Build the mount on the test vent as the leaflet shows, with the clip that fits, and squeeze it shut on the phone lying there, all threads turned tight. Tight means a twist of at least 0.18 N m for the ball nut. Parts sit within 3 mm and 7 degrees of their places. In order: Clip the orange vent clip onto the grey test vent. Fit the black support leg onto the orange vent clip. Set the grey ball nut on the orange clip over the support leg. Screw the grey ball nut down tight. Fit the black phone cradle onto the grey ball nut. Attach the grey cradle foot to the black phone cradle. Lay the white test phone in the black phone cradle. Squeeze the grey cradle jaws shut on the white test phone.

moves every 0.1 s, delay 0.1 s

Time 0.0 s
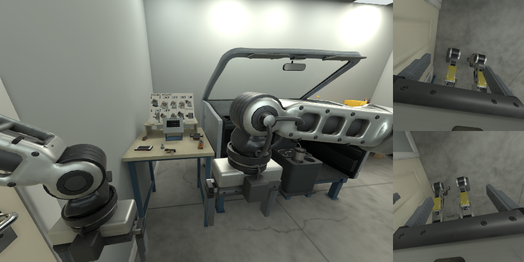C519 R522566299500600500599500516110e593522298 L458585289500600500599500516110e412485256 E491520

hold
B502500499
B507500496
B515500492
B523500487
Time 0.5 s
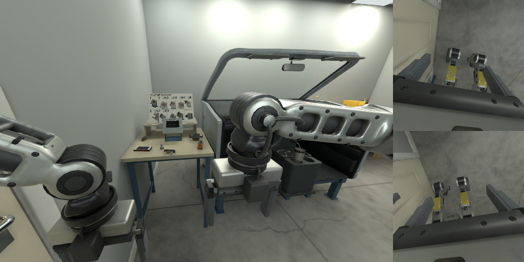C519 R522566299500600500599500516110e593522298 L458585290500600500599500516110e412485256 E491520

B531499483
B537499480
B543499476
B549499473
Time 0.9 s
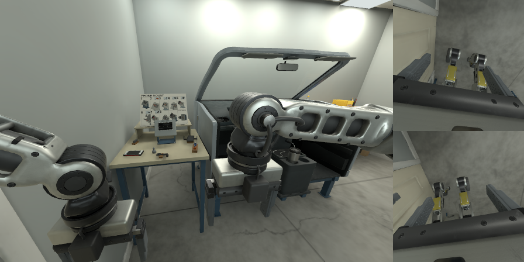C519 R522566299500600500599500516110e593522298 L458585289500600500599500516110e412485256 E491520

B555499470
B560498467
B563498465
B566498463
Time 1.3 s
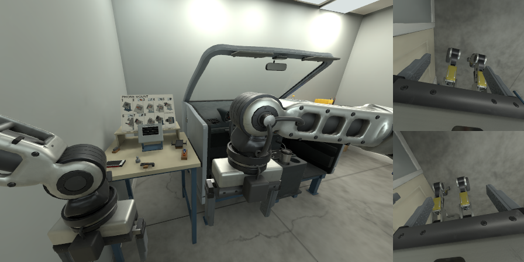C519 R522566299500600500599500516110e593522296 L458585289500600500599500516110e412485251 E491520

R501500500 B569498462
B572497461
L501500501 B573497460
B573497459
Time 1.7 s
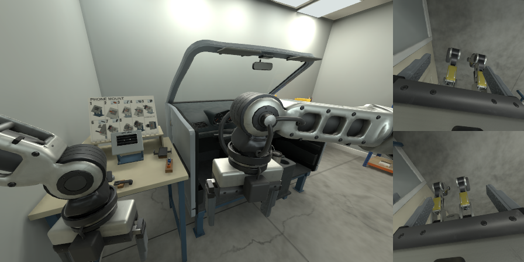C519 R522566299500600500599500516110e593522298 L458585289500600500599500516110e412485256 E491520

B572497460
B570497461
B568498462
B565498464
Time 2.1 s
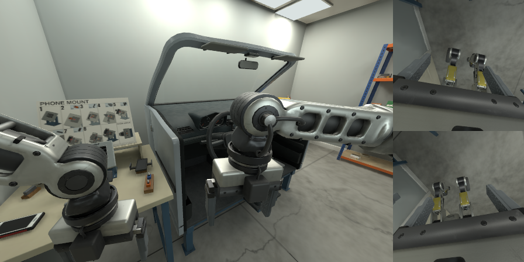C519 R522566299500600500599500516110e593522298 L458585290500600500599500516110e412485256 E491520

B562498466
B557498468
B552499471
B547499474
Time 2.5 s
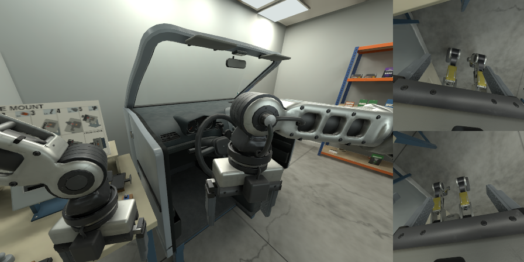C519 R522566299500600500599500516110e593522298 L458585289500600500599500516110e412485256 E491520

B541499478
B534499481
R500500499 L500500499 B527500485
B520500489
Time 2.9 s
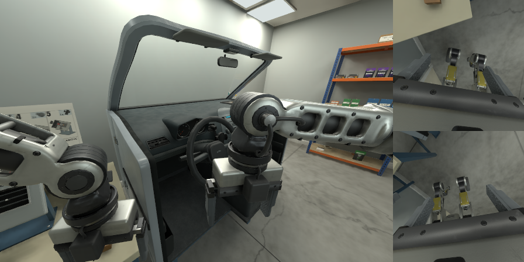C519 R522566299500600500599500516110e593522298 L458585289500600500599500516110e412485256 E491520

L499500499 B512500493
hold
R500499499
hold
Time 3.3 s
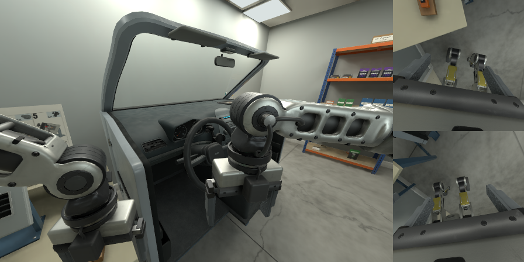C519 R522566299500600500599500516110e593522298 L458585289500600500599500516110e412485256 E491520

hold
hold
E507502
E528508
E559517
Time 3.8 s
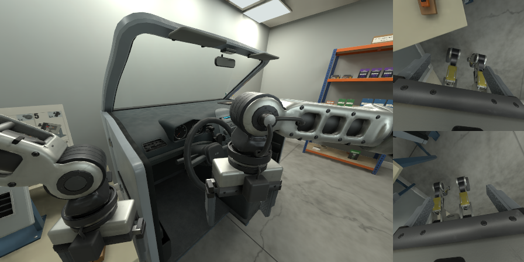C520 R523566299500600500599500515110e594522297 L459585290500600500599500515110e413485257 E492520

E592527
E621535
E639540
E645542
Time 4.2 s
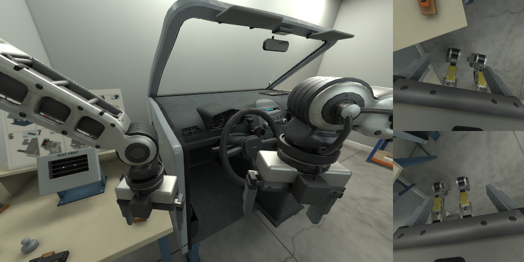C525 R544564288500600500599500483110e612520264 L481583300500600500599500483110e427483283 E510525

E638540
E620535
E590526
E554516
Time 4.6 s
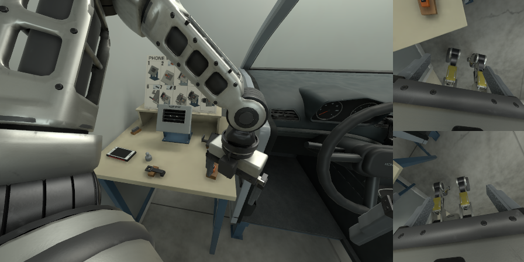C536 R573559250500600500568500427110e612515190 L529578298500600500568500427110e476478317 E547536

hold
hold
hold
hold
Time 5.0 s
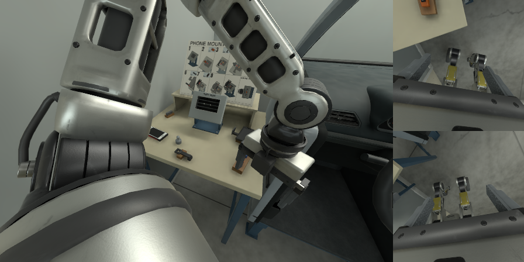C538 R575559240500600500558500418110e606514175 L538577293500600500558500418110e488477319 E555538

hold
hold
L501505515501498500460e496510514
L503510532502496499460e490522528
L505513547503492497460e483532537
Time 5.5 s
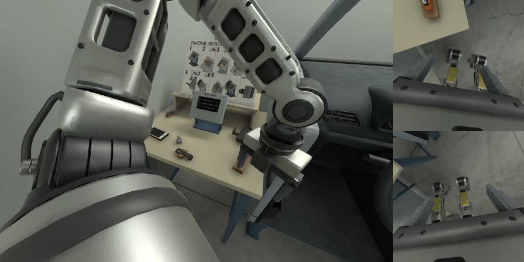C538 R575559240500600501558500418110e606514176 L539579298500600501559501419083e488479322 E555538

L506514555504488496466e478539538
L506517557505484495500e477543535
L507521554506483494500e480545530
L506524540505487495500e488539522
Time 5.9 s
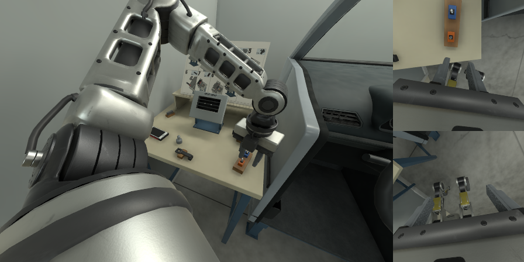C538 R575558240500600500558500418110e606514175 L542586323507599508575500434036e477500340 E555538

L504524524503493497500e495532515
L503515511502497498500e498519508
hold
hold
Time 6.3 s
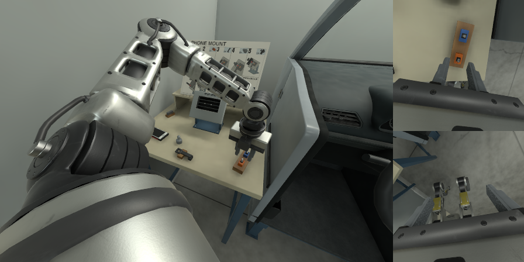C538 R575559240500600500558500418110e606514175 L543593330509599512580500440036e476509344 E555538

hold
L500511499e502509503
L500520498e505518505
L500521500e504518505
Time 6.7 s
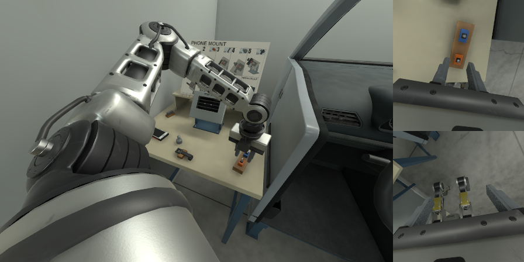C538 R575559240500600500558500418110e606514175 L543596329509599512580500440036e476510345 E555538

L501516501e504514503
L501512501e503511502
L501509501e501510502
L500504501e500506501
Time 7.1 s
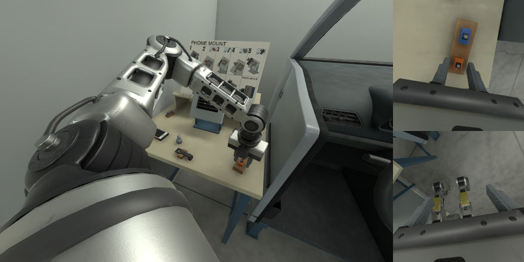C538 R575559240500600500558500418110e606514175 L543603330509599512580500440036e478517347 E555538

Le500501500
L500500500
L500500500500500500473
hold
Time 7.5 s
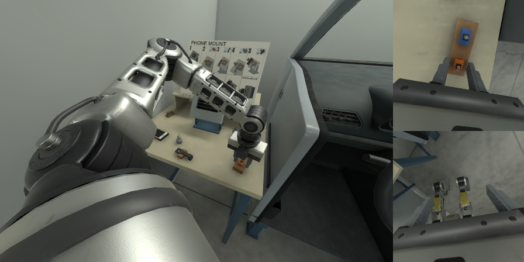C538 R575559240500600500558500418110e606514175 L543603330509599512580500440024e478517347 E555538

hold
hold
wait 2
L500489500e494502501
L499477500500501500500e487503502
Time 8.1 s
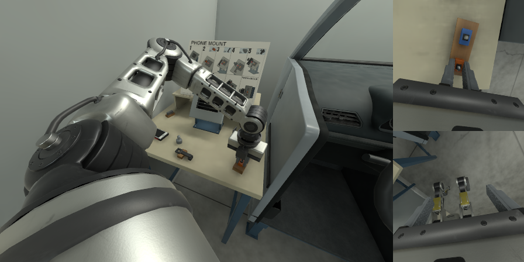C538 R575559240500600500558500418110e606514175 L543602330509599512580500440017e477518347 E555538

L495468505501507500500
L488465513501514501500
L479465524502522501500
L472467532503528500500
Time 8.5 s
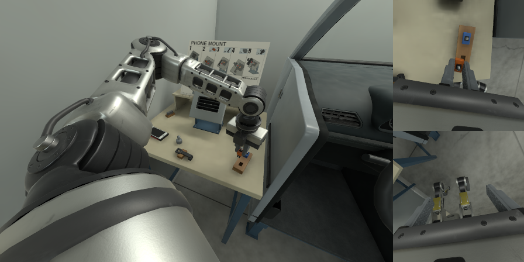C538 R575559240500600500558500418110e606514175 L540589334511599512570501429017e469517347 E555538

L470472534507530500500
L472476534511530499500
L475480534515529498500
L476482533518527498500
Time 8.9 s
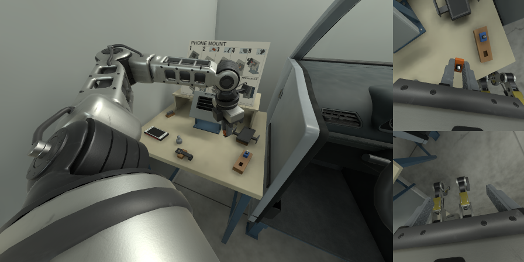C538 R575559240500600500558500418110e606514175 L527577348519597517534510406017e448522344 E555538

L478484532521525498500
L480484532523523498500
L481485533524521499500
L481485533526520499500e471531478
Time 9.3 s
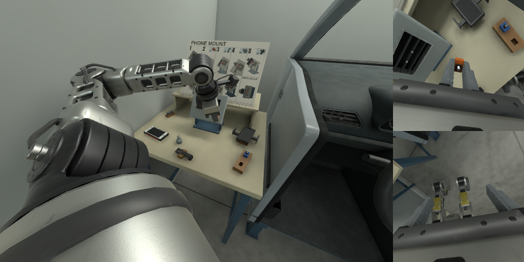C538 R575559240500600500558500418110e606514175 L517570364533585540497544410017e428535336 E555538

L482487534528517500500e474533477
L484489535528515500500
L488494535527513500500
L493499534523510501500
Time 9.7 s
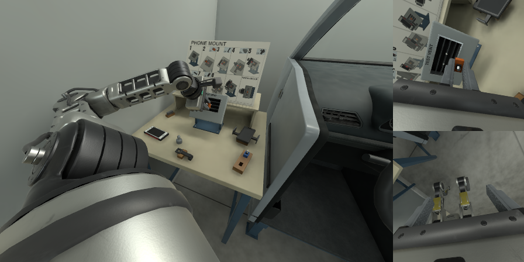C538 R575559240500600500558500418110e606514175 L511565377544567560481572433017e420545328 E555538

L500506527514505501500
L505510519505502500500
L504508510
hold
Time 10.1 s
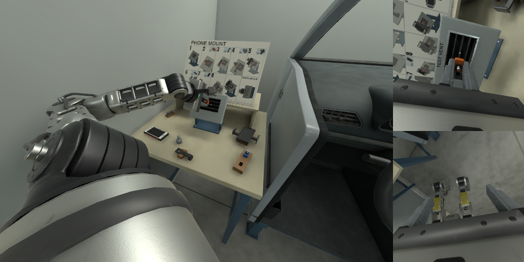C538 R575559240500600500558500418110e606514175 L511568388548556567476582448017e418547325 E555538

hold
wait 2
L502500499500499500500
L503501499500498500500
L502501501
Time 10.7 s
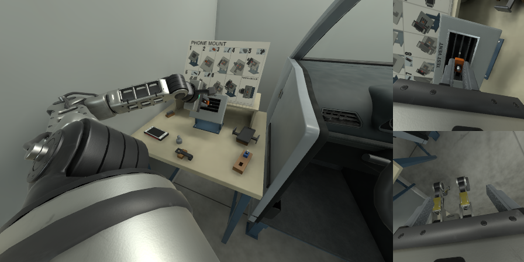C538 R575559240500600500558500418110e606514175 L511568387547557567476582448017e418547326 E555538

L501502502
L502504505
L503505507
L503504505
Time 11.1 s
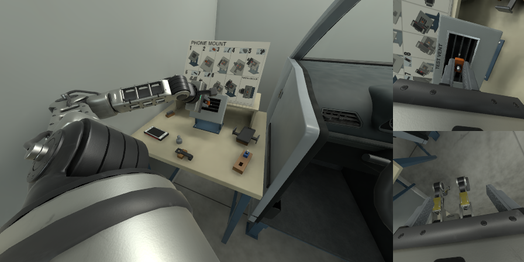C538 R575559240500600500558500418110e606514175 L512569389547557568477582448017e419545328 E555538

hold
L500500500
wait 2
L501502503
L503504506
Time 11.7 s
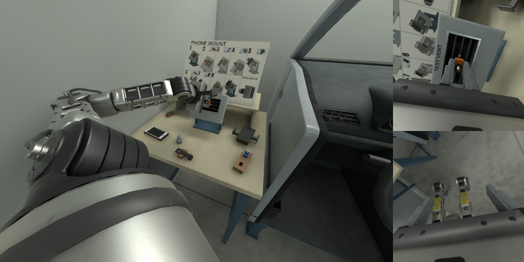C538 R575559240500600500558500418110e606514175 L513570390547557568477582448017e420545328 E555538

L504506508
L504506508e503490505
L504507509
L505509512
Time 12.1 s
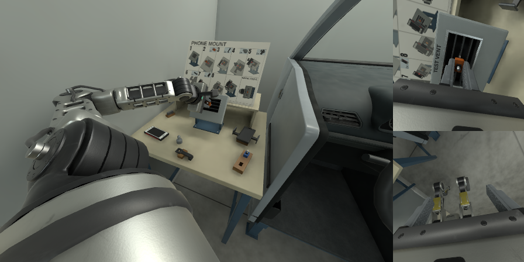C538 R575558240500600501558500418110e606514176 L514571392547556568477582448017e421542330 E555538

hold
hold
hold
L504506508
L503503504
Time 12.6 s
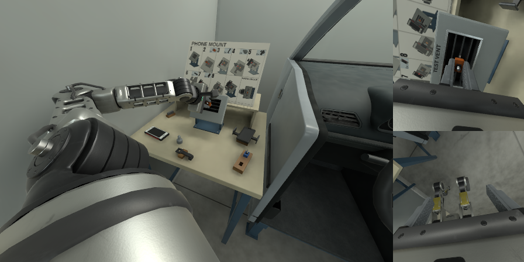C538 R575558240500600501558500418110e606515176 L514572393547557568477582448017e421542331 E555538

L501501501
L500499498
L501498498
L501498498
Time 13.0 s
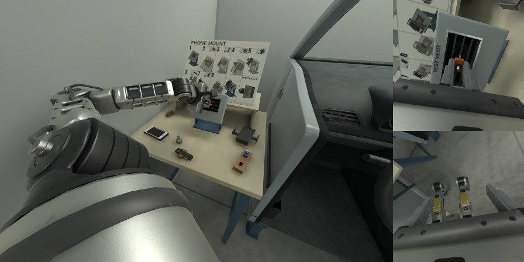C538 R575558240500600500558500418110e606514175 L513571391547557568477582448017e420542329 E555538

hold
hold
L500499499
hold
hold
hold
L500500500
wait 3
L500500500500500500513
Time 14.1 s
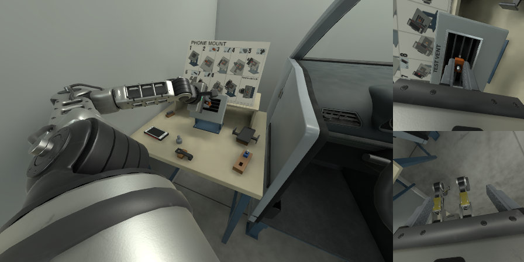C538 R575558240500600500558500418110e606514175 L513571392547557568477582448017e420542329 E555538

hold
hold
hold
L498498498
L493492490
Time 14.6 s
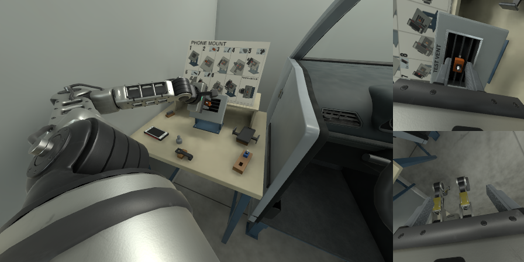C538 R575559240500600500558500418110e606514175 L513571391547557568477582448030e420542329 E555538

L489486482
L486483478499500501500
L483486476497500503500
L476497468490500507500e489510485
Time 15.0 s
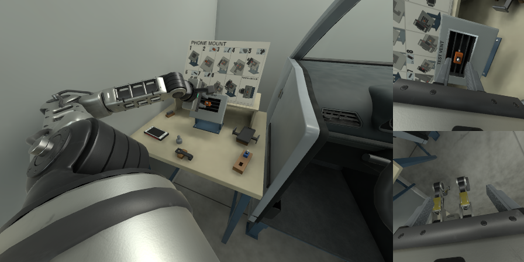C538 R575559240500600500558500418110e606514175 L507565382546559567475581446030e415546323 E555538

L470508461483500512514e492508488
L469518460478500516500e495501494
L470525462475500518500e499496500
L472529464474500519500e501493504
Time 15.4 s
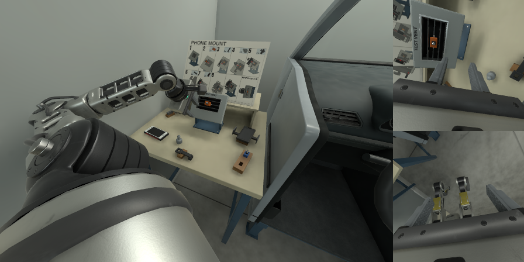C538 R575558240500600500558500418110e606514175 L496570368533580550463560429044e412548319 E555538

L473532465474501519500e502493505
L473537466474500519500e502493505
L474539468476500517500e501494503
L480536477482500513500e500495502
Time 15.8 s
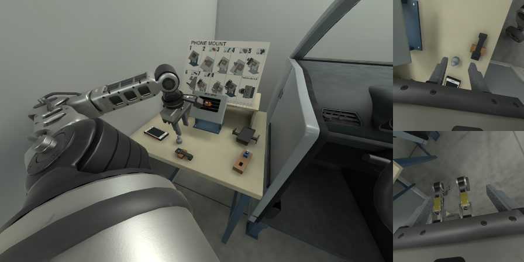C538 R575558240500600500558500418110e606514175 L483586351506599511451513414044e413545321 E555538

L488529486489500508500e501496502
L495517494495500504500e501498502
hold
L500500500
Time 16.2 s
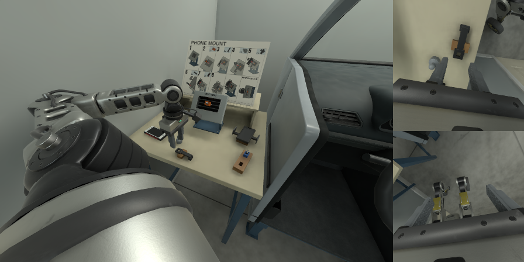C538 R575558240500600500558500418110e606514175 L480594348499600501451500413044e413544322 E555538

hold
L500503500
L501513500
L500522500
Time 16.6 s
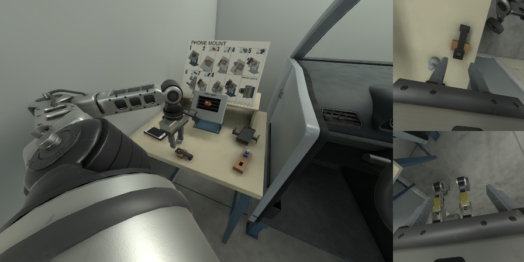C538 R575558240500600500558500418110e606514175 L480595348499600501451500413044e413544321 E555538

L500522501
L500517501
L500512500
L500509500
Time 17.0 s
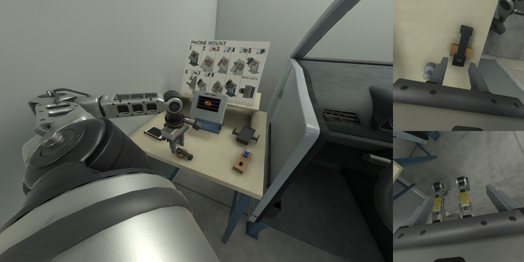C538 R575558240500600500558500418110e606514175 L480604348499600501451500413044e413542322 E555538

L500505500
hold
hold
L500500500500500500472
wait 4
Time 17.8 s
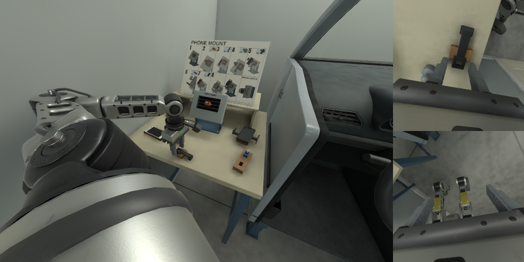C538 R575558240500600500558500418110e606514175 L480605348499600501451500413044e413542322 E555538

hold
hold
hold
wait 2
L500489500
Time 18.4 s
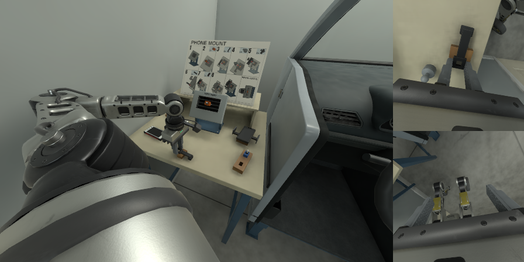C538 R575558240500600500558500418110e606514175 L480605348499600501451500413025e413542322 E555538

L501477500500501499500e499505497
L503468503503507498500e499506497
L507465508507513497500e500504499
L512465513512520497500
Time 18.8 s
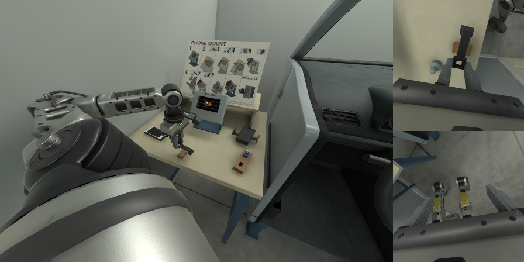C538 R575558240500600500558500418110e606514175 L481593349502600506442506418025e413544321 E555538

L517467518516524497500
L518471519518526498500
L518475519518526499500
L517477519519526500500
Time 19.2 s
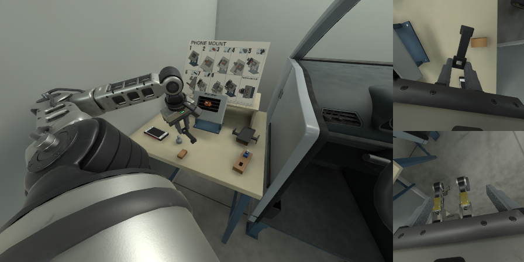C538 R575559240500600500558500418110e606514175 L489581357511595528418525449025e414543323 E555538

L517479519520525502500e503501503
L516480518520524503500
L517481518521524504500
L517481519522523506500
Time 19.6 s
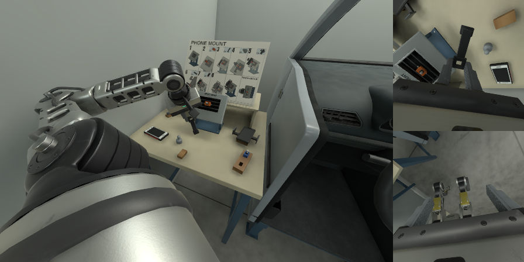C538 R575559240500600500558500418110e606514175 L496572365522584549405530491025e415543324 E555538

L518481521522522508500
L519482523523520509500
L520484525523519509500
L520490527521517509500
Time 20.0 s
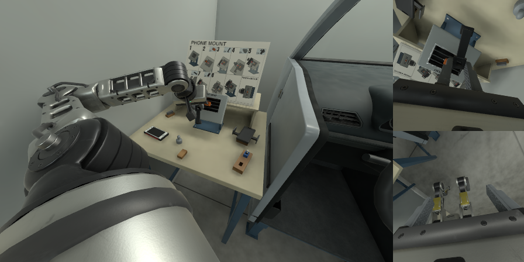C538 R575559240500600500558500418110e606514175 L504564375530568567405514528025e417540327 E555538

L519497529518513508500
L515505525512507505500
L509510518
L504508509
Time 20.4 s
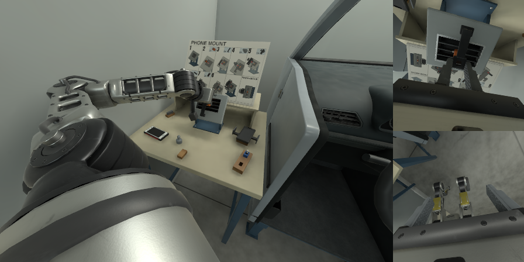C538 R575559240500600500558500418110e606514175 L510565385533557575409500541025e421537330 E555538

L501503503
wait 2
L500500501
L501501502
L502504505
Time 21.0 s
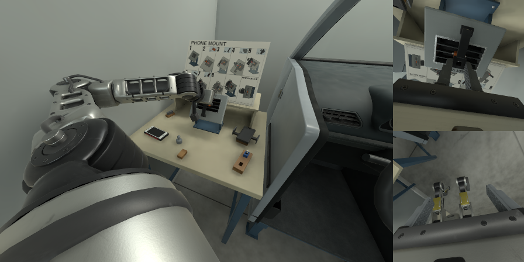C538 R575559240500600500558500418110e606514175 L511566386533558575409500541025e422537331 E555538

L503506507
L504507508
L504506508
L502504505
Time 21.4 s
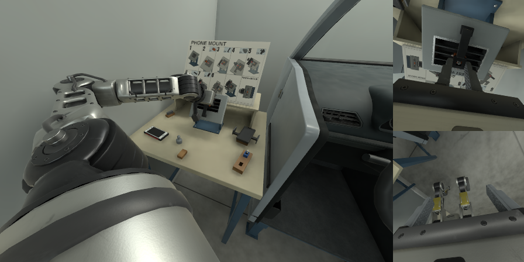C538 R575559240500600500558500418110e606514175 L512568389533558575409500541025e423536332 E555538

hold
hold
L500500500500500500513
hold
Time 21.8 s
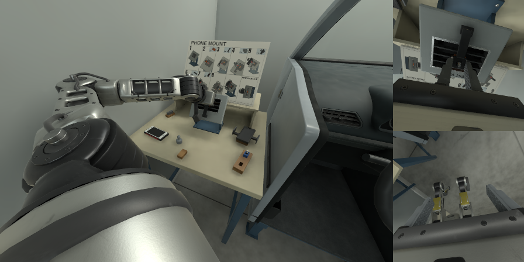C538 R575559240500600500558500418110e606514175 L512569390533558575409500541031e424536333 E555538

hold
hold
L499499499
L496493491
L492486481e491508491
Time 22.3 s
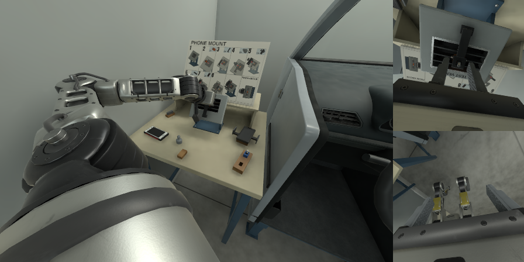C538 R575559240500600500558500418110e606514175 L512568389533558575409500541038e423536332 E555538

L488483476498499499500
L485486475493496498500
L479498476485491496500
L474510479477486494508
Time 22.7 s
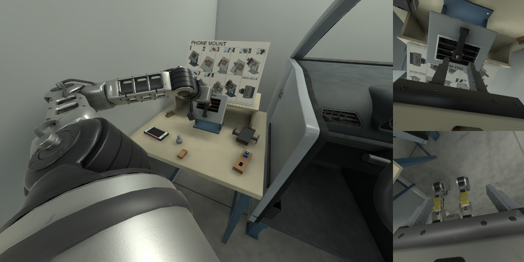C538 R575559240500600500558500418110e606514175 L505563378531564570406507534038e418540327 E555538

L473519483473483493500
L475523487473481494500
L477524489474479496500
L478525490474478498500e501502501
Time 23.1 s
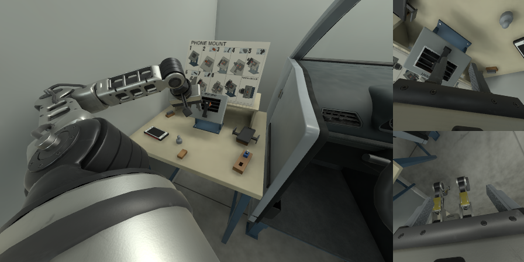C538 R575559240500600500558500418110e606514175 L495571373523583551403523506046e416541325 E555538

L479526490475477500500e503502503
L479528491476476501500
L477532492477475503500
L477535492478476505500
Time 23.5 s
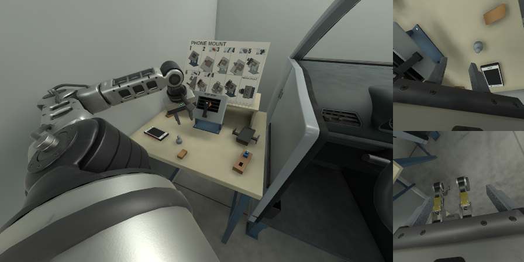C538 R575559240500600500558500418110e606514175 L485585368508598519410516460046e416541326 E555538

L481536493482480505500
L487533495487485504500
L493520497493491503500
L498507499
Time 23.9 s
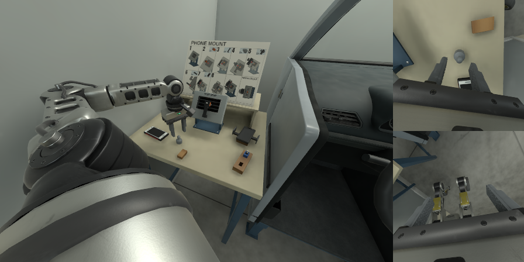C538 R575559240500600500558500418110e606514175 L479597366500600500421500439046e417540327 E555538

hold
hold
L500511501
L500522500e500502500
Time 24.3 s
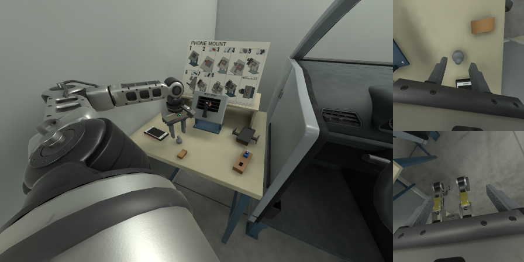C538 R575559240500600500558500418110e606514175 L479599366500600500422500438046e418539328 E555538

L500523500e501502501
L500517501e501501501
L500513500
L500510500
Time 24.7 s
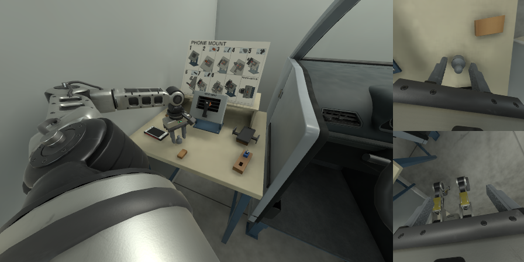C538 R575558240500600500558500418110e606514175 L479607366500600500422500438046e419540328 E555538

L500506500
hold
hold
L500499500500500499473
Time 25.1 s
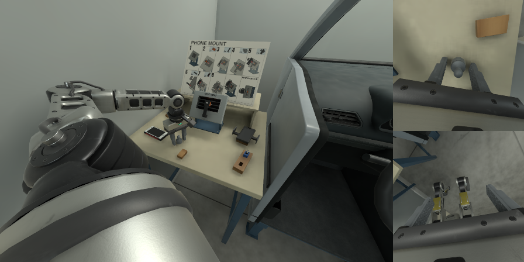C538 R575558240500600500558500418110e606514175 L479609366500600500422500438046e419539328 E555538

hold
hold
hold
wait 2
L500488500500500500490
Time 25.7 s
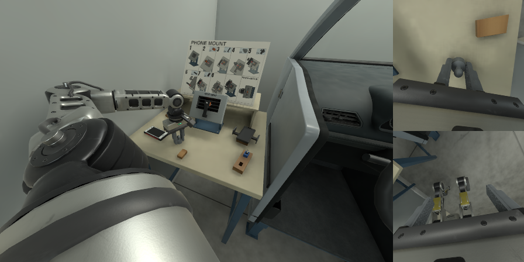C538 R575558240500600500558500418110e606514175 L479609366501600500422500438027e419540328 E555538

L501476500501499500500
L504468501504493499500
L508465503507486496500
L513464504511480493500
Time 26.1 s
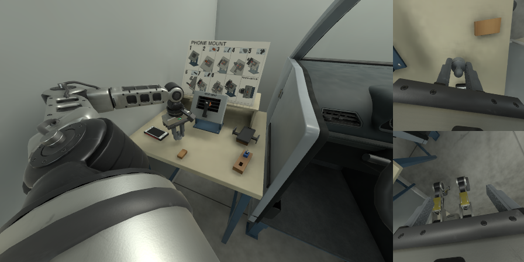C538 R575558240500600500558500418110e606514175 L479600366501600503424503435027e417540327 E555538

L517465505513475490500e498507496
L518469506513473488500
L518473507512473487500
L517476507512474485500
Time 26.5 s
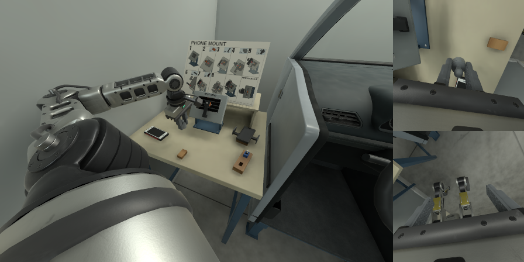C538 R575559240500600500558500418110e606514175 L486585368511597522452525416027e416542325 E555538

L517477507512474483500
L517479507511475481500
L517479508510476480500e501505500
L517480508509477479500e502506501
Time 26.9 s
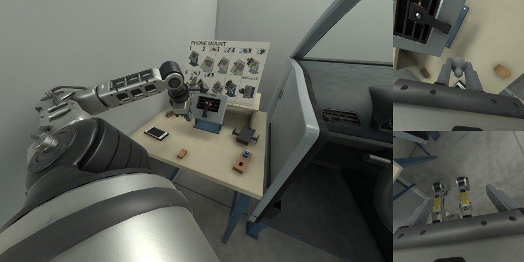C538 R575559240500600500558500418110e606514175 L494574372521586547501548412027e416544324 E555538

L518480509508478478500
L520480510508479476500
L521482512508480475500
L521488516507483476500
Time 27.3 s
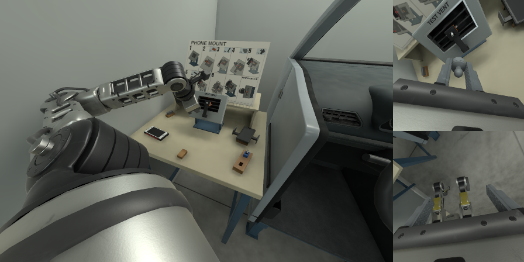C538 R575558240500600500558500418110e606514175 L502566376530570565544550426027e417543326 E555538

L520495519505486479500
L515504520503492487500
L510509517
L504507510
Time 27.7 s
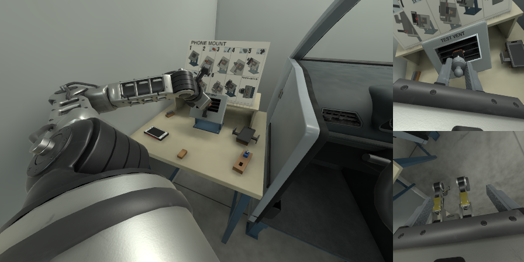C538 R575558240500600500558500418110e606514175 L510565384534557575567541438027e421540330 E555538

L501503503500500500500
hold
hold
hold
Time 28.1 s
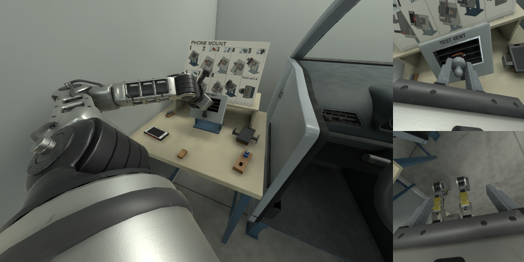C538 R575558240500600500558500418110e606514175 L510566385534557575567541438027e421540330 E555538

L500500501
L500502502
L502505505
L503506508501502502500
L503504507507513516500
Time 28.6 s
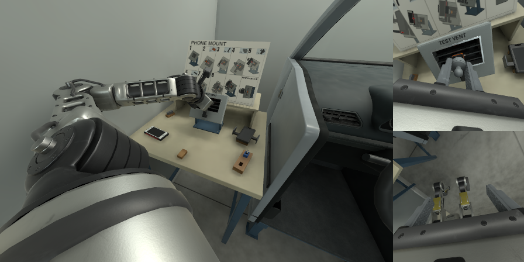C538 R575558240500600500558500418110e606514175 L511568387534557575566542438027e422540331 E555538

L501502503514524532500
L501500501518530539500
L501500501518531540500e500500500
L501500501518532540500
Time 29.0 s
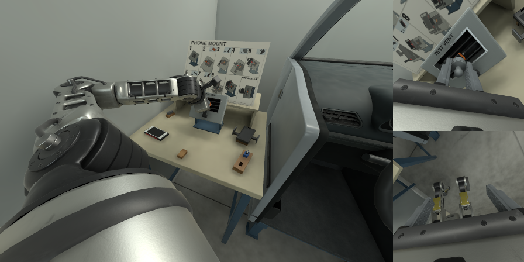C538 R575558240500600500558500418110e606514175 L511568388534558575508577437027e422539331 E555538

L500500501519532541500
L500500501519532541500
L500500501518531541500
L500500501518531540500
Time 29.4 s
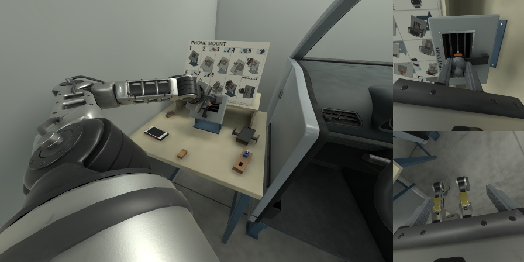C538 R575558240500600500558500418110e606514175 L511568388534558574445576466027e422538331 E555538

L500500501519531540500
L500500501519531540500e500502499
L500500501518532541500
L500500501518531541500
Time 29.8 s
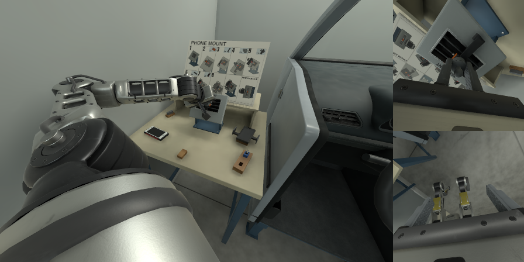C538 R575558240500600500558500418110e606514175 L511568388533558574406525523027e422537332 E555538

L500500501519531540500
L500500501518532540500
L500500502518532540500
L500500502519531540500
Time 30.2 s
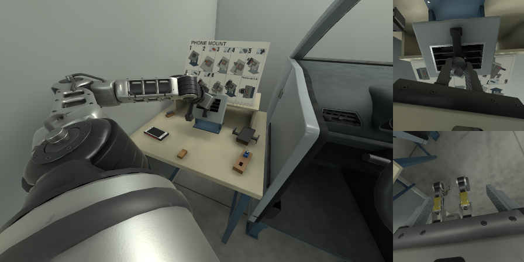C538 R575558240500600500558500418110e606514175 L511568388533558574425469558027e422536332 E555538

L500500502517529538500
L500500501511519524500
hold
hold
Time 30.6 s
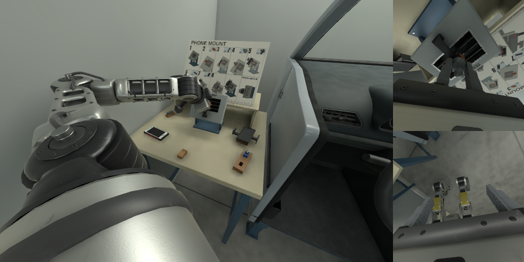C538 R575558240500600500558500418110e606514175 L511568388533558575469432566027e422535332 E555538

L500500501500500500500
L500500501500500500511
hold
hold
hold
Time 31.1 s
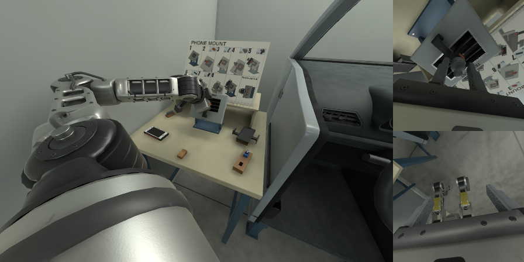C538 R575558240500600500558500418110e606514175 L511568388533558575469432566038e422535332 E555538

L500500500499498497500
L500500500492487482500
L500500500485475467500
L500500499481468459500e501504499
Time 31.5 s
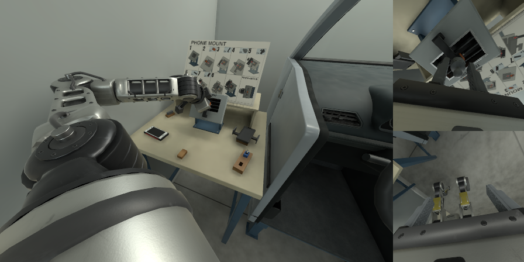C538 R575558240500600500558500418110e606514175 L511568388534557575449444566038e422536331 E555538

L500500499481467458500
L500500500481467457500
L500500500481467457500
L500500500481467457500
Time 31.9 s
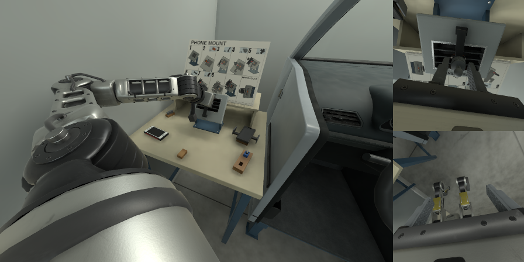C538 R575558240500600500558500418110e606514175 L511568388534557575407507536038e422536331 E555538

L500500500481468458500
L500500500481468458500e501504499
L500500500480467457500
L501500500480467457500
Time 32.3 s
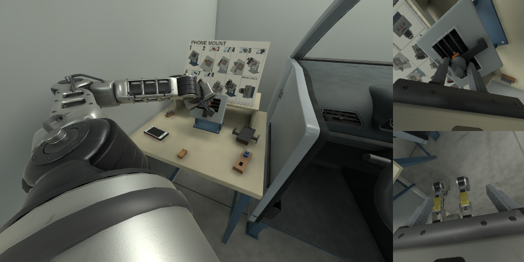C538 R575558240500600500558500418110e606514175 L511568388534557575426566483038e422538331 E555538

L500500500481467458500
L500500500481467458500
L501500500481467457500e500505499
L501500500481467457500
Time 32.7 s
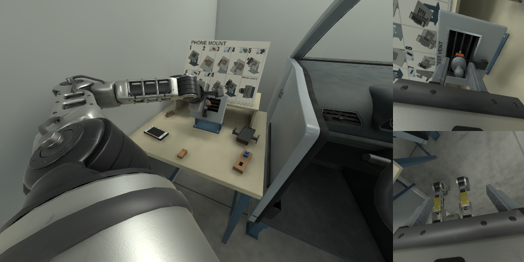C538 R575558240500600500558500418110e606514175 L511568388533557575495580441038e422538331 E555538

L500499500481468457500
L500501499480468458500
L500500500480467457500
L500500501481467457500
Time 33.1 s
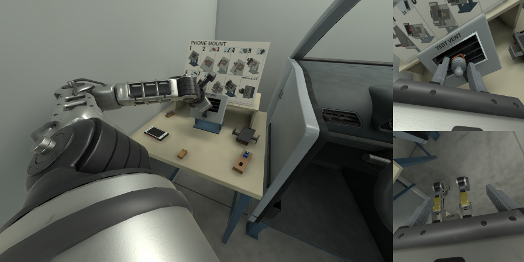C538 R575559240500600500558500418110e606514175 L511568388534557575567541438038e423540331 E555538

L499500500481467458500e499505499
L500500500481467458500
L500499500481467457500
L500500500481468457500
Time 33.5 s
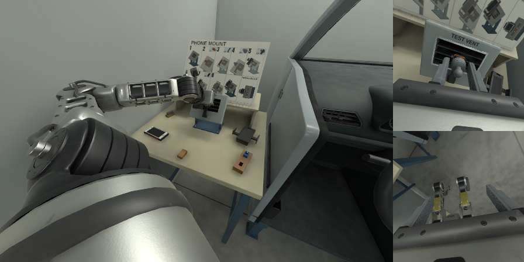C538 R575559240500600500558500418110e606514175 L511568388533557575594475478038e423541331 E555538

L500500500481468457500
L500500500480467457500
L500500500480467457500
L500500500481467458500
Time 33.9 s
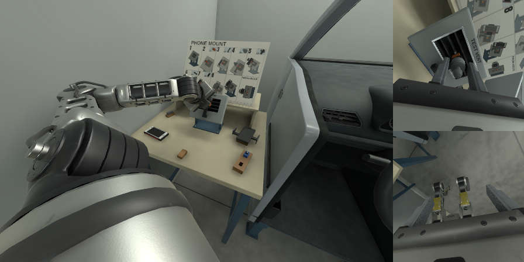C538 R575559240500600500558500418110e606514175 L511568388533557575558425532038e423542331 E555538

L499500500482470461481
L500500500489481475500
L500499501496492490500
hold
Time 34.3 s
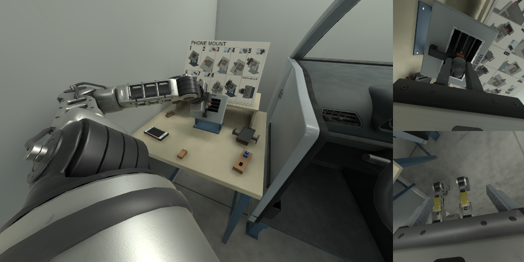C538 R575559240500600500558500418110e606514175 L511568388533558575506420559028e423542331 E555538

L500499501502502503500
L500499501509514518500
L500499501516526533500
L500499501519532541500
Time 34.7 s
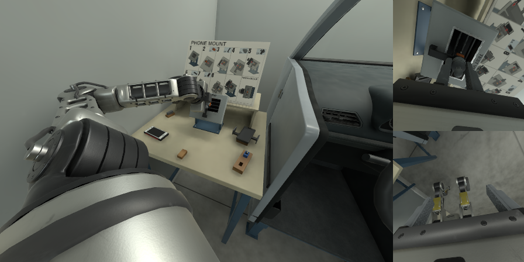C538 R575559240500600500558500418110e606514175 L511568388533558575525418552028e422541331 E555538

L500499501520533543500e500500500
L501499501520533543500
L501499501520533543500
L501499501520534543500
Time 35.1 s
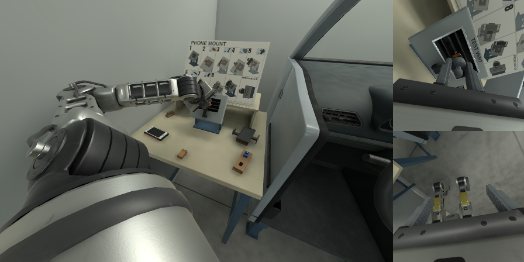C538 R575559240500600500558500418110e606514175 L511568388533558575585447504028e423540332 E555538

L501499501520534543500
L501499501520533542500
L501500501519533542500
L501500501519534543500
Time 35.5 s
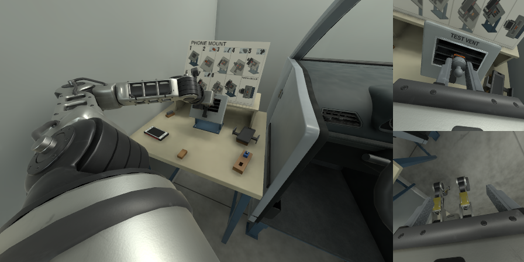C538 R575559240500600500558500418110e606514175 L511568388533557575588510453028e423539332 E555538

L501500501520534543500e499501499
L501500501520534543500
L501500501519534543500
L501500500519533543500
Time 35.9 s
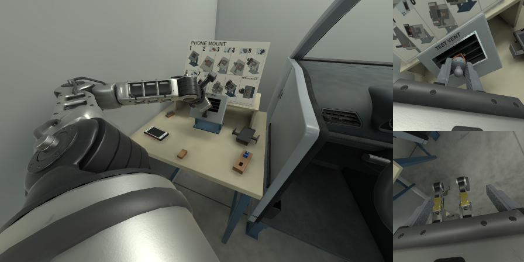C538 R575559240500600500558500418110e606514175 L511568388533557575532568434028e423538332 E555538

L500500500519533542500
L500500501519534542500
L500500501519533543500
L500500501519533543500
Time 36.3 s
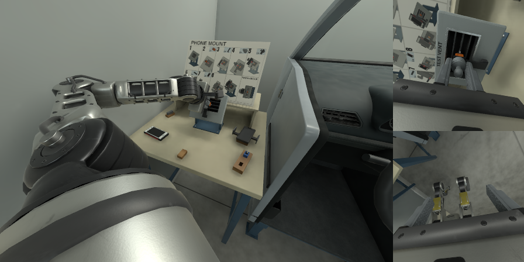C538 R575559240500600500558500418110e606514175 L511568388534557575455580459028e422537332 E555538

L500500501519533543500e501500500
L500500501519533543500
L500500501519533543500
L500500501520533543500
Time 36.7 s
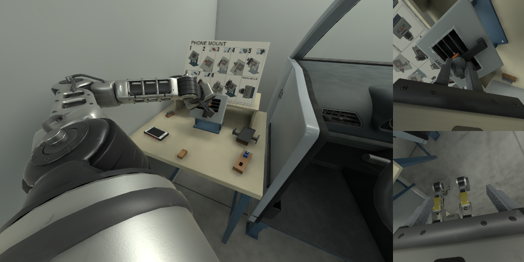C538 R575559240500600500558500418110e606514175 L511568388534558574408538512028e422536332 E555538

L500500501520533542500
L500500501519532542500
L500500501519532543500
L500500501520533543500
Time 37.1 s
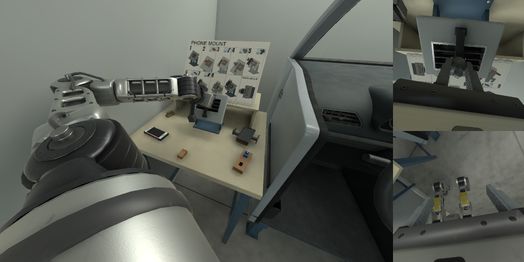C538 R575559240500600500558500418110e606514175 L511568388533558574423471557028e423535332 E555538

L500500501518531540500e499501499
L500499501512520525500
hold
L500499501501501501500
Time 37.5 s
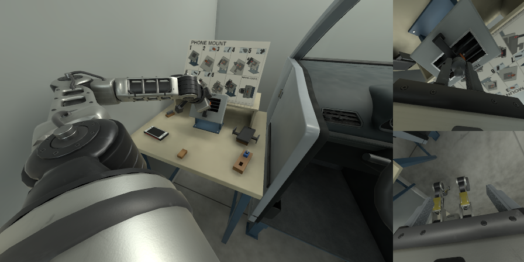C538 R575558240500600500558500418110e606514175 L511568388533558575468433567028e422535332 E555538

hold
L500499501500500500510
hold
hold
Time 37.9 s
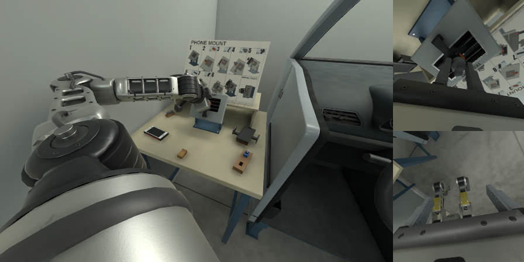C538 R575558240500600500558500418110e606514175 L511568388533558575470432566038e422535332 E555538

hold
L500501499499497496500
L500501499492486482500
L500501500485475467500
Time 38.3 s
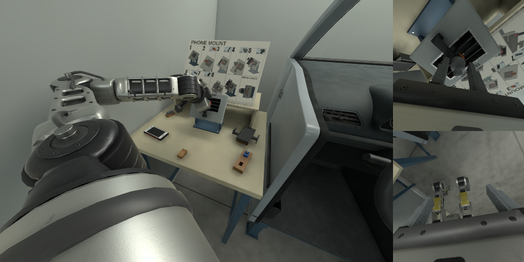C538 R575558240500600500558500418110e606514175 L511568388533558575457439566038e422535332 E555538

L500500501482469459500
L500500500481467458500
L500500499480467457500
Re500499500 L500500499480467457500e500505500
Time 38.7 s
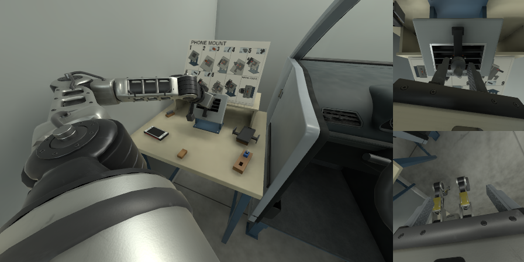C538 R575558240500600500558500418110e606514175 L511568388533558575412490547038e422535332 E555538

L500500500481467458500
L500500501481467458500
L500501500481467458500
L500500500481467457500
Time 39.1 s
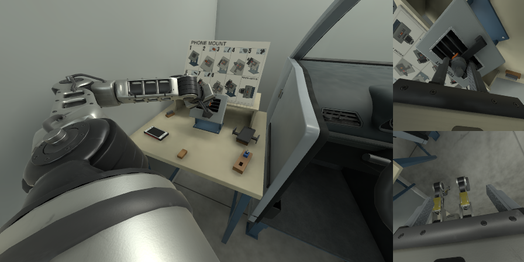C538 R575558240500600500558500418110e606514175 L511568388533558575421560489038e422537332 E555538

L501500500481467457500
L500500500481467457500
L500499500481467457500
L500500500481468457500e500506498
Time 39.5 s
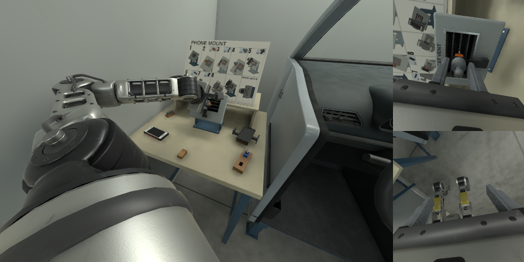C538 R575558240500600500558500418110e606514175 L511568388534557575486582444038e422537332 E555538

L500500500480468458500
L500499500480467458500
L500500500480467458500
L501500500481467457500
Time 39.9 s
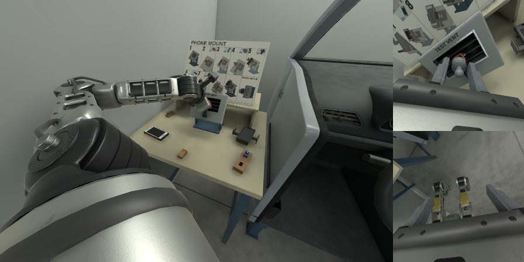C538 R575558240500600500558500418110e606514175 L511568388533558575560548436038e422539332 E555538

L500500500481467457500
L500500500481467457500
L500500500481467458500e501504500
L500500500481468458500
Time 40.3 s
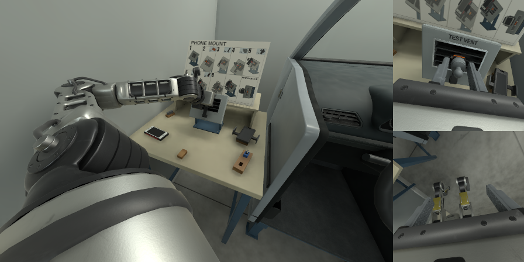C538 R575558240500600500558500418110e606514175 L511568388533557575594483471038e423539332 E555538

L500500500481468457500
L500500500481467457500
L500500500481467457500
L500500500481467458500e501506500
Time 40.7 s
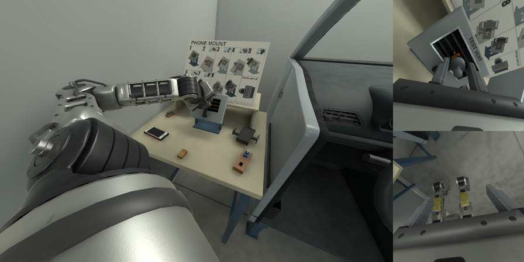C538 R575558240500600500558500418110e606514175 L511568388533557575572433519038e423540331 E555538

L499500500480467457500
L500500500482470460481
L500501500489481475500
L500499500496493491500
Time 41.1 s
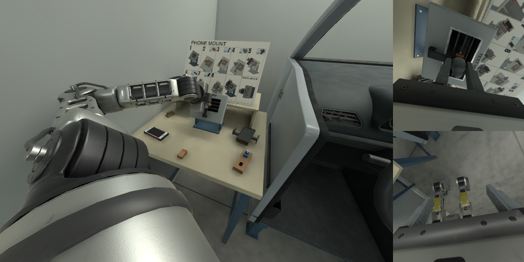C538 R575559240500600500558500418110e606514175 L511569388533557575506420559028e423542331 E555538

hold
L500499501502502503500
L501499501508513517500
L501499501515526533500
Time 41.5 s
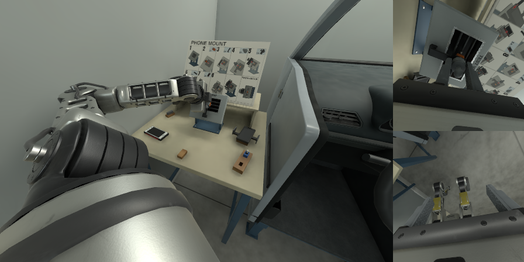C538 R575559240500600500558500418110e606514175 L511569388533558575517419555028e423542331 E555538

L501499501519532541500
L501499500520533543500
L501499500520533543500
L501499500520534543500
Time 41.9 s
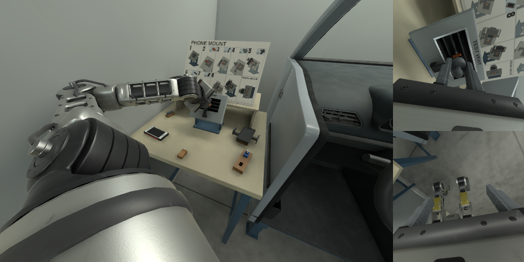C538 R575559240500600500558500418110e606514175 L511568388533557575574435517028e423540331 E555538

L501499500519533543500e500501500
L501500500519533542500
L501500500519533542500
L500500500520533543500
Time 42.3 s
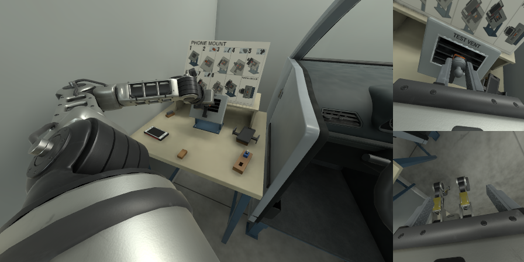C538 R575559240500600500558500418110e606514175 L511568388533557575591502458028e423540332 E555538

L500500500519533543500
L500500500519533542500
L500500500519533542500
L500500500519533543500
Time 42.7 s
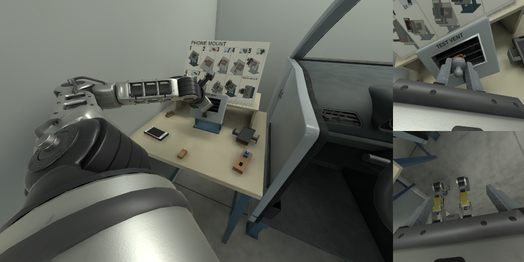C538 R575559240500600500558500418110e606514175 L511569388533557575541563434028e422538332 E555538

L500500500519533543500
L500500500519533543500
L500500500519533543500e499502499
L500500500519533543500
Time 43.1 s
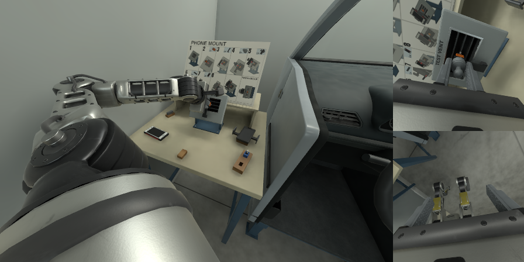C538 R575559240500600500558500418110e606514175 L511569388533557575473582449028e423537332 E555538

L499500501519533542500
L499500501519533542500
L500499501519533543500
L500499501519533543500
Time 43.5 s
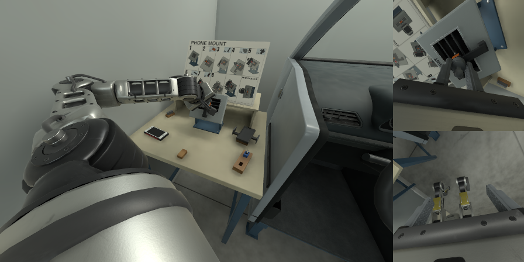C538 R575558240500600500558500418110e606514175 L511569388534558574411545505028e422537332 E555538

L500499501520533542500
L500499501520533542500
L500499501520533543500
L500499501520533543500
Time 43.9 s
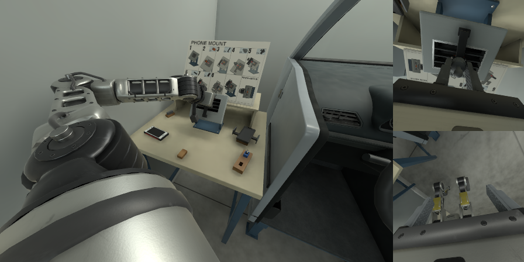C538 R575558240500600500558500418110e606514175 L511569388533558575418479553028e423535332 E555538

L500499501519533542500
L500499501518531539500e500501499
L500499501512520525500
hold
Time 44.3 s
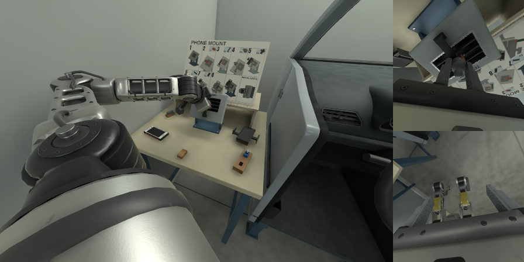C538 R575558240500600500558500418110e606514175 L511568388533558575467433566028e422535332 E555538

L501499501501501501500
hold
L500499501500500499510
hold
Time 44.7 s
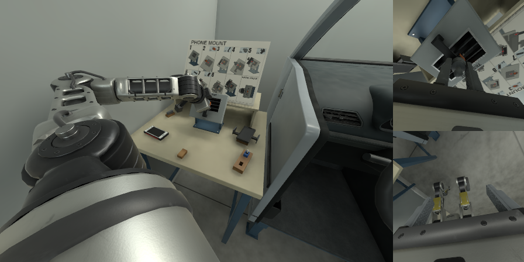C538 R575558240500600500558500418110e606514175 L511568388533557575469432566038e423535332 E555538

L500501500499498497500
L500501499492487483500
L500500499485474467500
L500500500481468459500
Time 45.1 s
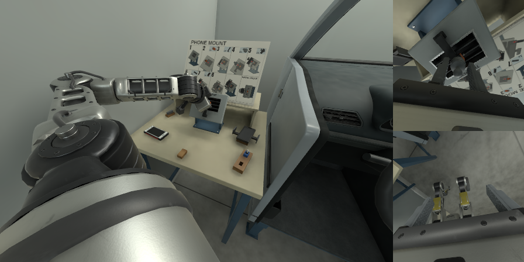C538 R575558240500600500558500418110e606514175 L511568388533557575441450564038e423535332 E555538

L500501500481467457500
L500501500481467457500
Re500499500 L500500499481468457500e500505499
L500500500481468458500
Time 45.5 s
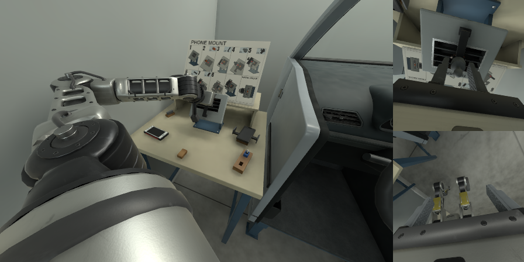C538 R575558240500600500558500418110e606514175 L511568388534557575406516530038e422536332 E555538

L500500500481467458500
L500500500480467457500
L501499500480467457500
L500500500481467458500
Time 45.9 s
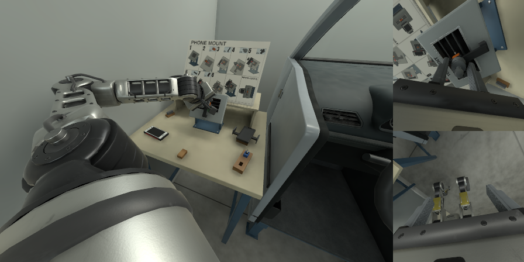C538 R575558240500600500558500418110e606514175 L511568388534557575427566483038e422537332 E555538

L500501500481467458500
L500500500481467457500e500504499
L500500500481467457500
L500499500481467457500
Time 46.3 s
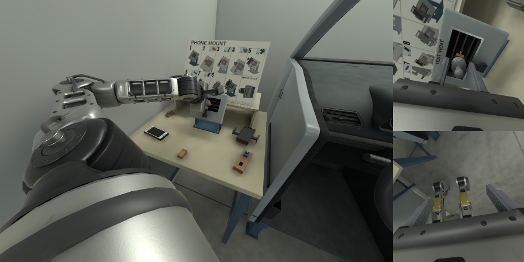C538 R575558240500600500558500418110e606514175 L511568388534557575505578438038e422537332 E555538

L500500500480468457500
L500500500480468457500
L500500500481467458500
L501500500481467458500e502505500
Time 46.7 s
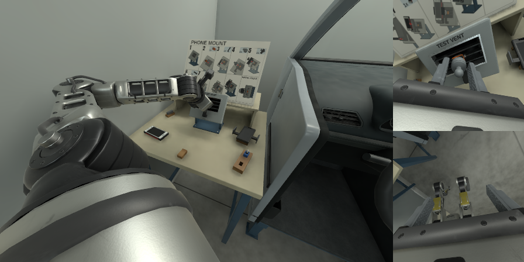C538 R575558240500600500558500418110e606514175 L511568388534557575574533441038e422538332 E555538

L501500500481467457500
L500499501481467457500
L499501500480468458500
L500500500480468457500
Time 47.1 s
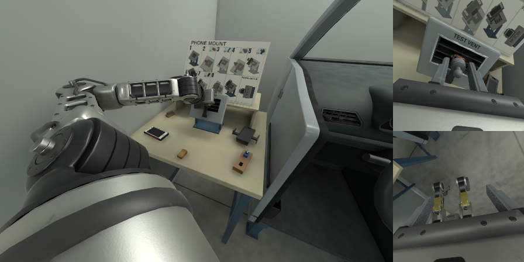C538 R575558240500600500558500418110e606514175 L511568388533557575593467484038e423540332 E555538

L500500500481467457500
L500499500481467458500
L500500500481467458500e501505500
L500500500481467457500
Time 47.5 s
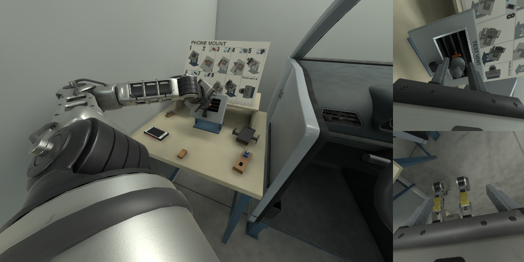C538 R575558240500600500558500418110e606514175 L511568388533557575558425532038e423540332 E555538

L500500500482469460480
L500501499488481475500
L500499501496493490500
hold
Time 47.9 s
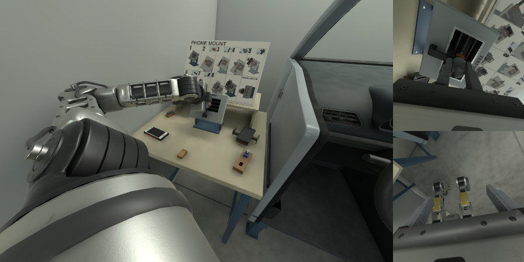C538 R575558240500600500558500418110e606514175 L511569388533558575504420560027e423542331 E555538

L500499501502502503500
L500499501509514518500
L500499501516526533500
L501499501519532541500
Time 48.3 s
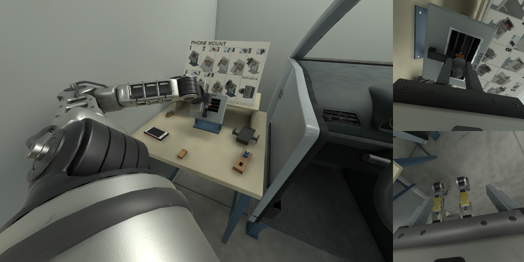C538 R575558240500600500558500418110e606514175 L511569388533558575534419547027e423541331 E555538

L501499500520533543500
L501499500520534543500e501500500
L501499500519534543500
L501499500519533542500
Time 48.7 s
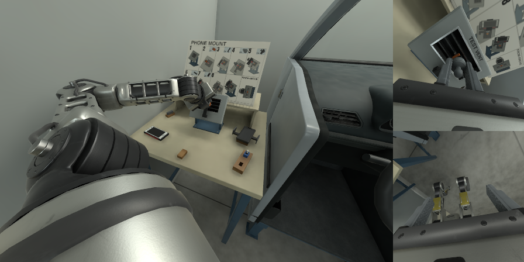C538 R575558240500600500558500418110e606514175 L511569388533558575589454497027e423540332 E555538

L501499500519533542500
L500499500519534542500
L500500500519534543500
L500500500519533543500
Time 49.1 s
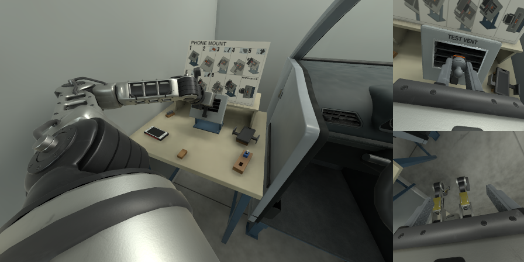C538 R575558240500600500558500418110e606514175 L511569388533557575583520448027e423538332 E555538

L500500500519533542500
L500500500519533542500e500501499
L500500500519533543500
L500500500519533543500
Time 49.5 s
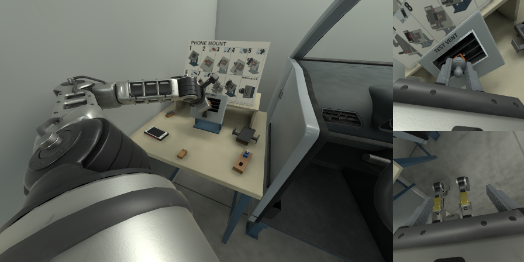C538 R575558240500600500558500418110e606514175 L511569388534557575522572435027e423538332 E555538

L500500500519533543500
L500500500519533543500
L500500500519533543500
L500500500519533543500
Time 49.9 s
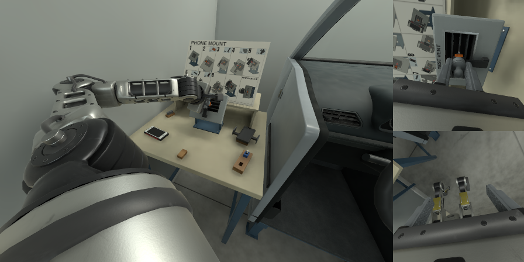C538 R575558240500600500558500418110e606514175 L511569388534557575455580460027e422537332 E555538

L500500500519533543500
L500499501519533543500e501502499
L500499501519532542500
L500499501519532542500
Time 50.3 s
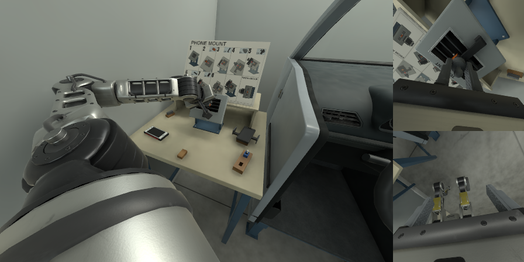C538 R575559240500600500558500418110e606514175 L511569388534558574408538512027e423537332 E555538

L500499501520533543500
L500499501520533543500
L500499501520533543500
L500499501520533543500
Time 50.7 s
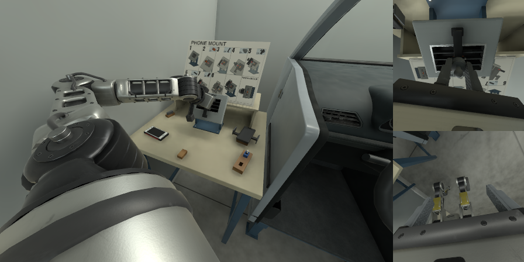C538 R575559240500600500558500418110e606514175 L511569388533558574429463560027e423536332 E555538

L500499501518531540500
L500499501512519525500
L500499501505507509500
hold
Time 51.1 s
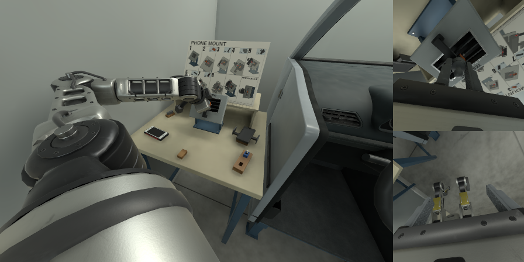C538 R575559240500600500558500418110e606514175 L511569388533558575469432566027e423535332 E555538

hold
L500499501500500499511
hold
hold
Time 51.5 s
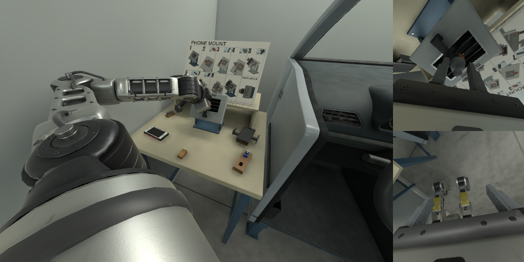C538 R575559240500600500558500418110e606514175 L511568389534558575469432567038e423535332 E555538

hold
L500501499499497497500
L500501499492486483500
L500500500485475467500
L500500500482469459500e500504499
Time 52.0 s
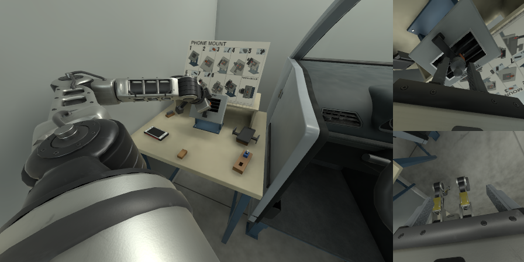C538 R575559240500600500558500418110e606514175 L511569388533558575449444566038e423535332 E555538

L500500500481467458500
L500500500480467458500
L500500500480467457500
L500500500481467457500
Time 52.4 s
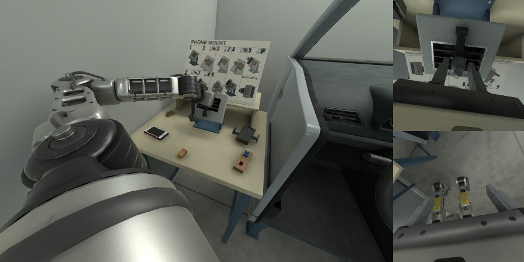C538 R575558240500600500558500418110e605514175 L511568389533558574407507536038e423535332 E555538

L500500500481467457500
Re501500500 L500500499481467458500e500504500
L500500499481467458500
L501499500481467457500
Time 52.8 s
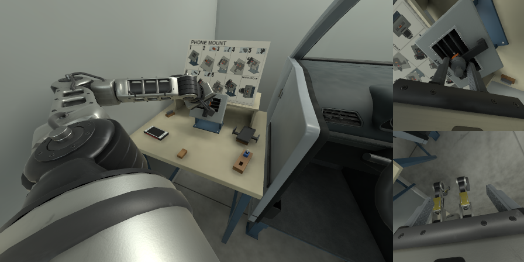C538 R575558240500600500558500418110e606514175 L511569388533557575427566482038e423537332 E555538

L500501500480467457500
L500500500481467457500
L500500500481467458500
L500500500481468458500
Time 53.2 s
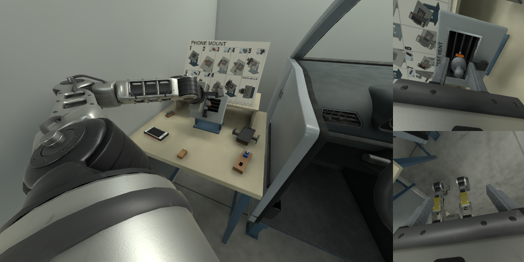C538 R575559240500600500558500418110e606515175 L511569388534557575496580441038e423537332 E555538

L500500501481468457500e501505499
L500500500481467457500
L500500500480467457500
L501500500480468458500
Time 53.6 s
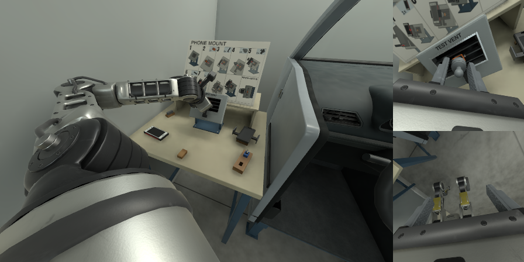C538 R575558240500600500558500418110e606514175 L511568388534557575560549436038e423538332 E555538

L500500500481468458500
L500499500481467457500
L500499500481467457500e500505499
L500500500481467457500
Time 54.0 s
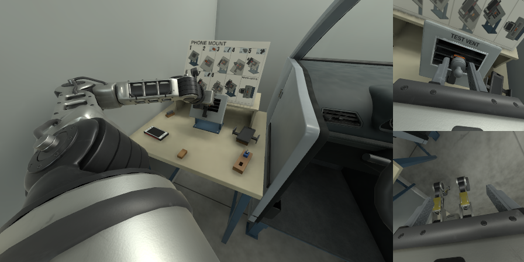C538 R575558240500600500558500418110e606514175 L511568388534557575594483471038e423539332 E555538

L500500500481467457500
L499501500480468458500
L500500500480468458500
L500500500481467457500e502506500
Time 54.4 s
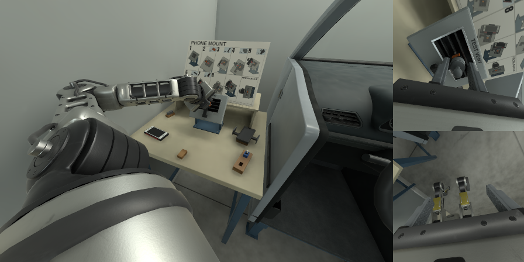C538 R575559240500600500558500418110e606515175 L511569388534558575558425532038e423541332 E555538

L500500500482469460481
L500500500489481475500
L500500501496493491500
L500499501
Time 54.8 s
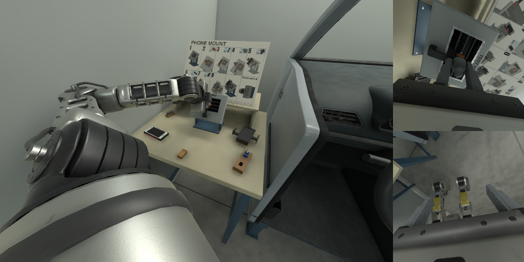C538 R575558240500600500558500418110e606514175 L511569388533558575505420560028e423542332 E555538

L500499501502502503500
L500499501508513517500
L500499501515525532500
L500499501519531540500
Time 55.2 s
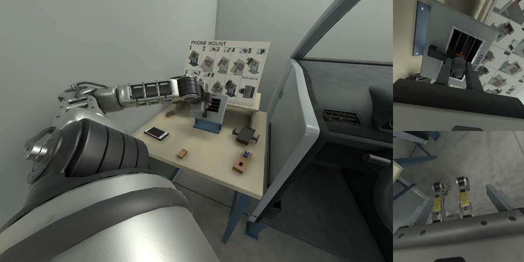C538 R575558240500600500558500418110e606514175 L511569388533558574517419556028e423542332 E555538

L500499501519532542500
L500499501519533542500
L500499501520533542500
L501499501520532542500
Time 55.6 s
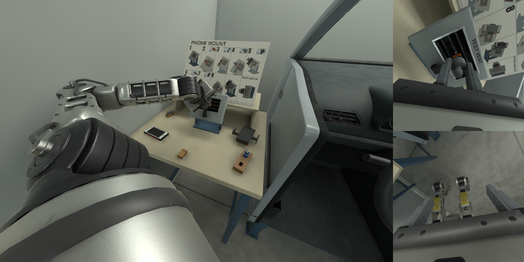C538 R575558240500600500558500418110e606514175 L511569388533558575583445505028e423539332 E555538

L501499501519532541500e500500500
L501499501519533541500
L500499501519533542500
L501499501519533542500
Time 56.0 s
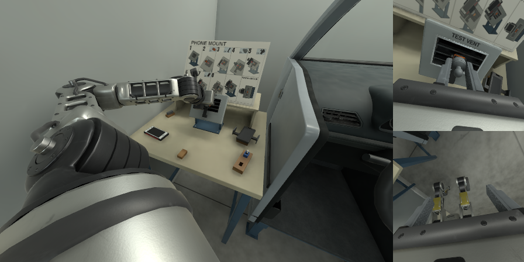C538 R575558240500600500558500418110e606515175 L511569388533558575589507455028e423539332 E555538

L501499501519533541500
L501500501519533541500
L501500500519533542500
L501500500519533542500
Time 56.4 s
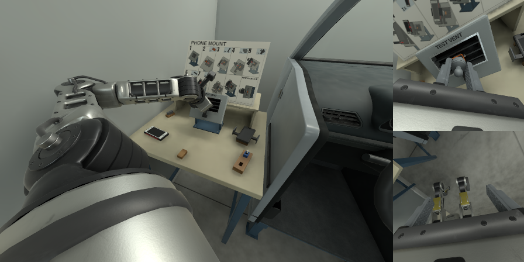C538 R575558240500600500558500418110e606515175 L511569388533558575547559434028e423538332 E555538

L501500500519533541500e498502498
L500500500518533541500
L500500500517530539500
L500500500511519525500
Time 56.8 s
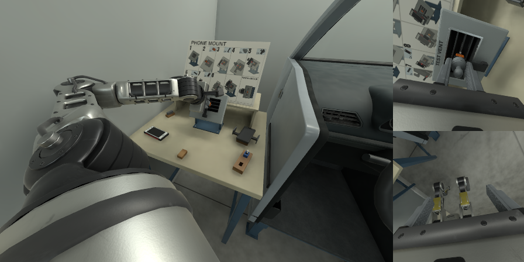C538 R575559240500600500558500418110e606515175 L511569388534557575463581455028e423537332 E555538

hold
hold
L500500500500500500500
hold
L500500500500501501500
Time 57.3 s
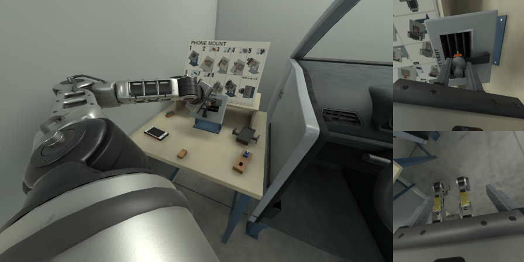C538 R575559240500600500558500418110e606515175 L511569388534557575447577465028e423537332 E555538

L500500500502504506500
L500500500505508511500
L500500500506510513500
L500500500505510513500
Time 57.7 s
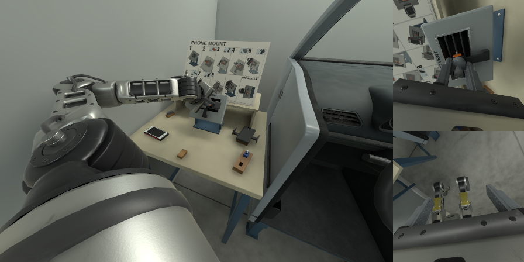C538 R575559240500600500558500418110e606515175 L511569388534557575434571475028e423537332 E555538

L500500500506510513500
L500500500506510513500
L500500500506510514500
L500500500506510514500
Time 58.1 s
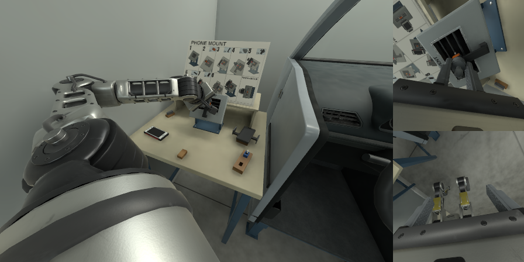C538 R575559240500600500558500418110e606515175 L511569388534557575419558492028e423537332 E555538

L500500500506510513500
L500500500506510513500
L500500500506511514500
L500500501506511514500
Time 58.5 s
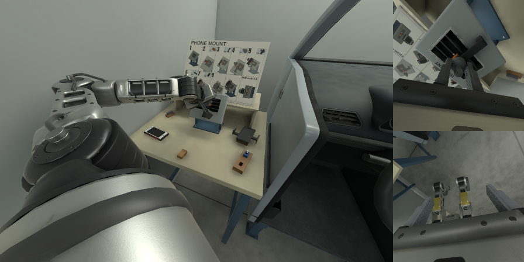C538 R575559240500600500558500418110e606515175 L511569388534557575410544506028e423536332 E555538

L500500501506511514500
L500500500506510514500
L500500500506510514500
L500501500506510512500
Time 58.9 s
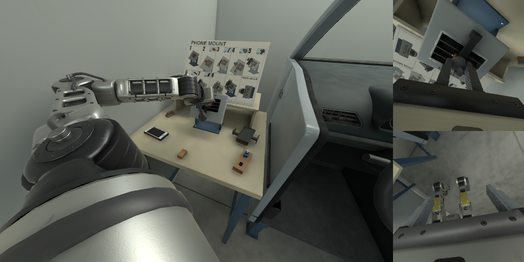C538 R575559240500600500558500418110e606515175 L511569389533558575406522525027e423536332 E555538

L500501500504507508500
hold
hold
L500501500500501501513
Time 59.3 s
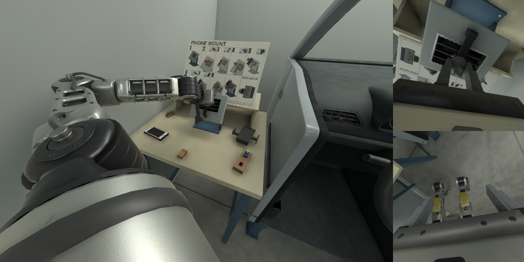C538 R575559240500600500558500418110e606515175 L511569389534557575406515531027e423536332 E555538

hold
hold
L500499500
hold
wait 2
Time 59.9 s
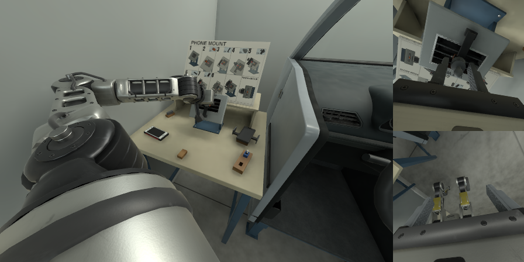C538 R575559240500600500558500418110e606515175 L511569389534558574406514532040e423536332 E555538

L496493491
L492486482e491506491
L490483478e489507490
L493485477499500502500e493505494
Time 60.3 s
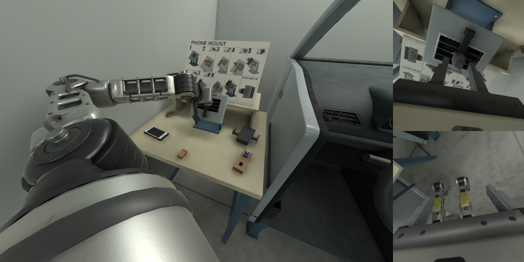C538 R575558240500600500558500418110e606514175 L509565384534558574406514532040e420537330 E555538

L507493471494502506500
L524501467490505509534
L540512471487507512500
L549521478485508514500
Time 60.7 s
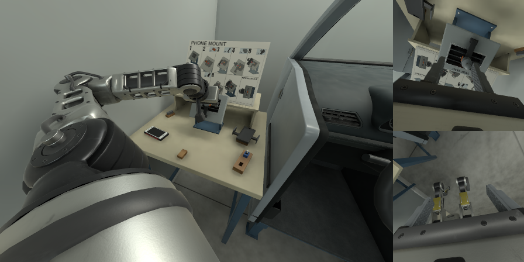C538 R575559240500600500558500418110e606515176 L517564370531570564407507536074e429534337 E555538

L553527487483509514500
L553529495484510512500
L552531502485509510500
L551532507487508509500e558493510
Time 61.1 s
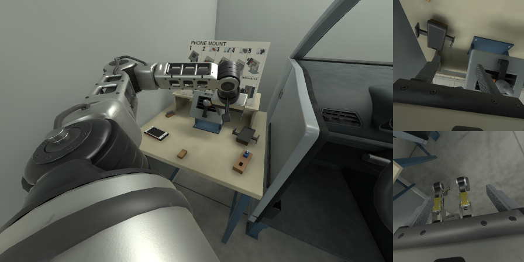C538 R575559240500600500558500418110e606515175 L540576367523588542412500548074e455528347 E555538

L548534512489508507500
L544533516491507505500
L534532514493505503500
L523526511495504502500
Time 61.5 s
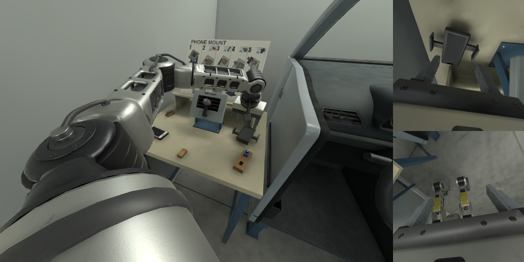C538 R575557240500600500558500418110e605514175 L558589372517595526417499556074e478529348 E555538

L511515507
hold
hold
hold
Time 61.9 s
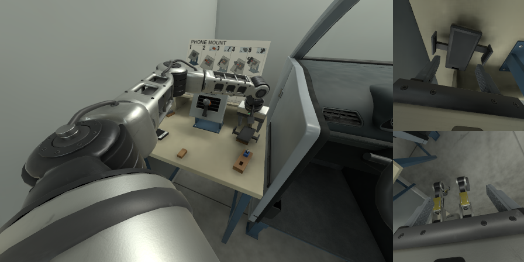C538 R575557240500600500558500418110e606514175 L561593374517596524418500558074e482530348 E555538

hold
hold
L502511503
L504522505
L503524505
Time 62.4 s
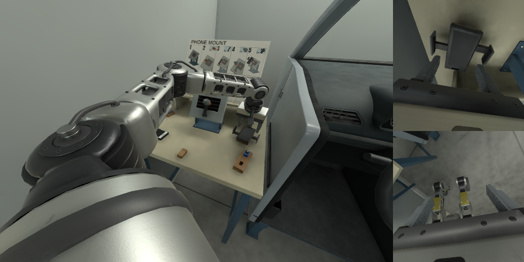C538 R575558240500600500558500418110e606514175 L562598375517596524418500558074e483532348 E555538

L503517504500501500500
L502512503
L502509502
L501506501
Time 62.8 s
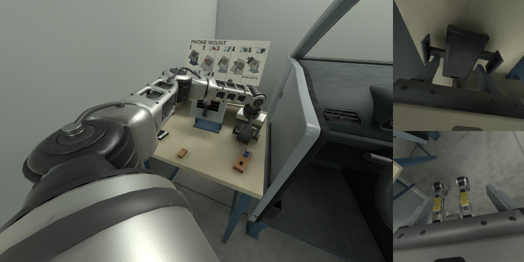C538 R575558240500600500558500418110e606514175 L563604376517596524419500558074e485535347 E555538

hold
hold
L500499500500500500476
hold
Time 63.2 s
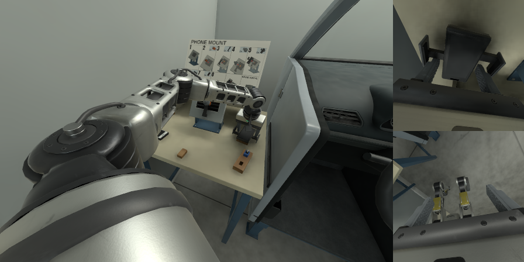C538 R575558240500600500558500418110e606514175 L563604376517596524419500558068e485536347 E555538

hold
hold
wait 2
L499489499
L499477499
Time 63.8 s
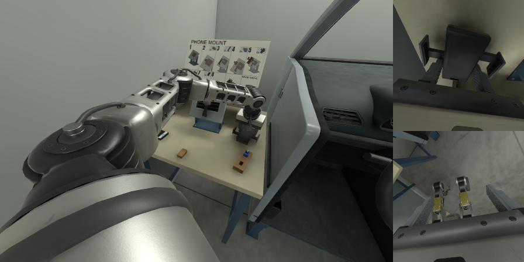C538 R575558240500600500558500418110e606514175 L563603376517596524419500558059e484535347 E555538

L499472498499498499500
L496474497499494499500e495486501
L489472491499485496500
L480470484498477493500
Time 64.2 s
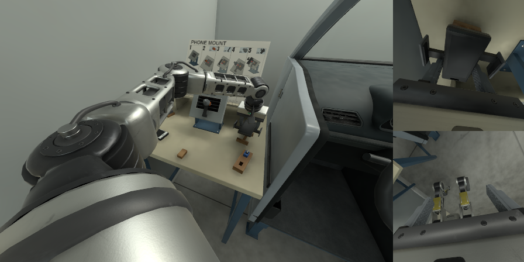C538 R575559240500600500558500418110e606515175 L561592374518595525413503549059e480530348 E555538

L472471480498472492500
L468473479497470491500
L468476480497469490500
L470478481497469490500
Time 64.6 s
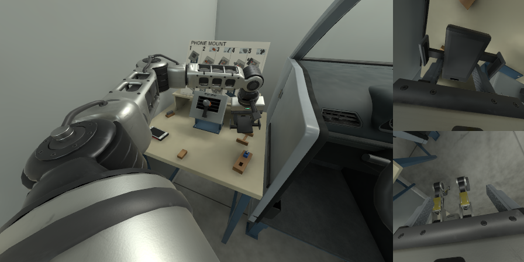C538 R575559240500600500558500418110e606515175 L548580366519594530402518508059e465528348 E555538

L472481483497469490500
L474482485497469489500
L475484488497469488500
L476485489497470488500
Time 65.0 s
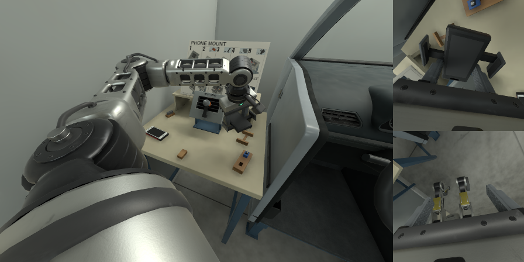C538 R575559240500600500558500418110e606515175 L537572359520591535413533464059e454528347 E555538

L477487491496470488500
L478488493496470487500
L479489494496470487500
L480490496496471486500
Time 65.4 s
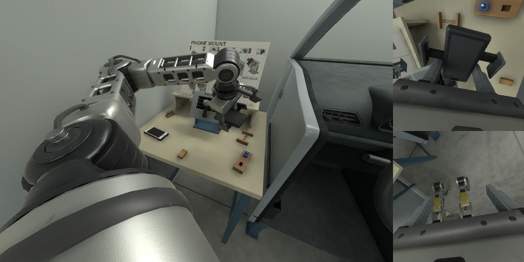C538 R575559240500600500558500418110e606515175 L527567356521589540444544430059e445529344 E555538

L482491497496471486500
L482492499497471486500
L482492501497471485500
L482493502496471485500
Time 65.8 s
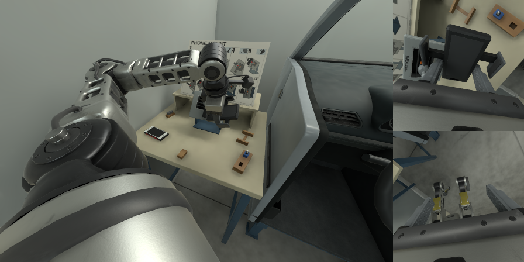C538 R575559240500600500558500418110e606515175 L519563355522587545489548413059e437531341 E555538

L483493504496472484500
L484494505496472484500
L484496507496472484500
L485497509496473483500
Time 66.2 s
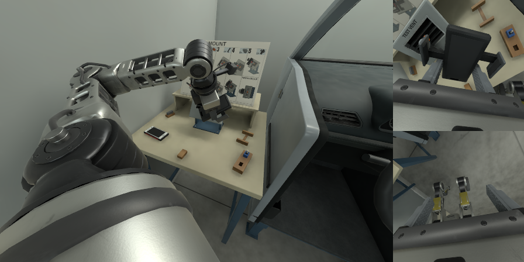C538 R575559240500600500558500418110e606515175 L513561357523584548531541414059e431532338 E555538

L485497512496473483500e483508489
Re500501500 L485498515495473483500e485510489
L486500518495473482500
L488502520496474482500
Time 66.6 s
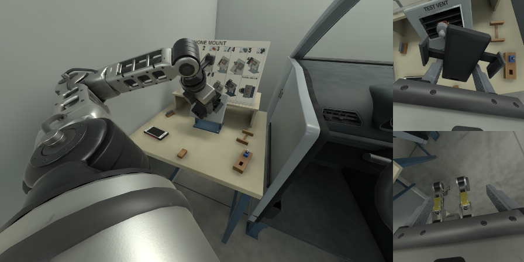C538 R575558240500600500558500418110e606515175 L506560362524582552571522433059e425535333 E555538

L492506520496477484500
L498507520497481486500
L502510518499489492500
L505511516
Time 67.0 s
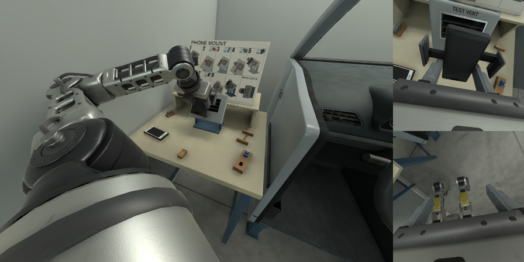C538 R575558240500600500558500418110e606514175 L504562371525579556591501458059e421536330 E555538

L504507509
L502503503500500500500
hold
hold
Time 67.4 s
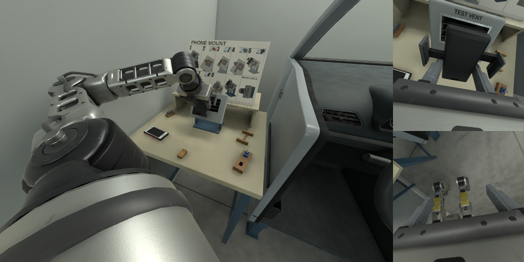C538 R575558240500600500558500418110e606514175 L505565374525579556591500459059e422536331 E555538

hold
L500500500
L501501501
L503504505
L504507509
L504508511
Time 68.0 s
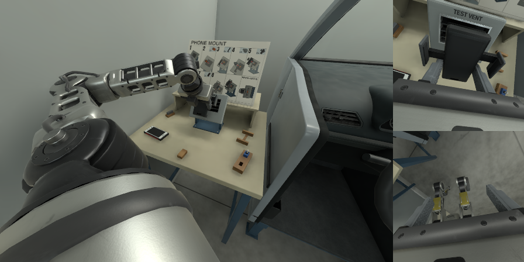C538 R575558240500600500558500418110e606514175 L506567376525579556591501459059e423536332 E555538

L504508510
L504507509
L505508511
L505509511499500500500
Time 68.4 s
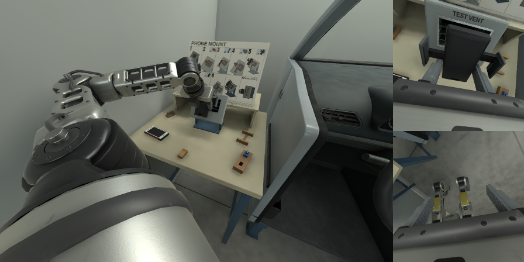C538 R575558240500600501558500418110e606515176 L507568379525578557591501459059e424535334 E555538

hold
L504508511
hold
L504507510
L502503505
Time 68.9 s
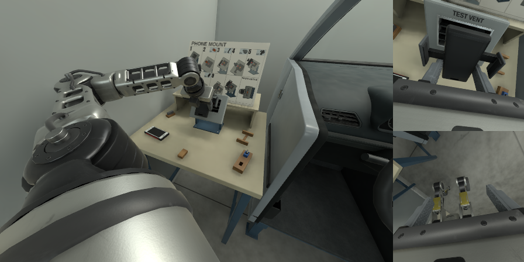C538 R575558240500600501558500418110e606515177 L507568379525579556591500459059e424535334 E555538

L499499500
L499498499
hold
hold
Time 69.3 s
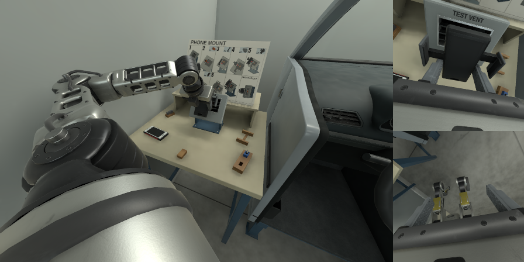C538 R575558240500600500558500418110e606514175 L507568378525579556591500459059e423535332 E555538

hold
L500499499501500499511
hold
hold
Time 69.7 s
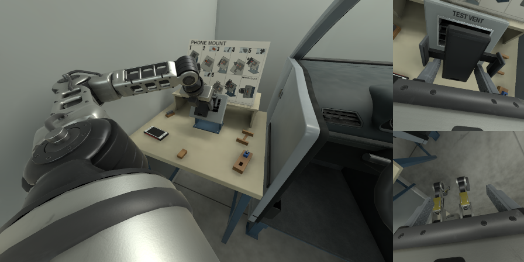C538 R575558240500600500558500418110e606514175 L507568378525579556591500459070e423535332 E555538

L500500500
L499498499
L497490493
L494481487
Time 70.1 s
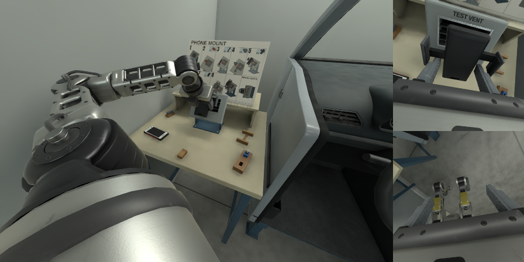C538 R575558240500600500558500418110e606514175 L506566377525579556591500459070e423535332 E555538

L491478484500501502500
L489480485500504505500
L482487494501511512500
L474495504502517519492e493506493
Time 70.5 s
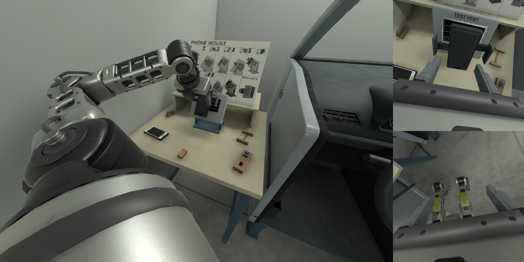C538 R575558240500600500558500418110e606514176 L501558371523580555587508452070e420536330 E555538

L470504512501521523500e494506494
L471509516501522524500
L473513519500523524500
L475513521499524524500
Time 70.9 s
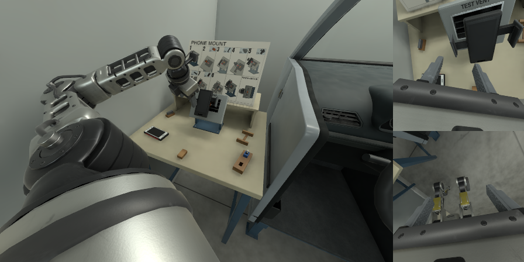C538 R575559240500600500558500418110e606515175 L490560376513585551565532431062e418538328 E555538

L476514523499524523500
L478515525498524523500
L479517527497525523500
L480518528496525522500
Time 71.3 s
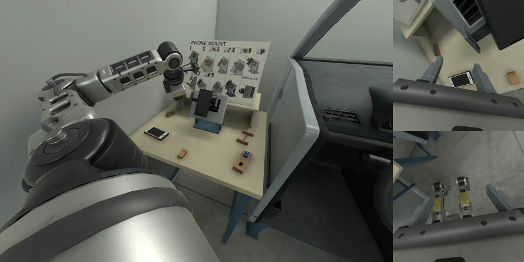C538 R575558240500600500558500418110e606515175 L479568388499589545517545412062e419536328 E555538

L480520531495525521500
L481521533494525521500
L481524537493526521500
L481527540493525521500
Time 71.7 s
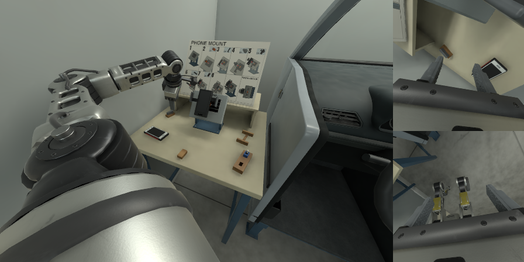C538 R575558240500600500558500418110e606515175 L470577402486591539471534411062e424534333 E555538

L481530545492525520500
L482533546492524518500
L485531538493519514500
L488525527495514511500
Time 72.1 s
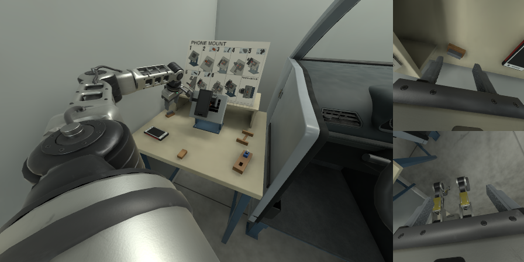C538 R575558240500600500558500418110e606515175 L462591420475590535437512423062e437534341 E555538

L494513514497508506500
hold
hold
L501500500
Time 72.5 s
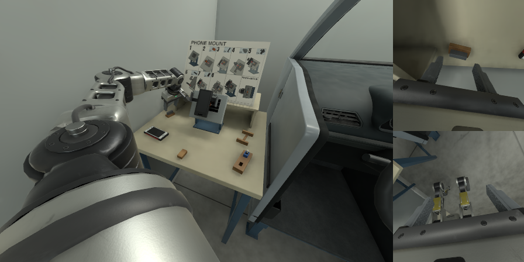C538 R575558240500600500558500418110e606515175 L461594424472590534431506428062e441535343 E555538

L500502501
L497511504
L495520506500501500500e506500504
L495521507
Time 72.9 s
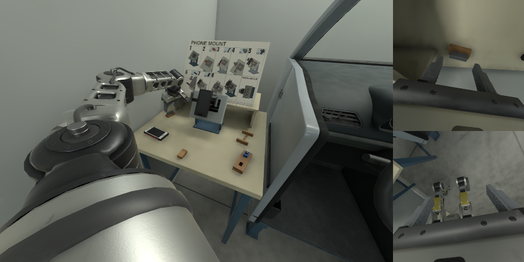C538 R575559240500600500558500418110e606515175 L459599425473590534431506428062e442535344 E555538

L495515506
L496512504
L497509503
L499505502
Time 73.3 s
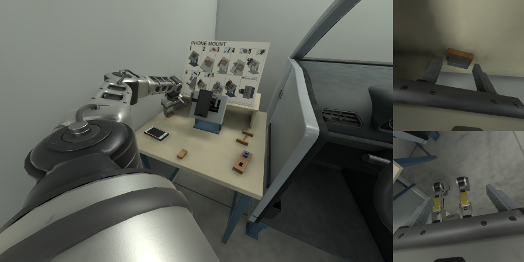C538 R575559240500600500558500418110e606515175 L458604427473590534431506428062e445537344 E555538

hold
hold
L500499500500500500472
hold
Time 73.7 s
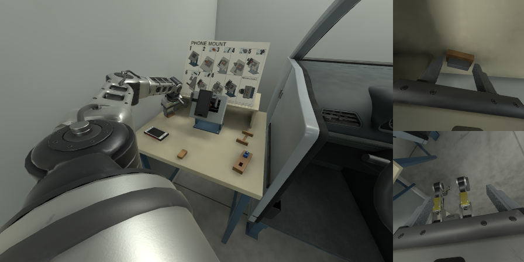C538 R575559240500600500558500418110e606515175 L458605428473590534430506428060e445537345 E555538

L500500500
hold
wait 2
L500488500
L500476499500499499500
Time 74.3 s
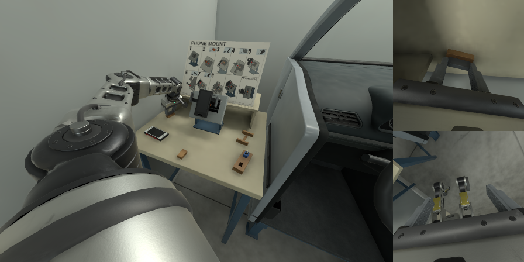C538 R575559240500600500558500418110e606515175 L458605428473590534431506428043e445537345 E555538

L502469491502494496500
L506468480504488492500
L511468464506482488500
L515469452507478484500
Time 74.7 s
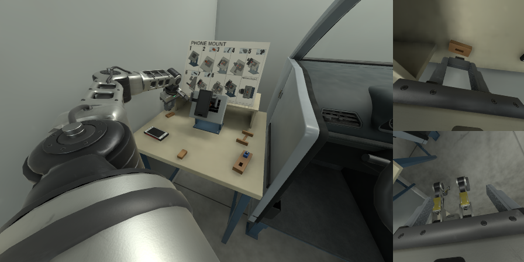C538 R575559240500600500558500418110e606515175 L460591422476591535440515421043e434534339 E555538

L517472447507475482500
L519476448506473481500e471506477
L520480452505473480500e479509481
L520482455504473480500
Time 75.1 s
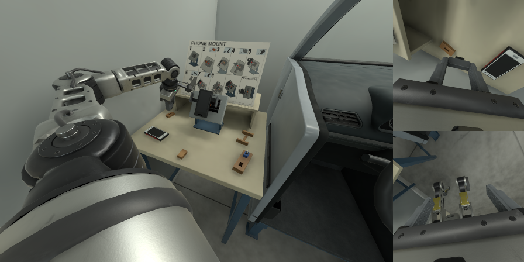C538 R575558240500600500558500418110e606514175 L467579400487591539479536409043e420535330 E555538

L520484458503473480500
L521486461502473480500
L523487464501473479500
L525488465501473479500
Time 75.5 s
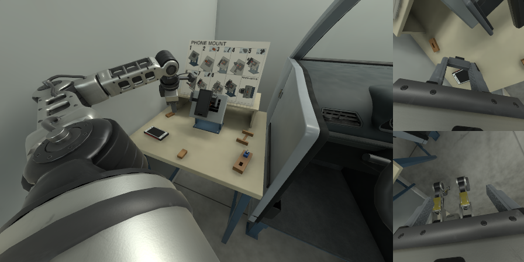C538 R575558240500600500558500418110e606515175 L475573384497591541521540411043e416537326 E555538

L526489467500473479500e498505498
L527491469499474479500e503505502
L530493472498474479500
L532495474498474479500
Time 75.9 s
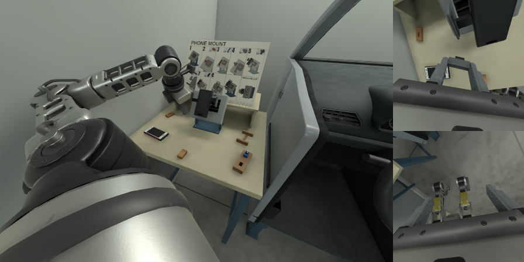C538 R575559240500600500558500418110e606515175 L487567369510590543569525432043e416539326 E555538

L532499483497476480500
L528504493497480482500
L520509505498488489500
L512511512499495496500
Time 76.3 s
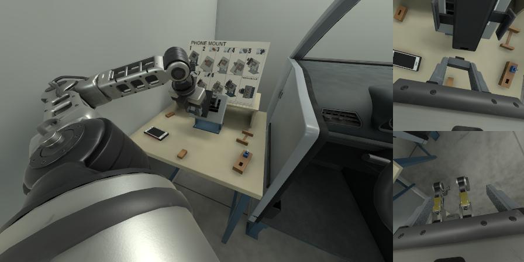C538 R575559240500600500558500418110e606515175 L498567363519588545589504455043e419537329 E555538

L505508511
hold
hold
hold
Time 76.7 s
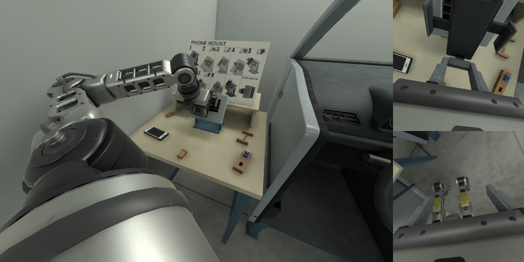C538 R575558240500600500558500418110e606515175 L502570366520587545591500459043e421536330 E555538

hold
L500501500501498503500
L501501501502496505500
L501501501
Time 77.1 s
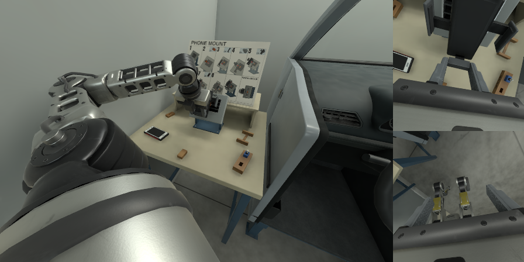C538 R575558240500600500558500418110e606515175 L502571367517587546592503461043e422536331 E555538

L501502502
L501503504
L503505506
hold
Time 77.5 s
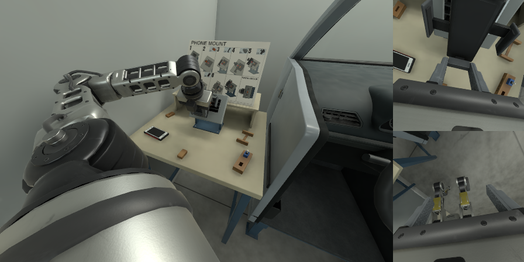C538 R575559240500600500558500418110e606515175 L502572368514587547593505463043e424535333 E555538

L501501502501500500500
hold
hold
L501502503
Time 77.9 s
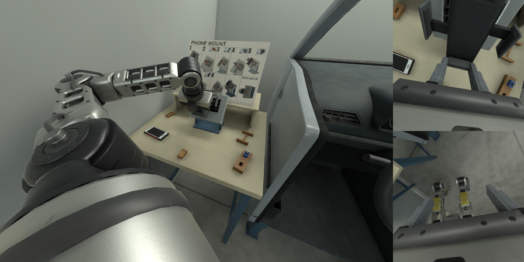C538 R575559240500600500558500418110e606515175 L503572369514587547593505463043e424535333 E555538

L503504505
L504505507500500500500
L504507509
L504507510
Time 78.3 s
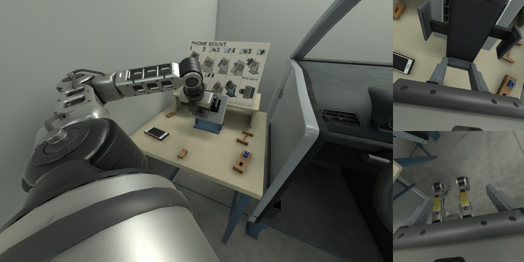C538 R575559240500600501558500418110e606515176 L503573370513587547593506463043e425535335 E555538

L504506509
hold
hold
L502502504
L500499500
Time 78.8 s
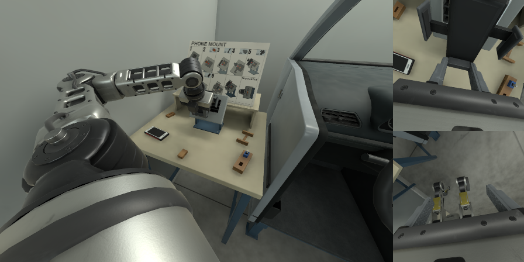C538 R575559240500600501558500418110e606515176 L503573370514587547593506463043e425535334 E555538

L500498499
hold
hold
L500499499500500500513
hold
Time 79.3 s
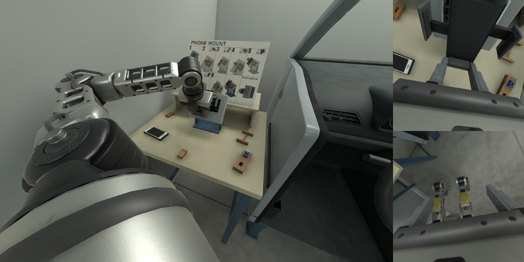C538 R575558240500600500558500418110e606515175 L503572369514587547593505463048e425535333 E555538

L500500500
hold
L500499499
L498490494
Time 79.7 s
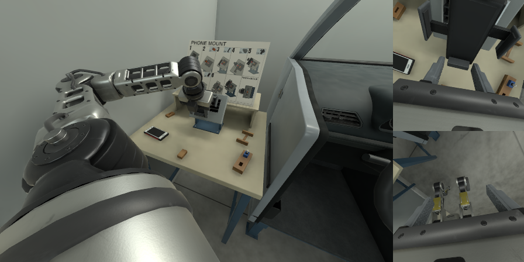C538 R575558240500600500558500418110e606515175 L503572369514587547593505463056e425535333 E555538

L496479489
L495474486500499499500
L492477487498496498500
L480488495493489495500
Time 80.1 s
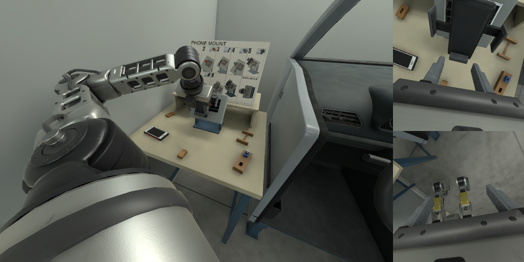C538 R575559240500600500558500418110e606515175 L501564364514587547593504464056e424535333 E555538

L467500504488482492524e480514482
L459510510486477490500
L458517513485475490500
L458521515484473491500
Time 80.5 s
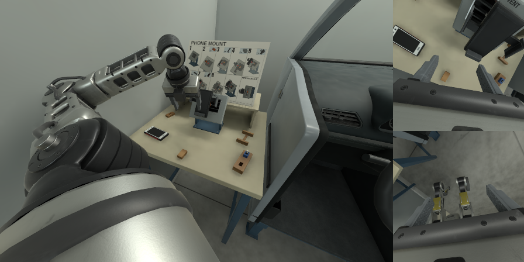C538 R575559240500600500558500418110e606515175 L487565366514593535599488491080e415541324 E555538

L460522515484472493500
L461523515484472494500e492509488
L462524515485472495500
L462525516485472496500
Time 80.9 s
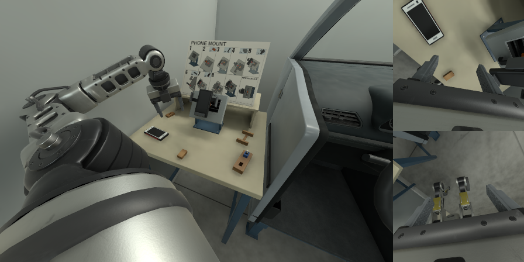C538 R575559240500600500558500418110e606515175 L470574372514598517591481536080e410544318 E555538

L461528516485472498500
L460533517485472499500
L461536517486474500500
L470535513489478501500e505500507
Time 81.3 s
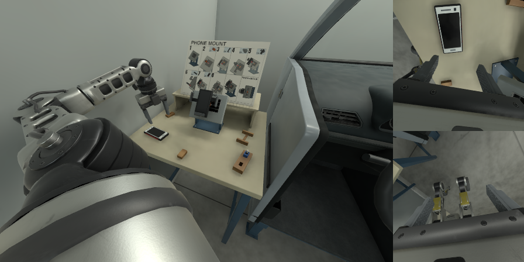C538 R575558240500600500558500418110e606515175 L453587379513599500568491573080e410543318 E555538

L481530508492484502500e505502506
L491517504496492501500
hold
hold
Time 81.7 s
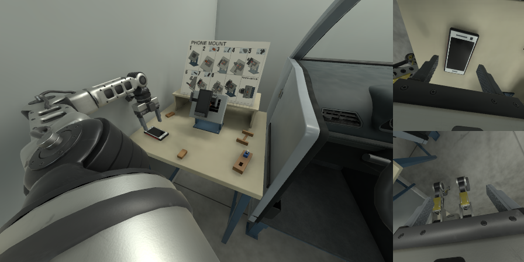C538 R575558240500600500558500418110e606515175 L445597382513599492552500585080e412544319 E555538

hold
hold
hold
L502512499
L504523499
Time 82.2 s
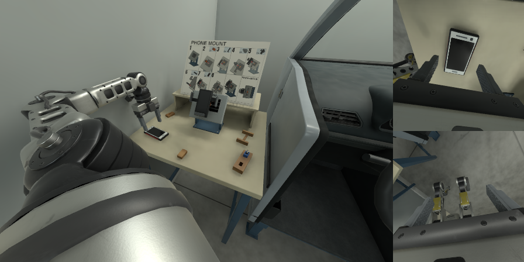C538 R575558240500600500558500418110e606515175 L446597382513599493553500585080e412544319 E555538

L504524498
L502518499
L501513499
L501510499
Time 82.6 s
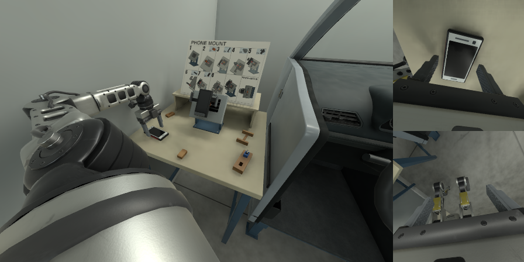C538 R575558240500600500558500418110e606515175 L447607382513599492553500585080e412544320 E555538

hold
L501502500
hold
L500500500500500500479
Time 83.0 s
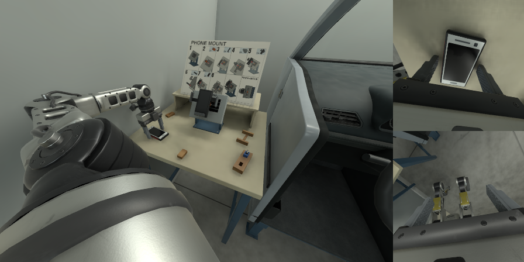C538 R575558240500600500558500418110e606515175 L447609381513599493553500585080e412544320 E555538

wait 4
L500500500500500500495
hold
hold
L500488500
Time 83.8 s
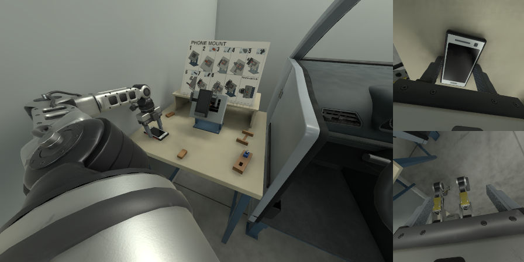C538 R575558240500600500558500418110e606515175 L447609381513599492553500585063e412544320 E555538

L501475499500501500500
L505465494501506500500e497501496
L511459488503512500500e496503494
L520454480504519500500
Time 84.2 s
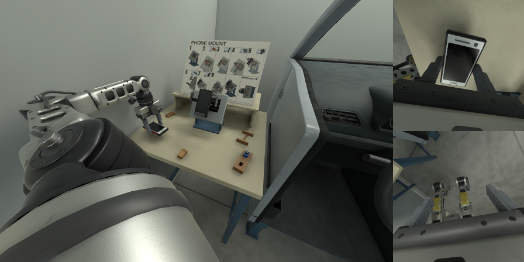C538 R575559240500600500558500418110e606515175 L450596379512599494560498580063e411544318 E555538

L528453474504524500500
L533455474507528500500
L535458477511530500500e500492502
L536463481514530499500e501494503
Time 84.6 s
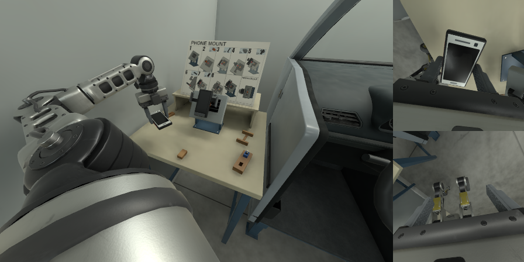C538 R575559240500600500558500418110e606515175 L461578370510599499583492555063e410543317 E555538

L537468486516529499500e505498507
L537471492519527499500
L537473496521525499500
L537475500524523500500
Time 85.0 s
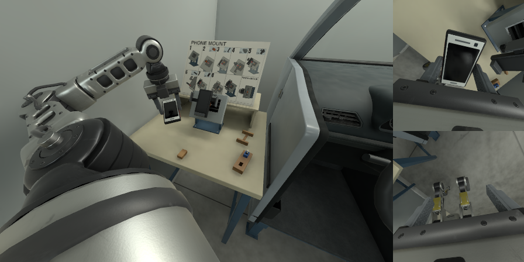C538 R575559240500600500558500418110e606515175 L478563364515596523598482508063e412541321 E555538

L538477503525522500500
L539479506526520501500
L540481510527518502500
L538487515527516503500
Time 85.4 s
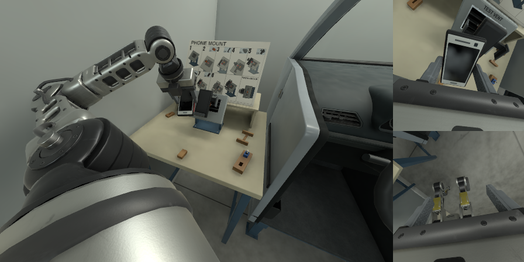C538 R575559240500600500558500418110e606515175 L495554367525581552595489472063e416538326 E555538

L533495518523513503500
L523503519514507502500
L512509517
L504508511501500500500
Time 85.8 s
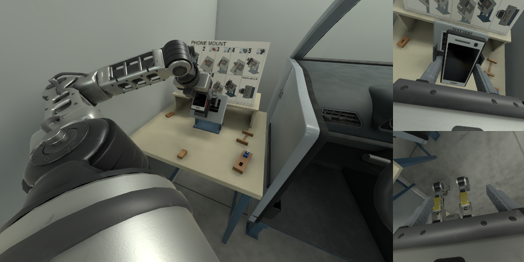C538 R575559240500600500558500418110e606515175 L505554374529569566591500459063e420536329 E555538

hold
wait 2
L500500500
L501501501
L502504505
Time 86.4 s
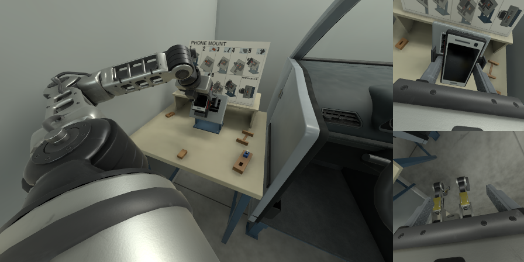C538 R575559240500600500558500418110e606515175 L506556376530569566591500459063e420536330 E555538

L504507509
L503508508
L502507504
hold
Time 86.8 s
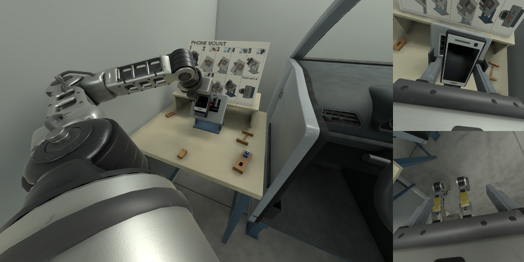C538 R575559240500600500558500418110e606515175 L507559379529569566591500459063e421535331 E555538

hold
hold
L500500500500500500511
hold
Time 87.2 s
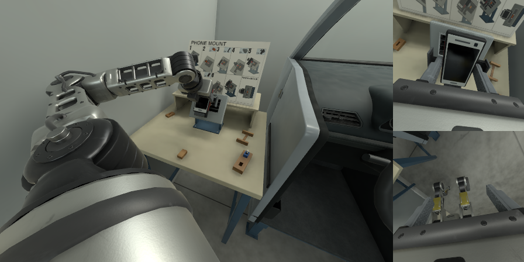C538 R575559240500600500558500418110e606515175 L507559379529569566591500459065e421535331 E555538

hold
hold
L498496496
L495488488
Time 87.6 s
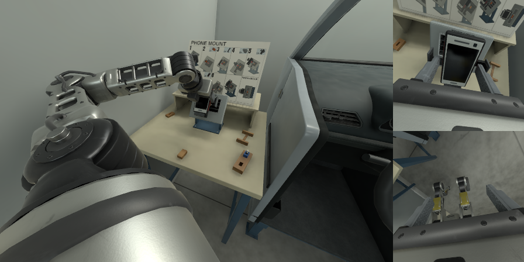C538 R575559240500600500558500418110e606515175 L507559379529569566591500459074e421535331 E555538

L495486484501497502536
L499492486502492506500
L504499492503489507500
L506504498503490506500
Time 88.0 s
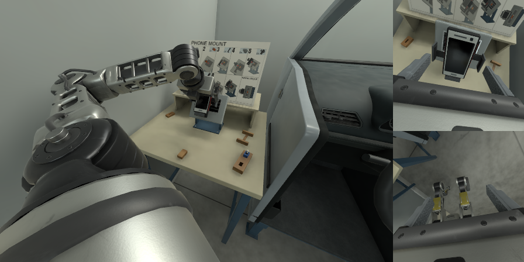C538 R575559240500600500558500418110e606515175 L506555373519569570595507468110e426534334 E555538

L505507504502494504500
L505508509
L502507510
L496504508500500500500
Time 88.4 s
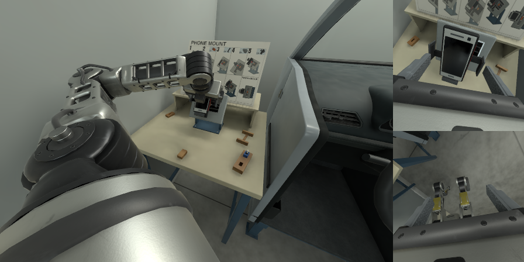C538 R575559240500600500558500418110e606515175 L508558376512568572596511474110e430533337 E555538

L490501505
L489500504
L490500504
hold
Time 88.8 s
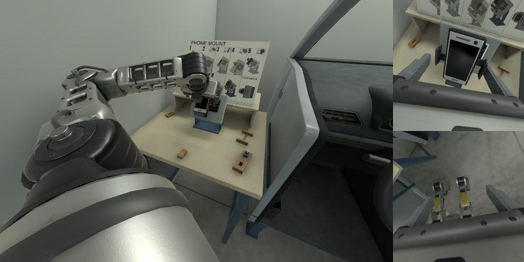C538 R575559240500600500558500418110e606515175 L505558378513568572596511473110e427533335 E555538

hold
hold
L499502503499504497500
L500503505498509494500
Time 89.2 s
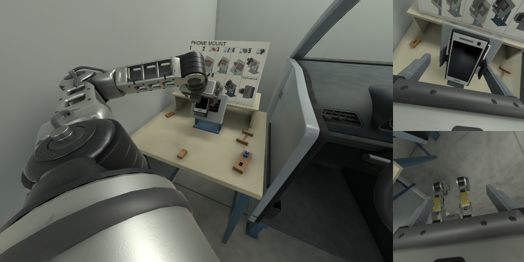C538 R575559240500600500558500418110e606515175 L505559378515568572595509471110e425534334 E555538

L501504506497510493500e484508486
L502504505497509494490e488508488
L504502502
L506501499
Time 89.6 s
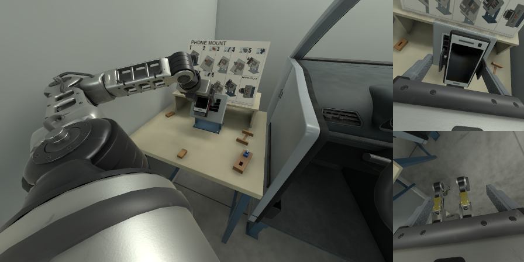C538 R575558240500600500558500418110e606515175 L506560380530569566591500459100e420536330 E555538

L505501498500500500500
hold
L500499499
L500499499500500500467
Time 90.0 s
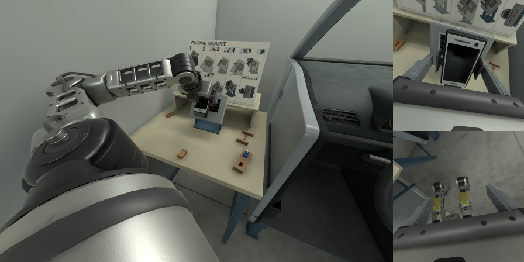C538 R575559240500600500558500418110e606515175 L507560379530569566591500459100e421536330 E555538

L501500500
hold
hold
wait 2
L500500501500500500514
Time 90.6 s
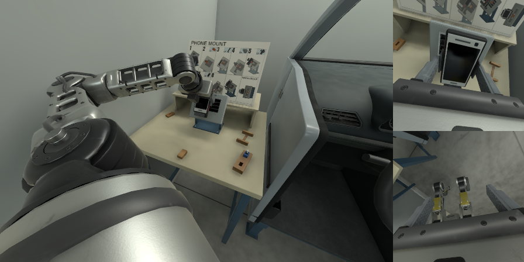C538 R575559240500600500558500418110e606515175 L507560379530569566591500459074e421536331 E555538

hold
hold
hold
L498495495
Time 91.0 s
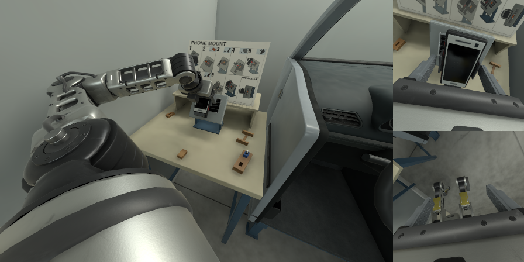C538 R575559240500600500558500418110e606515175 L507560379530569566591500460088e421536331 E555538

L494486486
L491479479
L489476476
L490477477
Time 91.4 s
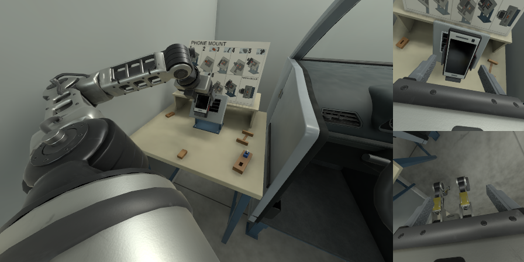C538 R575559240500600500558500418110e606515175 L504552371530569566591500459088e419537329 E555538

L490478479
L493484485
L497493493
L500499499
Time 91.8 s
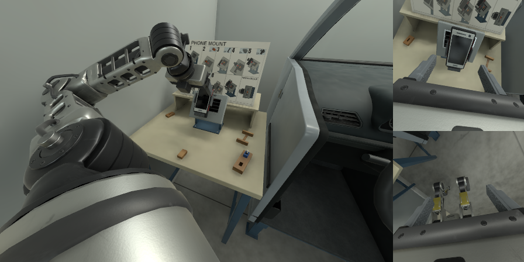C538 R575559240500600500558500418110e606515175 L501546365530569566591500459088e419537328 E555538

hold
hold
L500500500
hold
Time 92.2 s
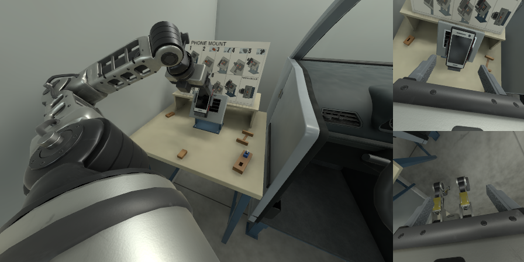C538 R575559240500600500558500418110e606515175 L501546365530569566591500459088e419537328 E555538

hold
hold
hold
hold
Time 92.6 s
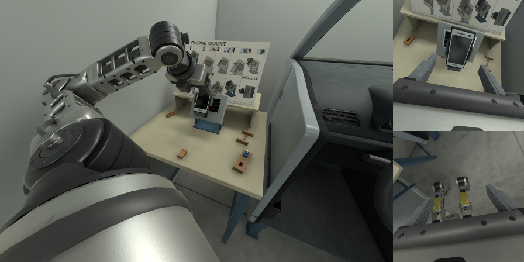C538 R575559240500600500558500418110e606515175 L501546365530569566591500459088e419537328 E555538

done
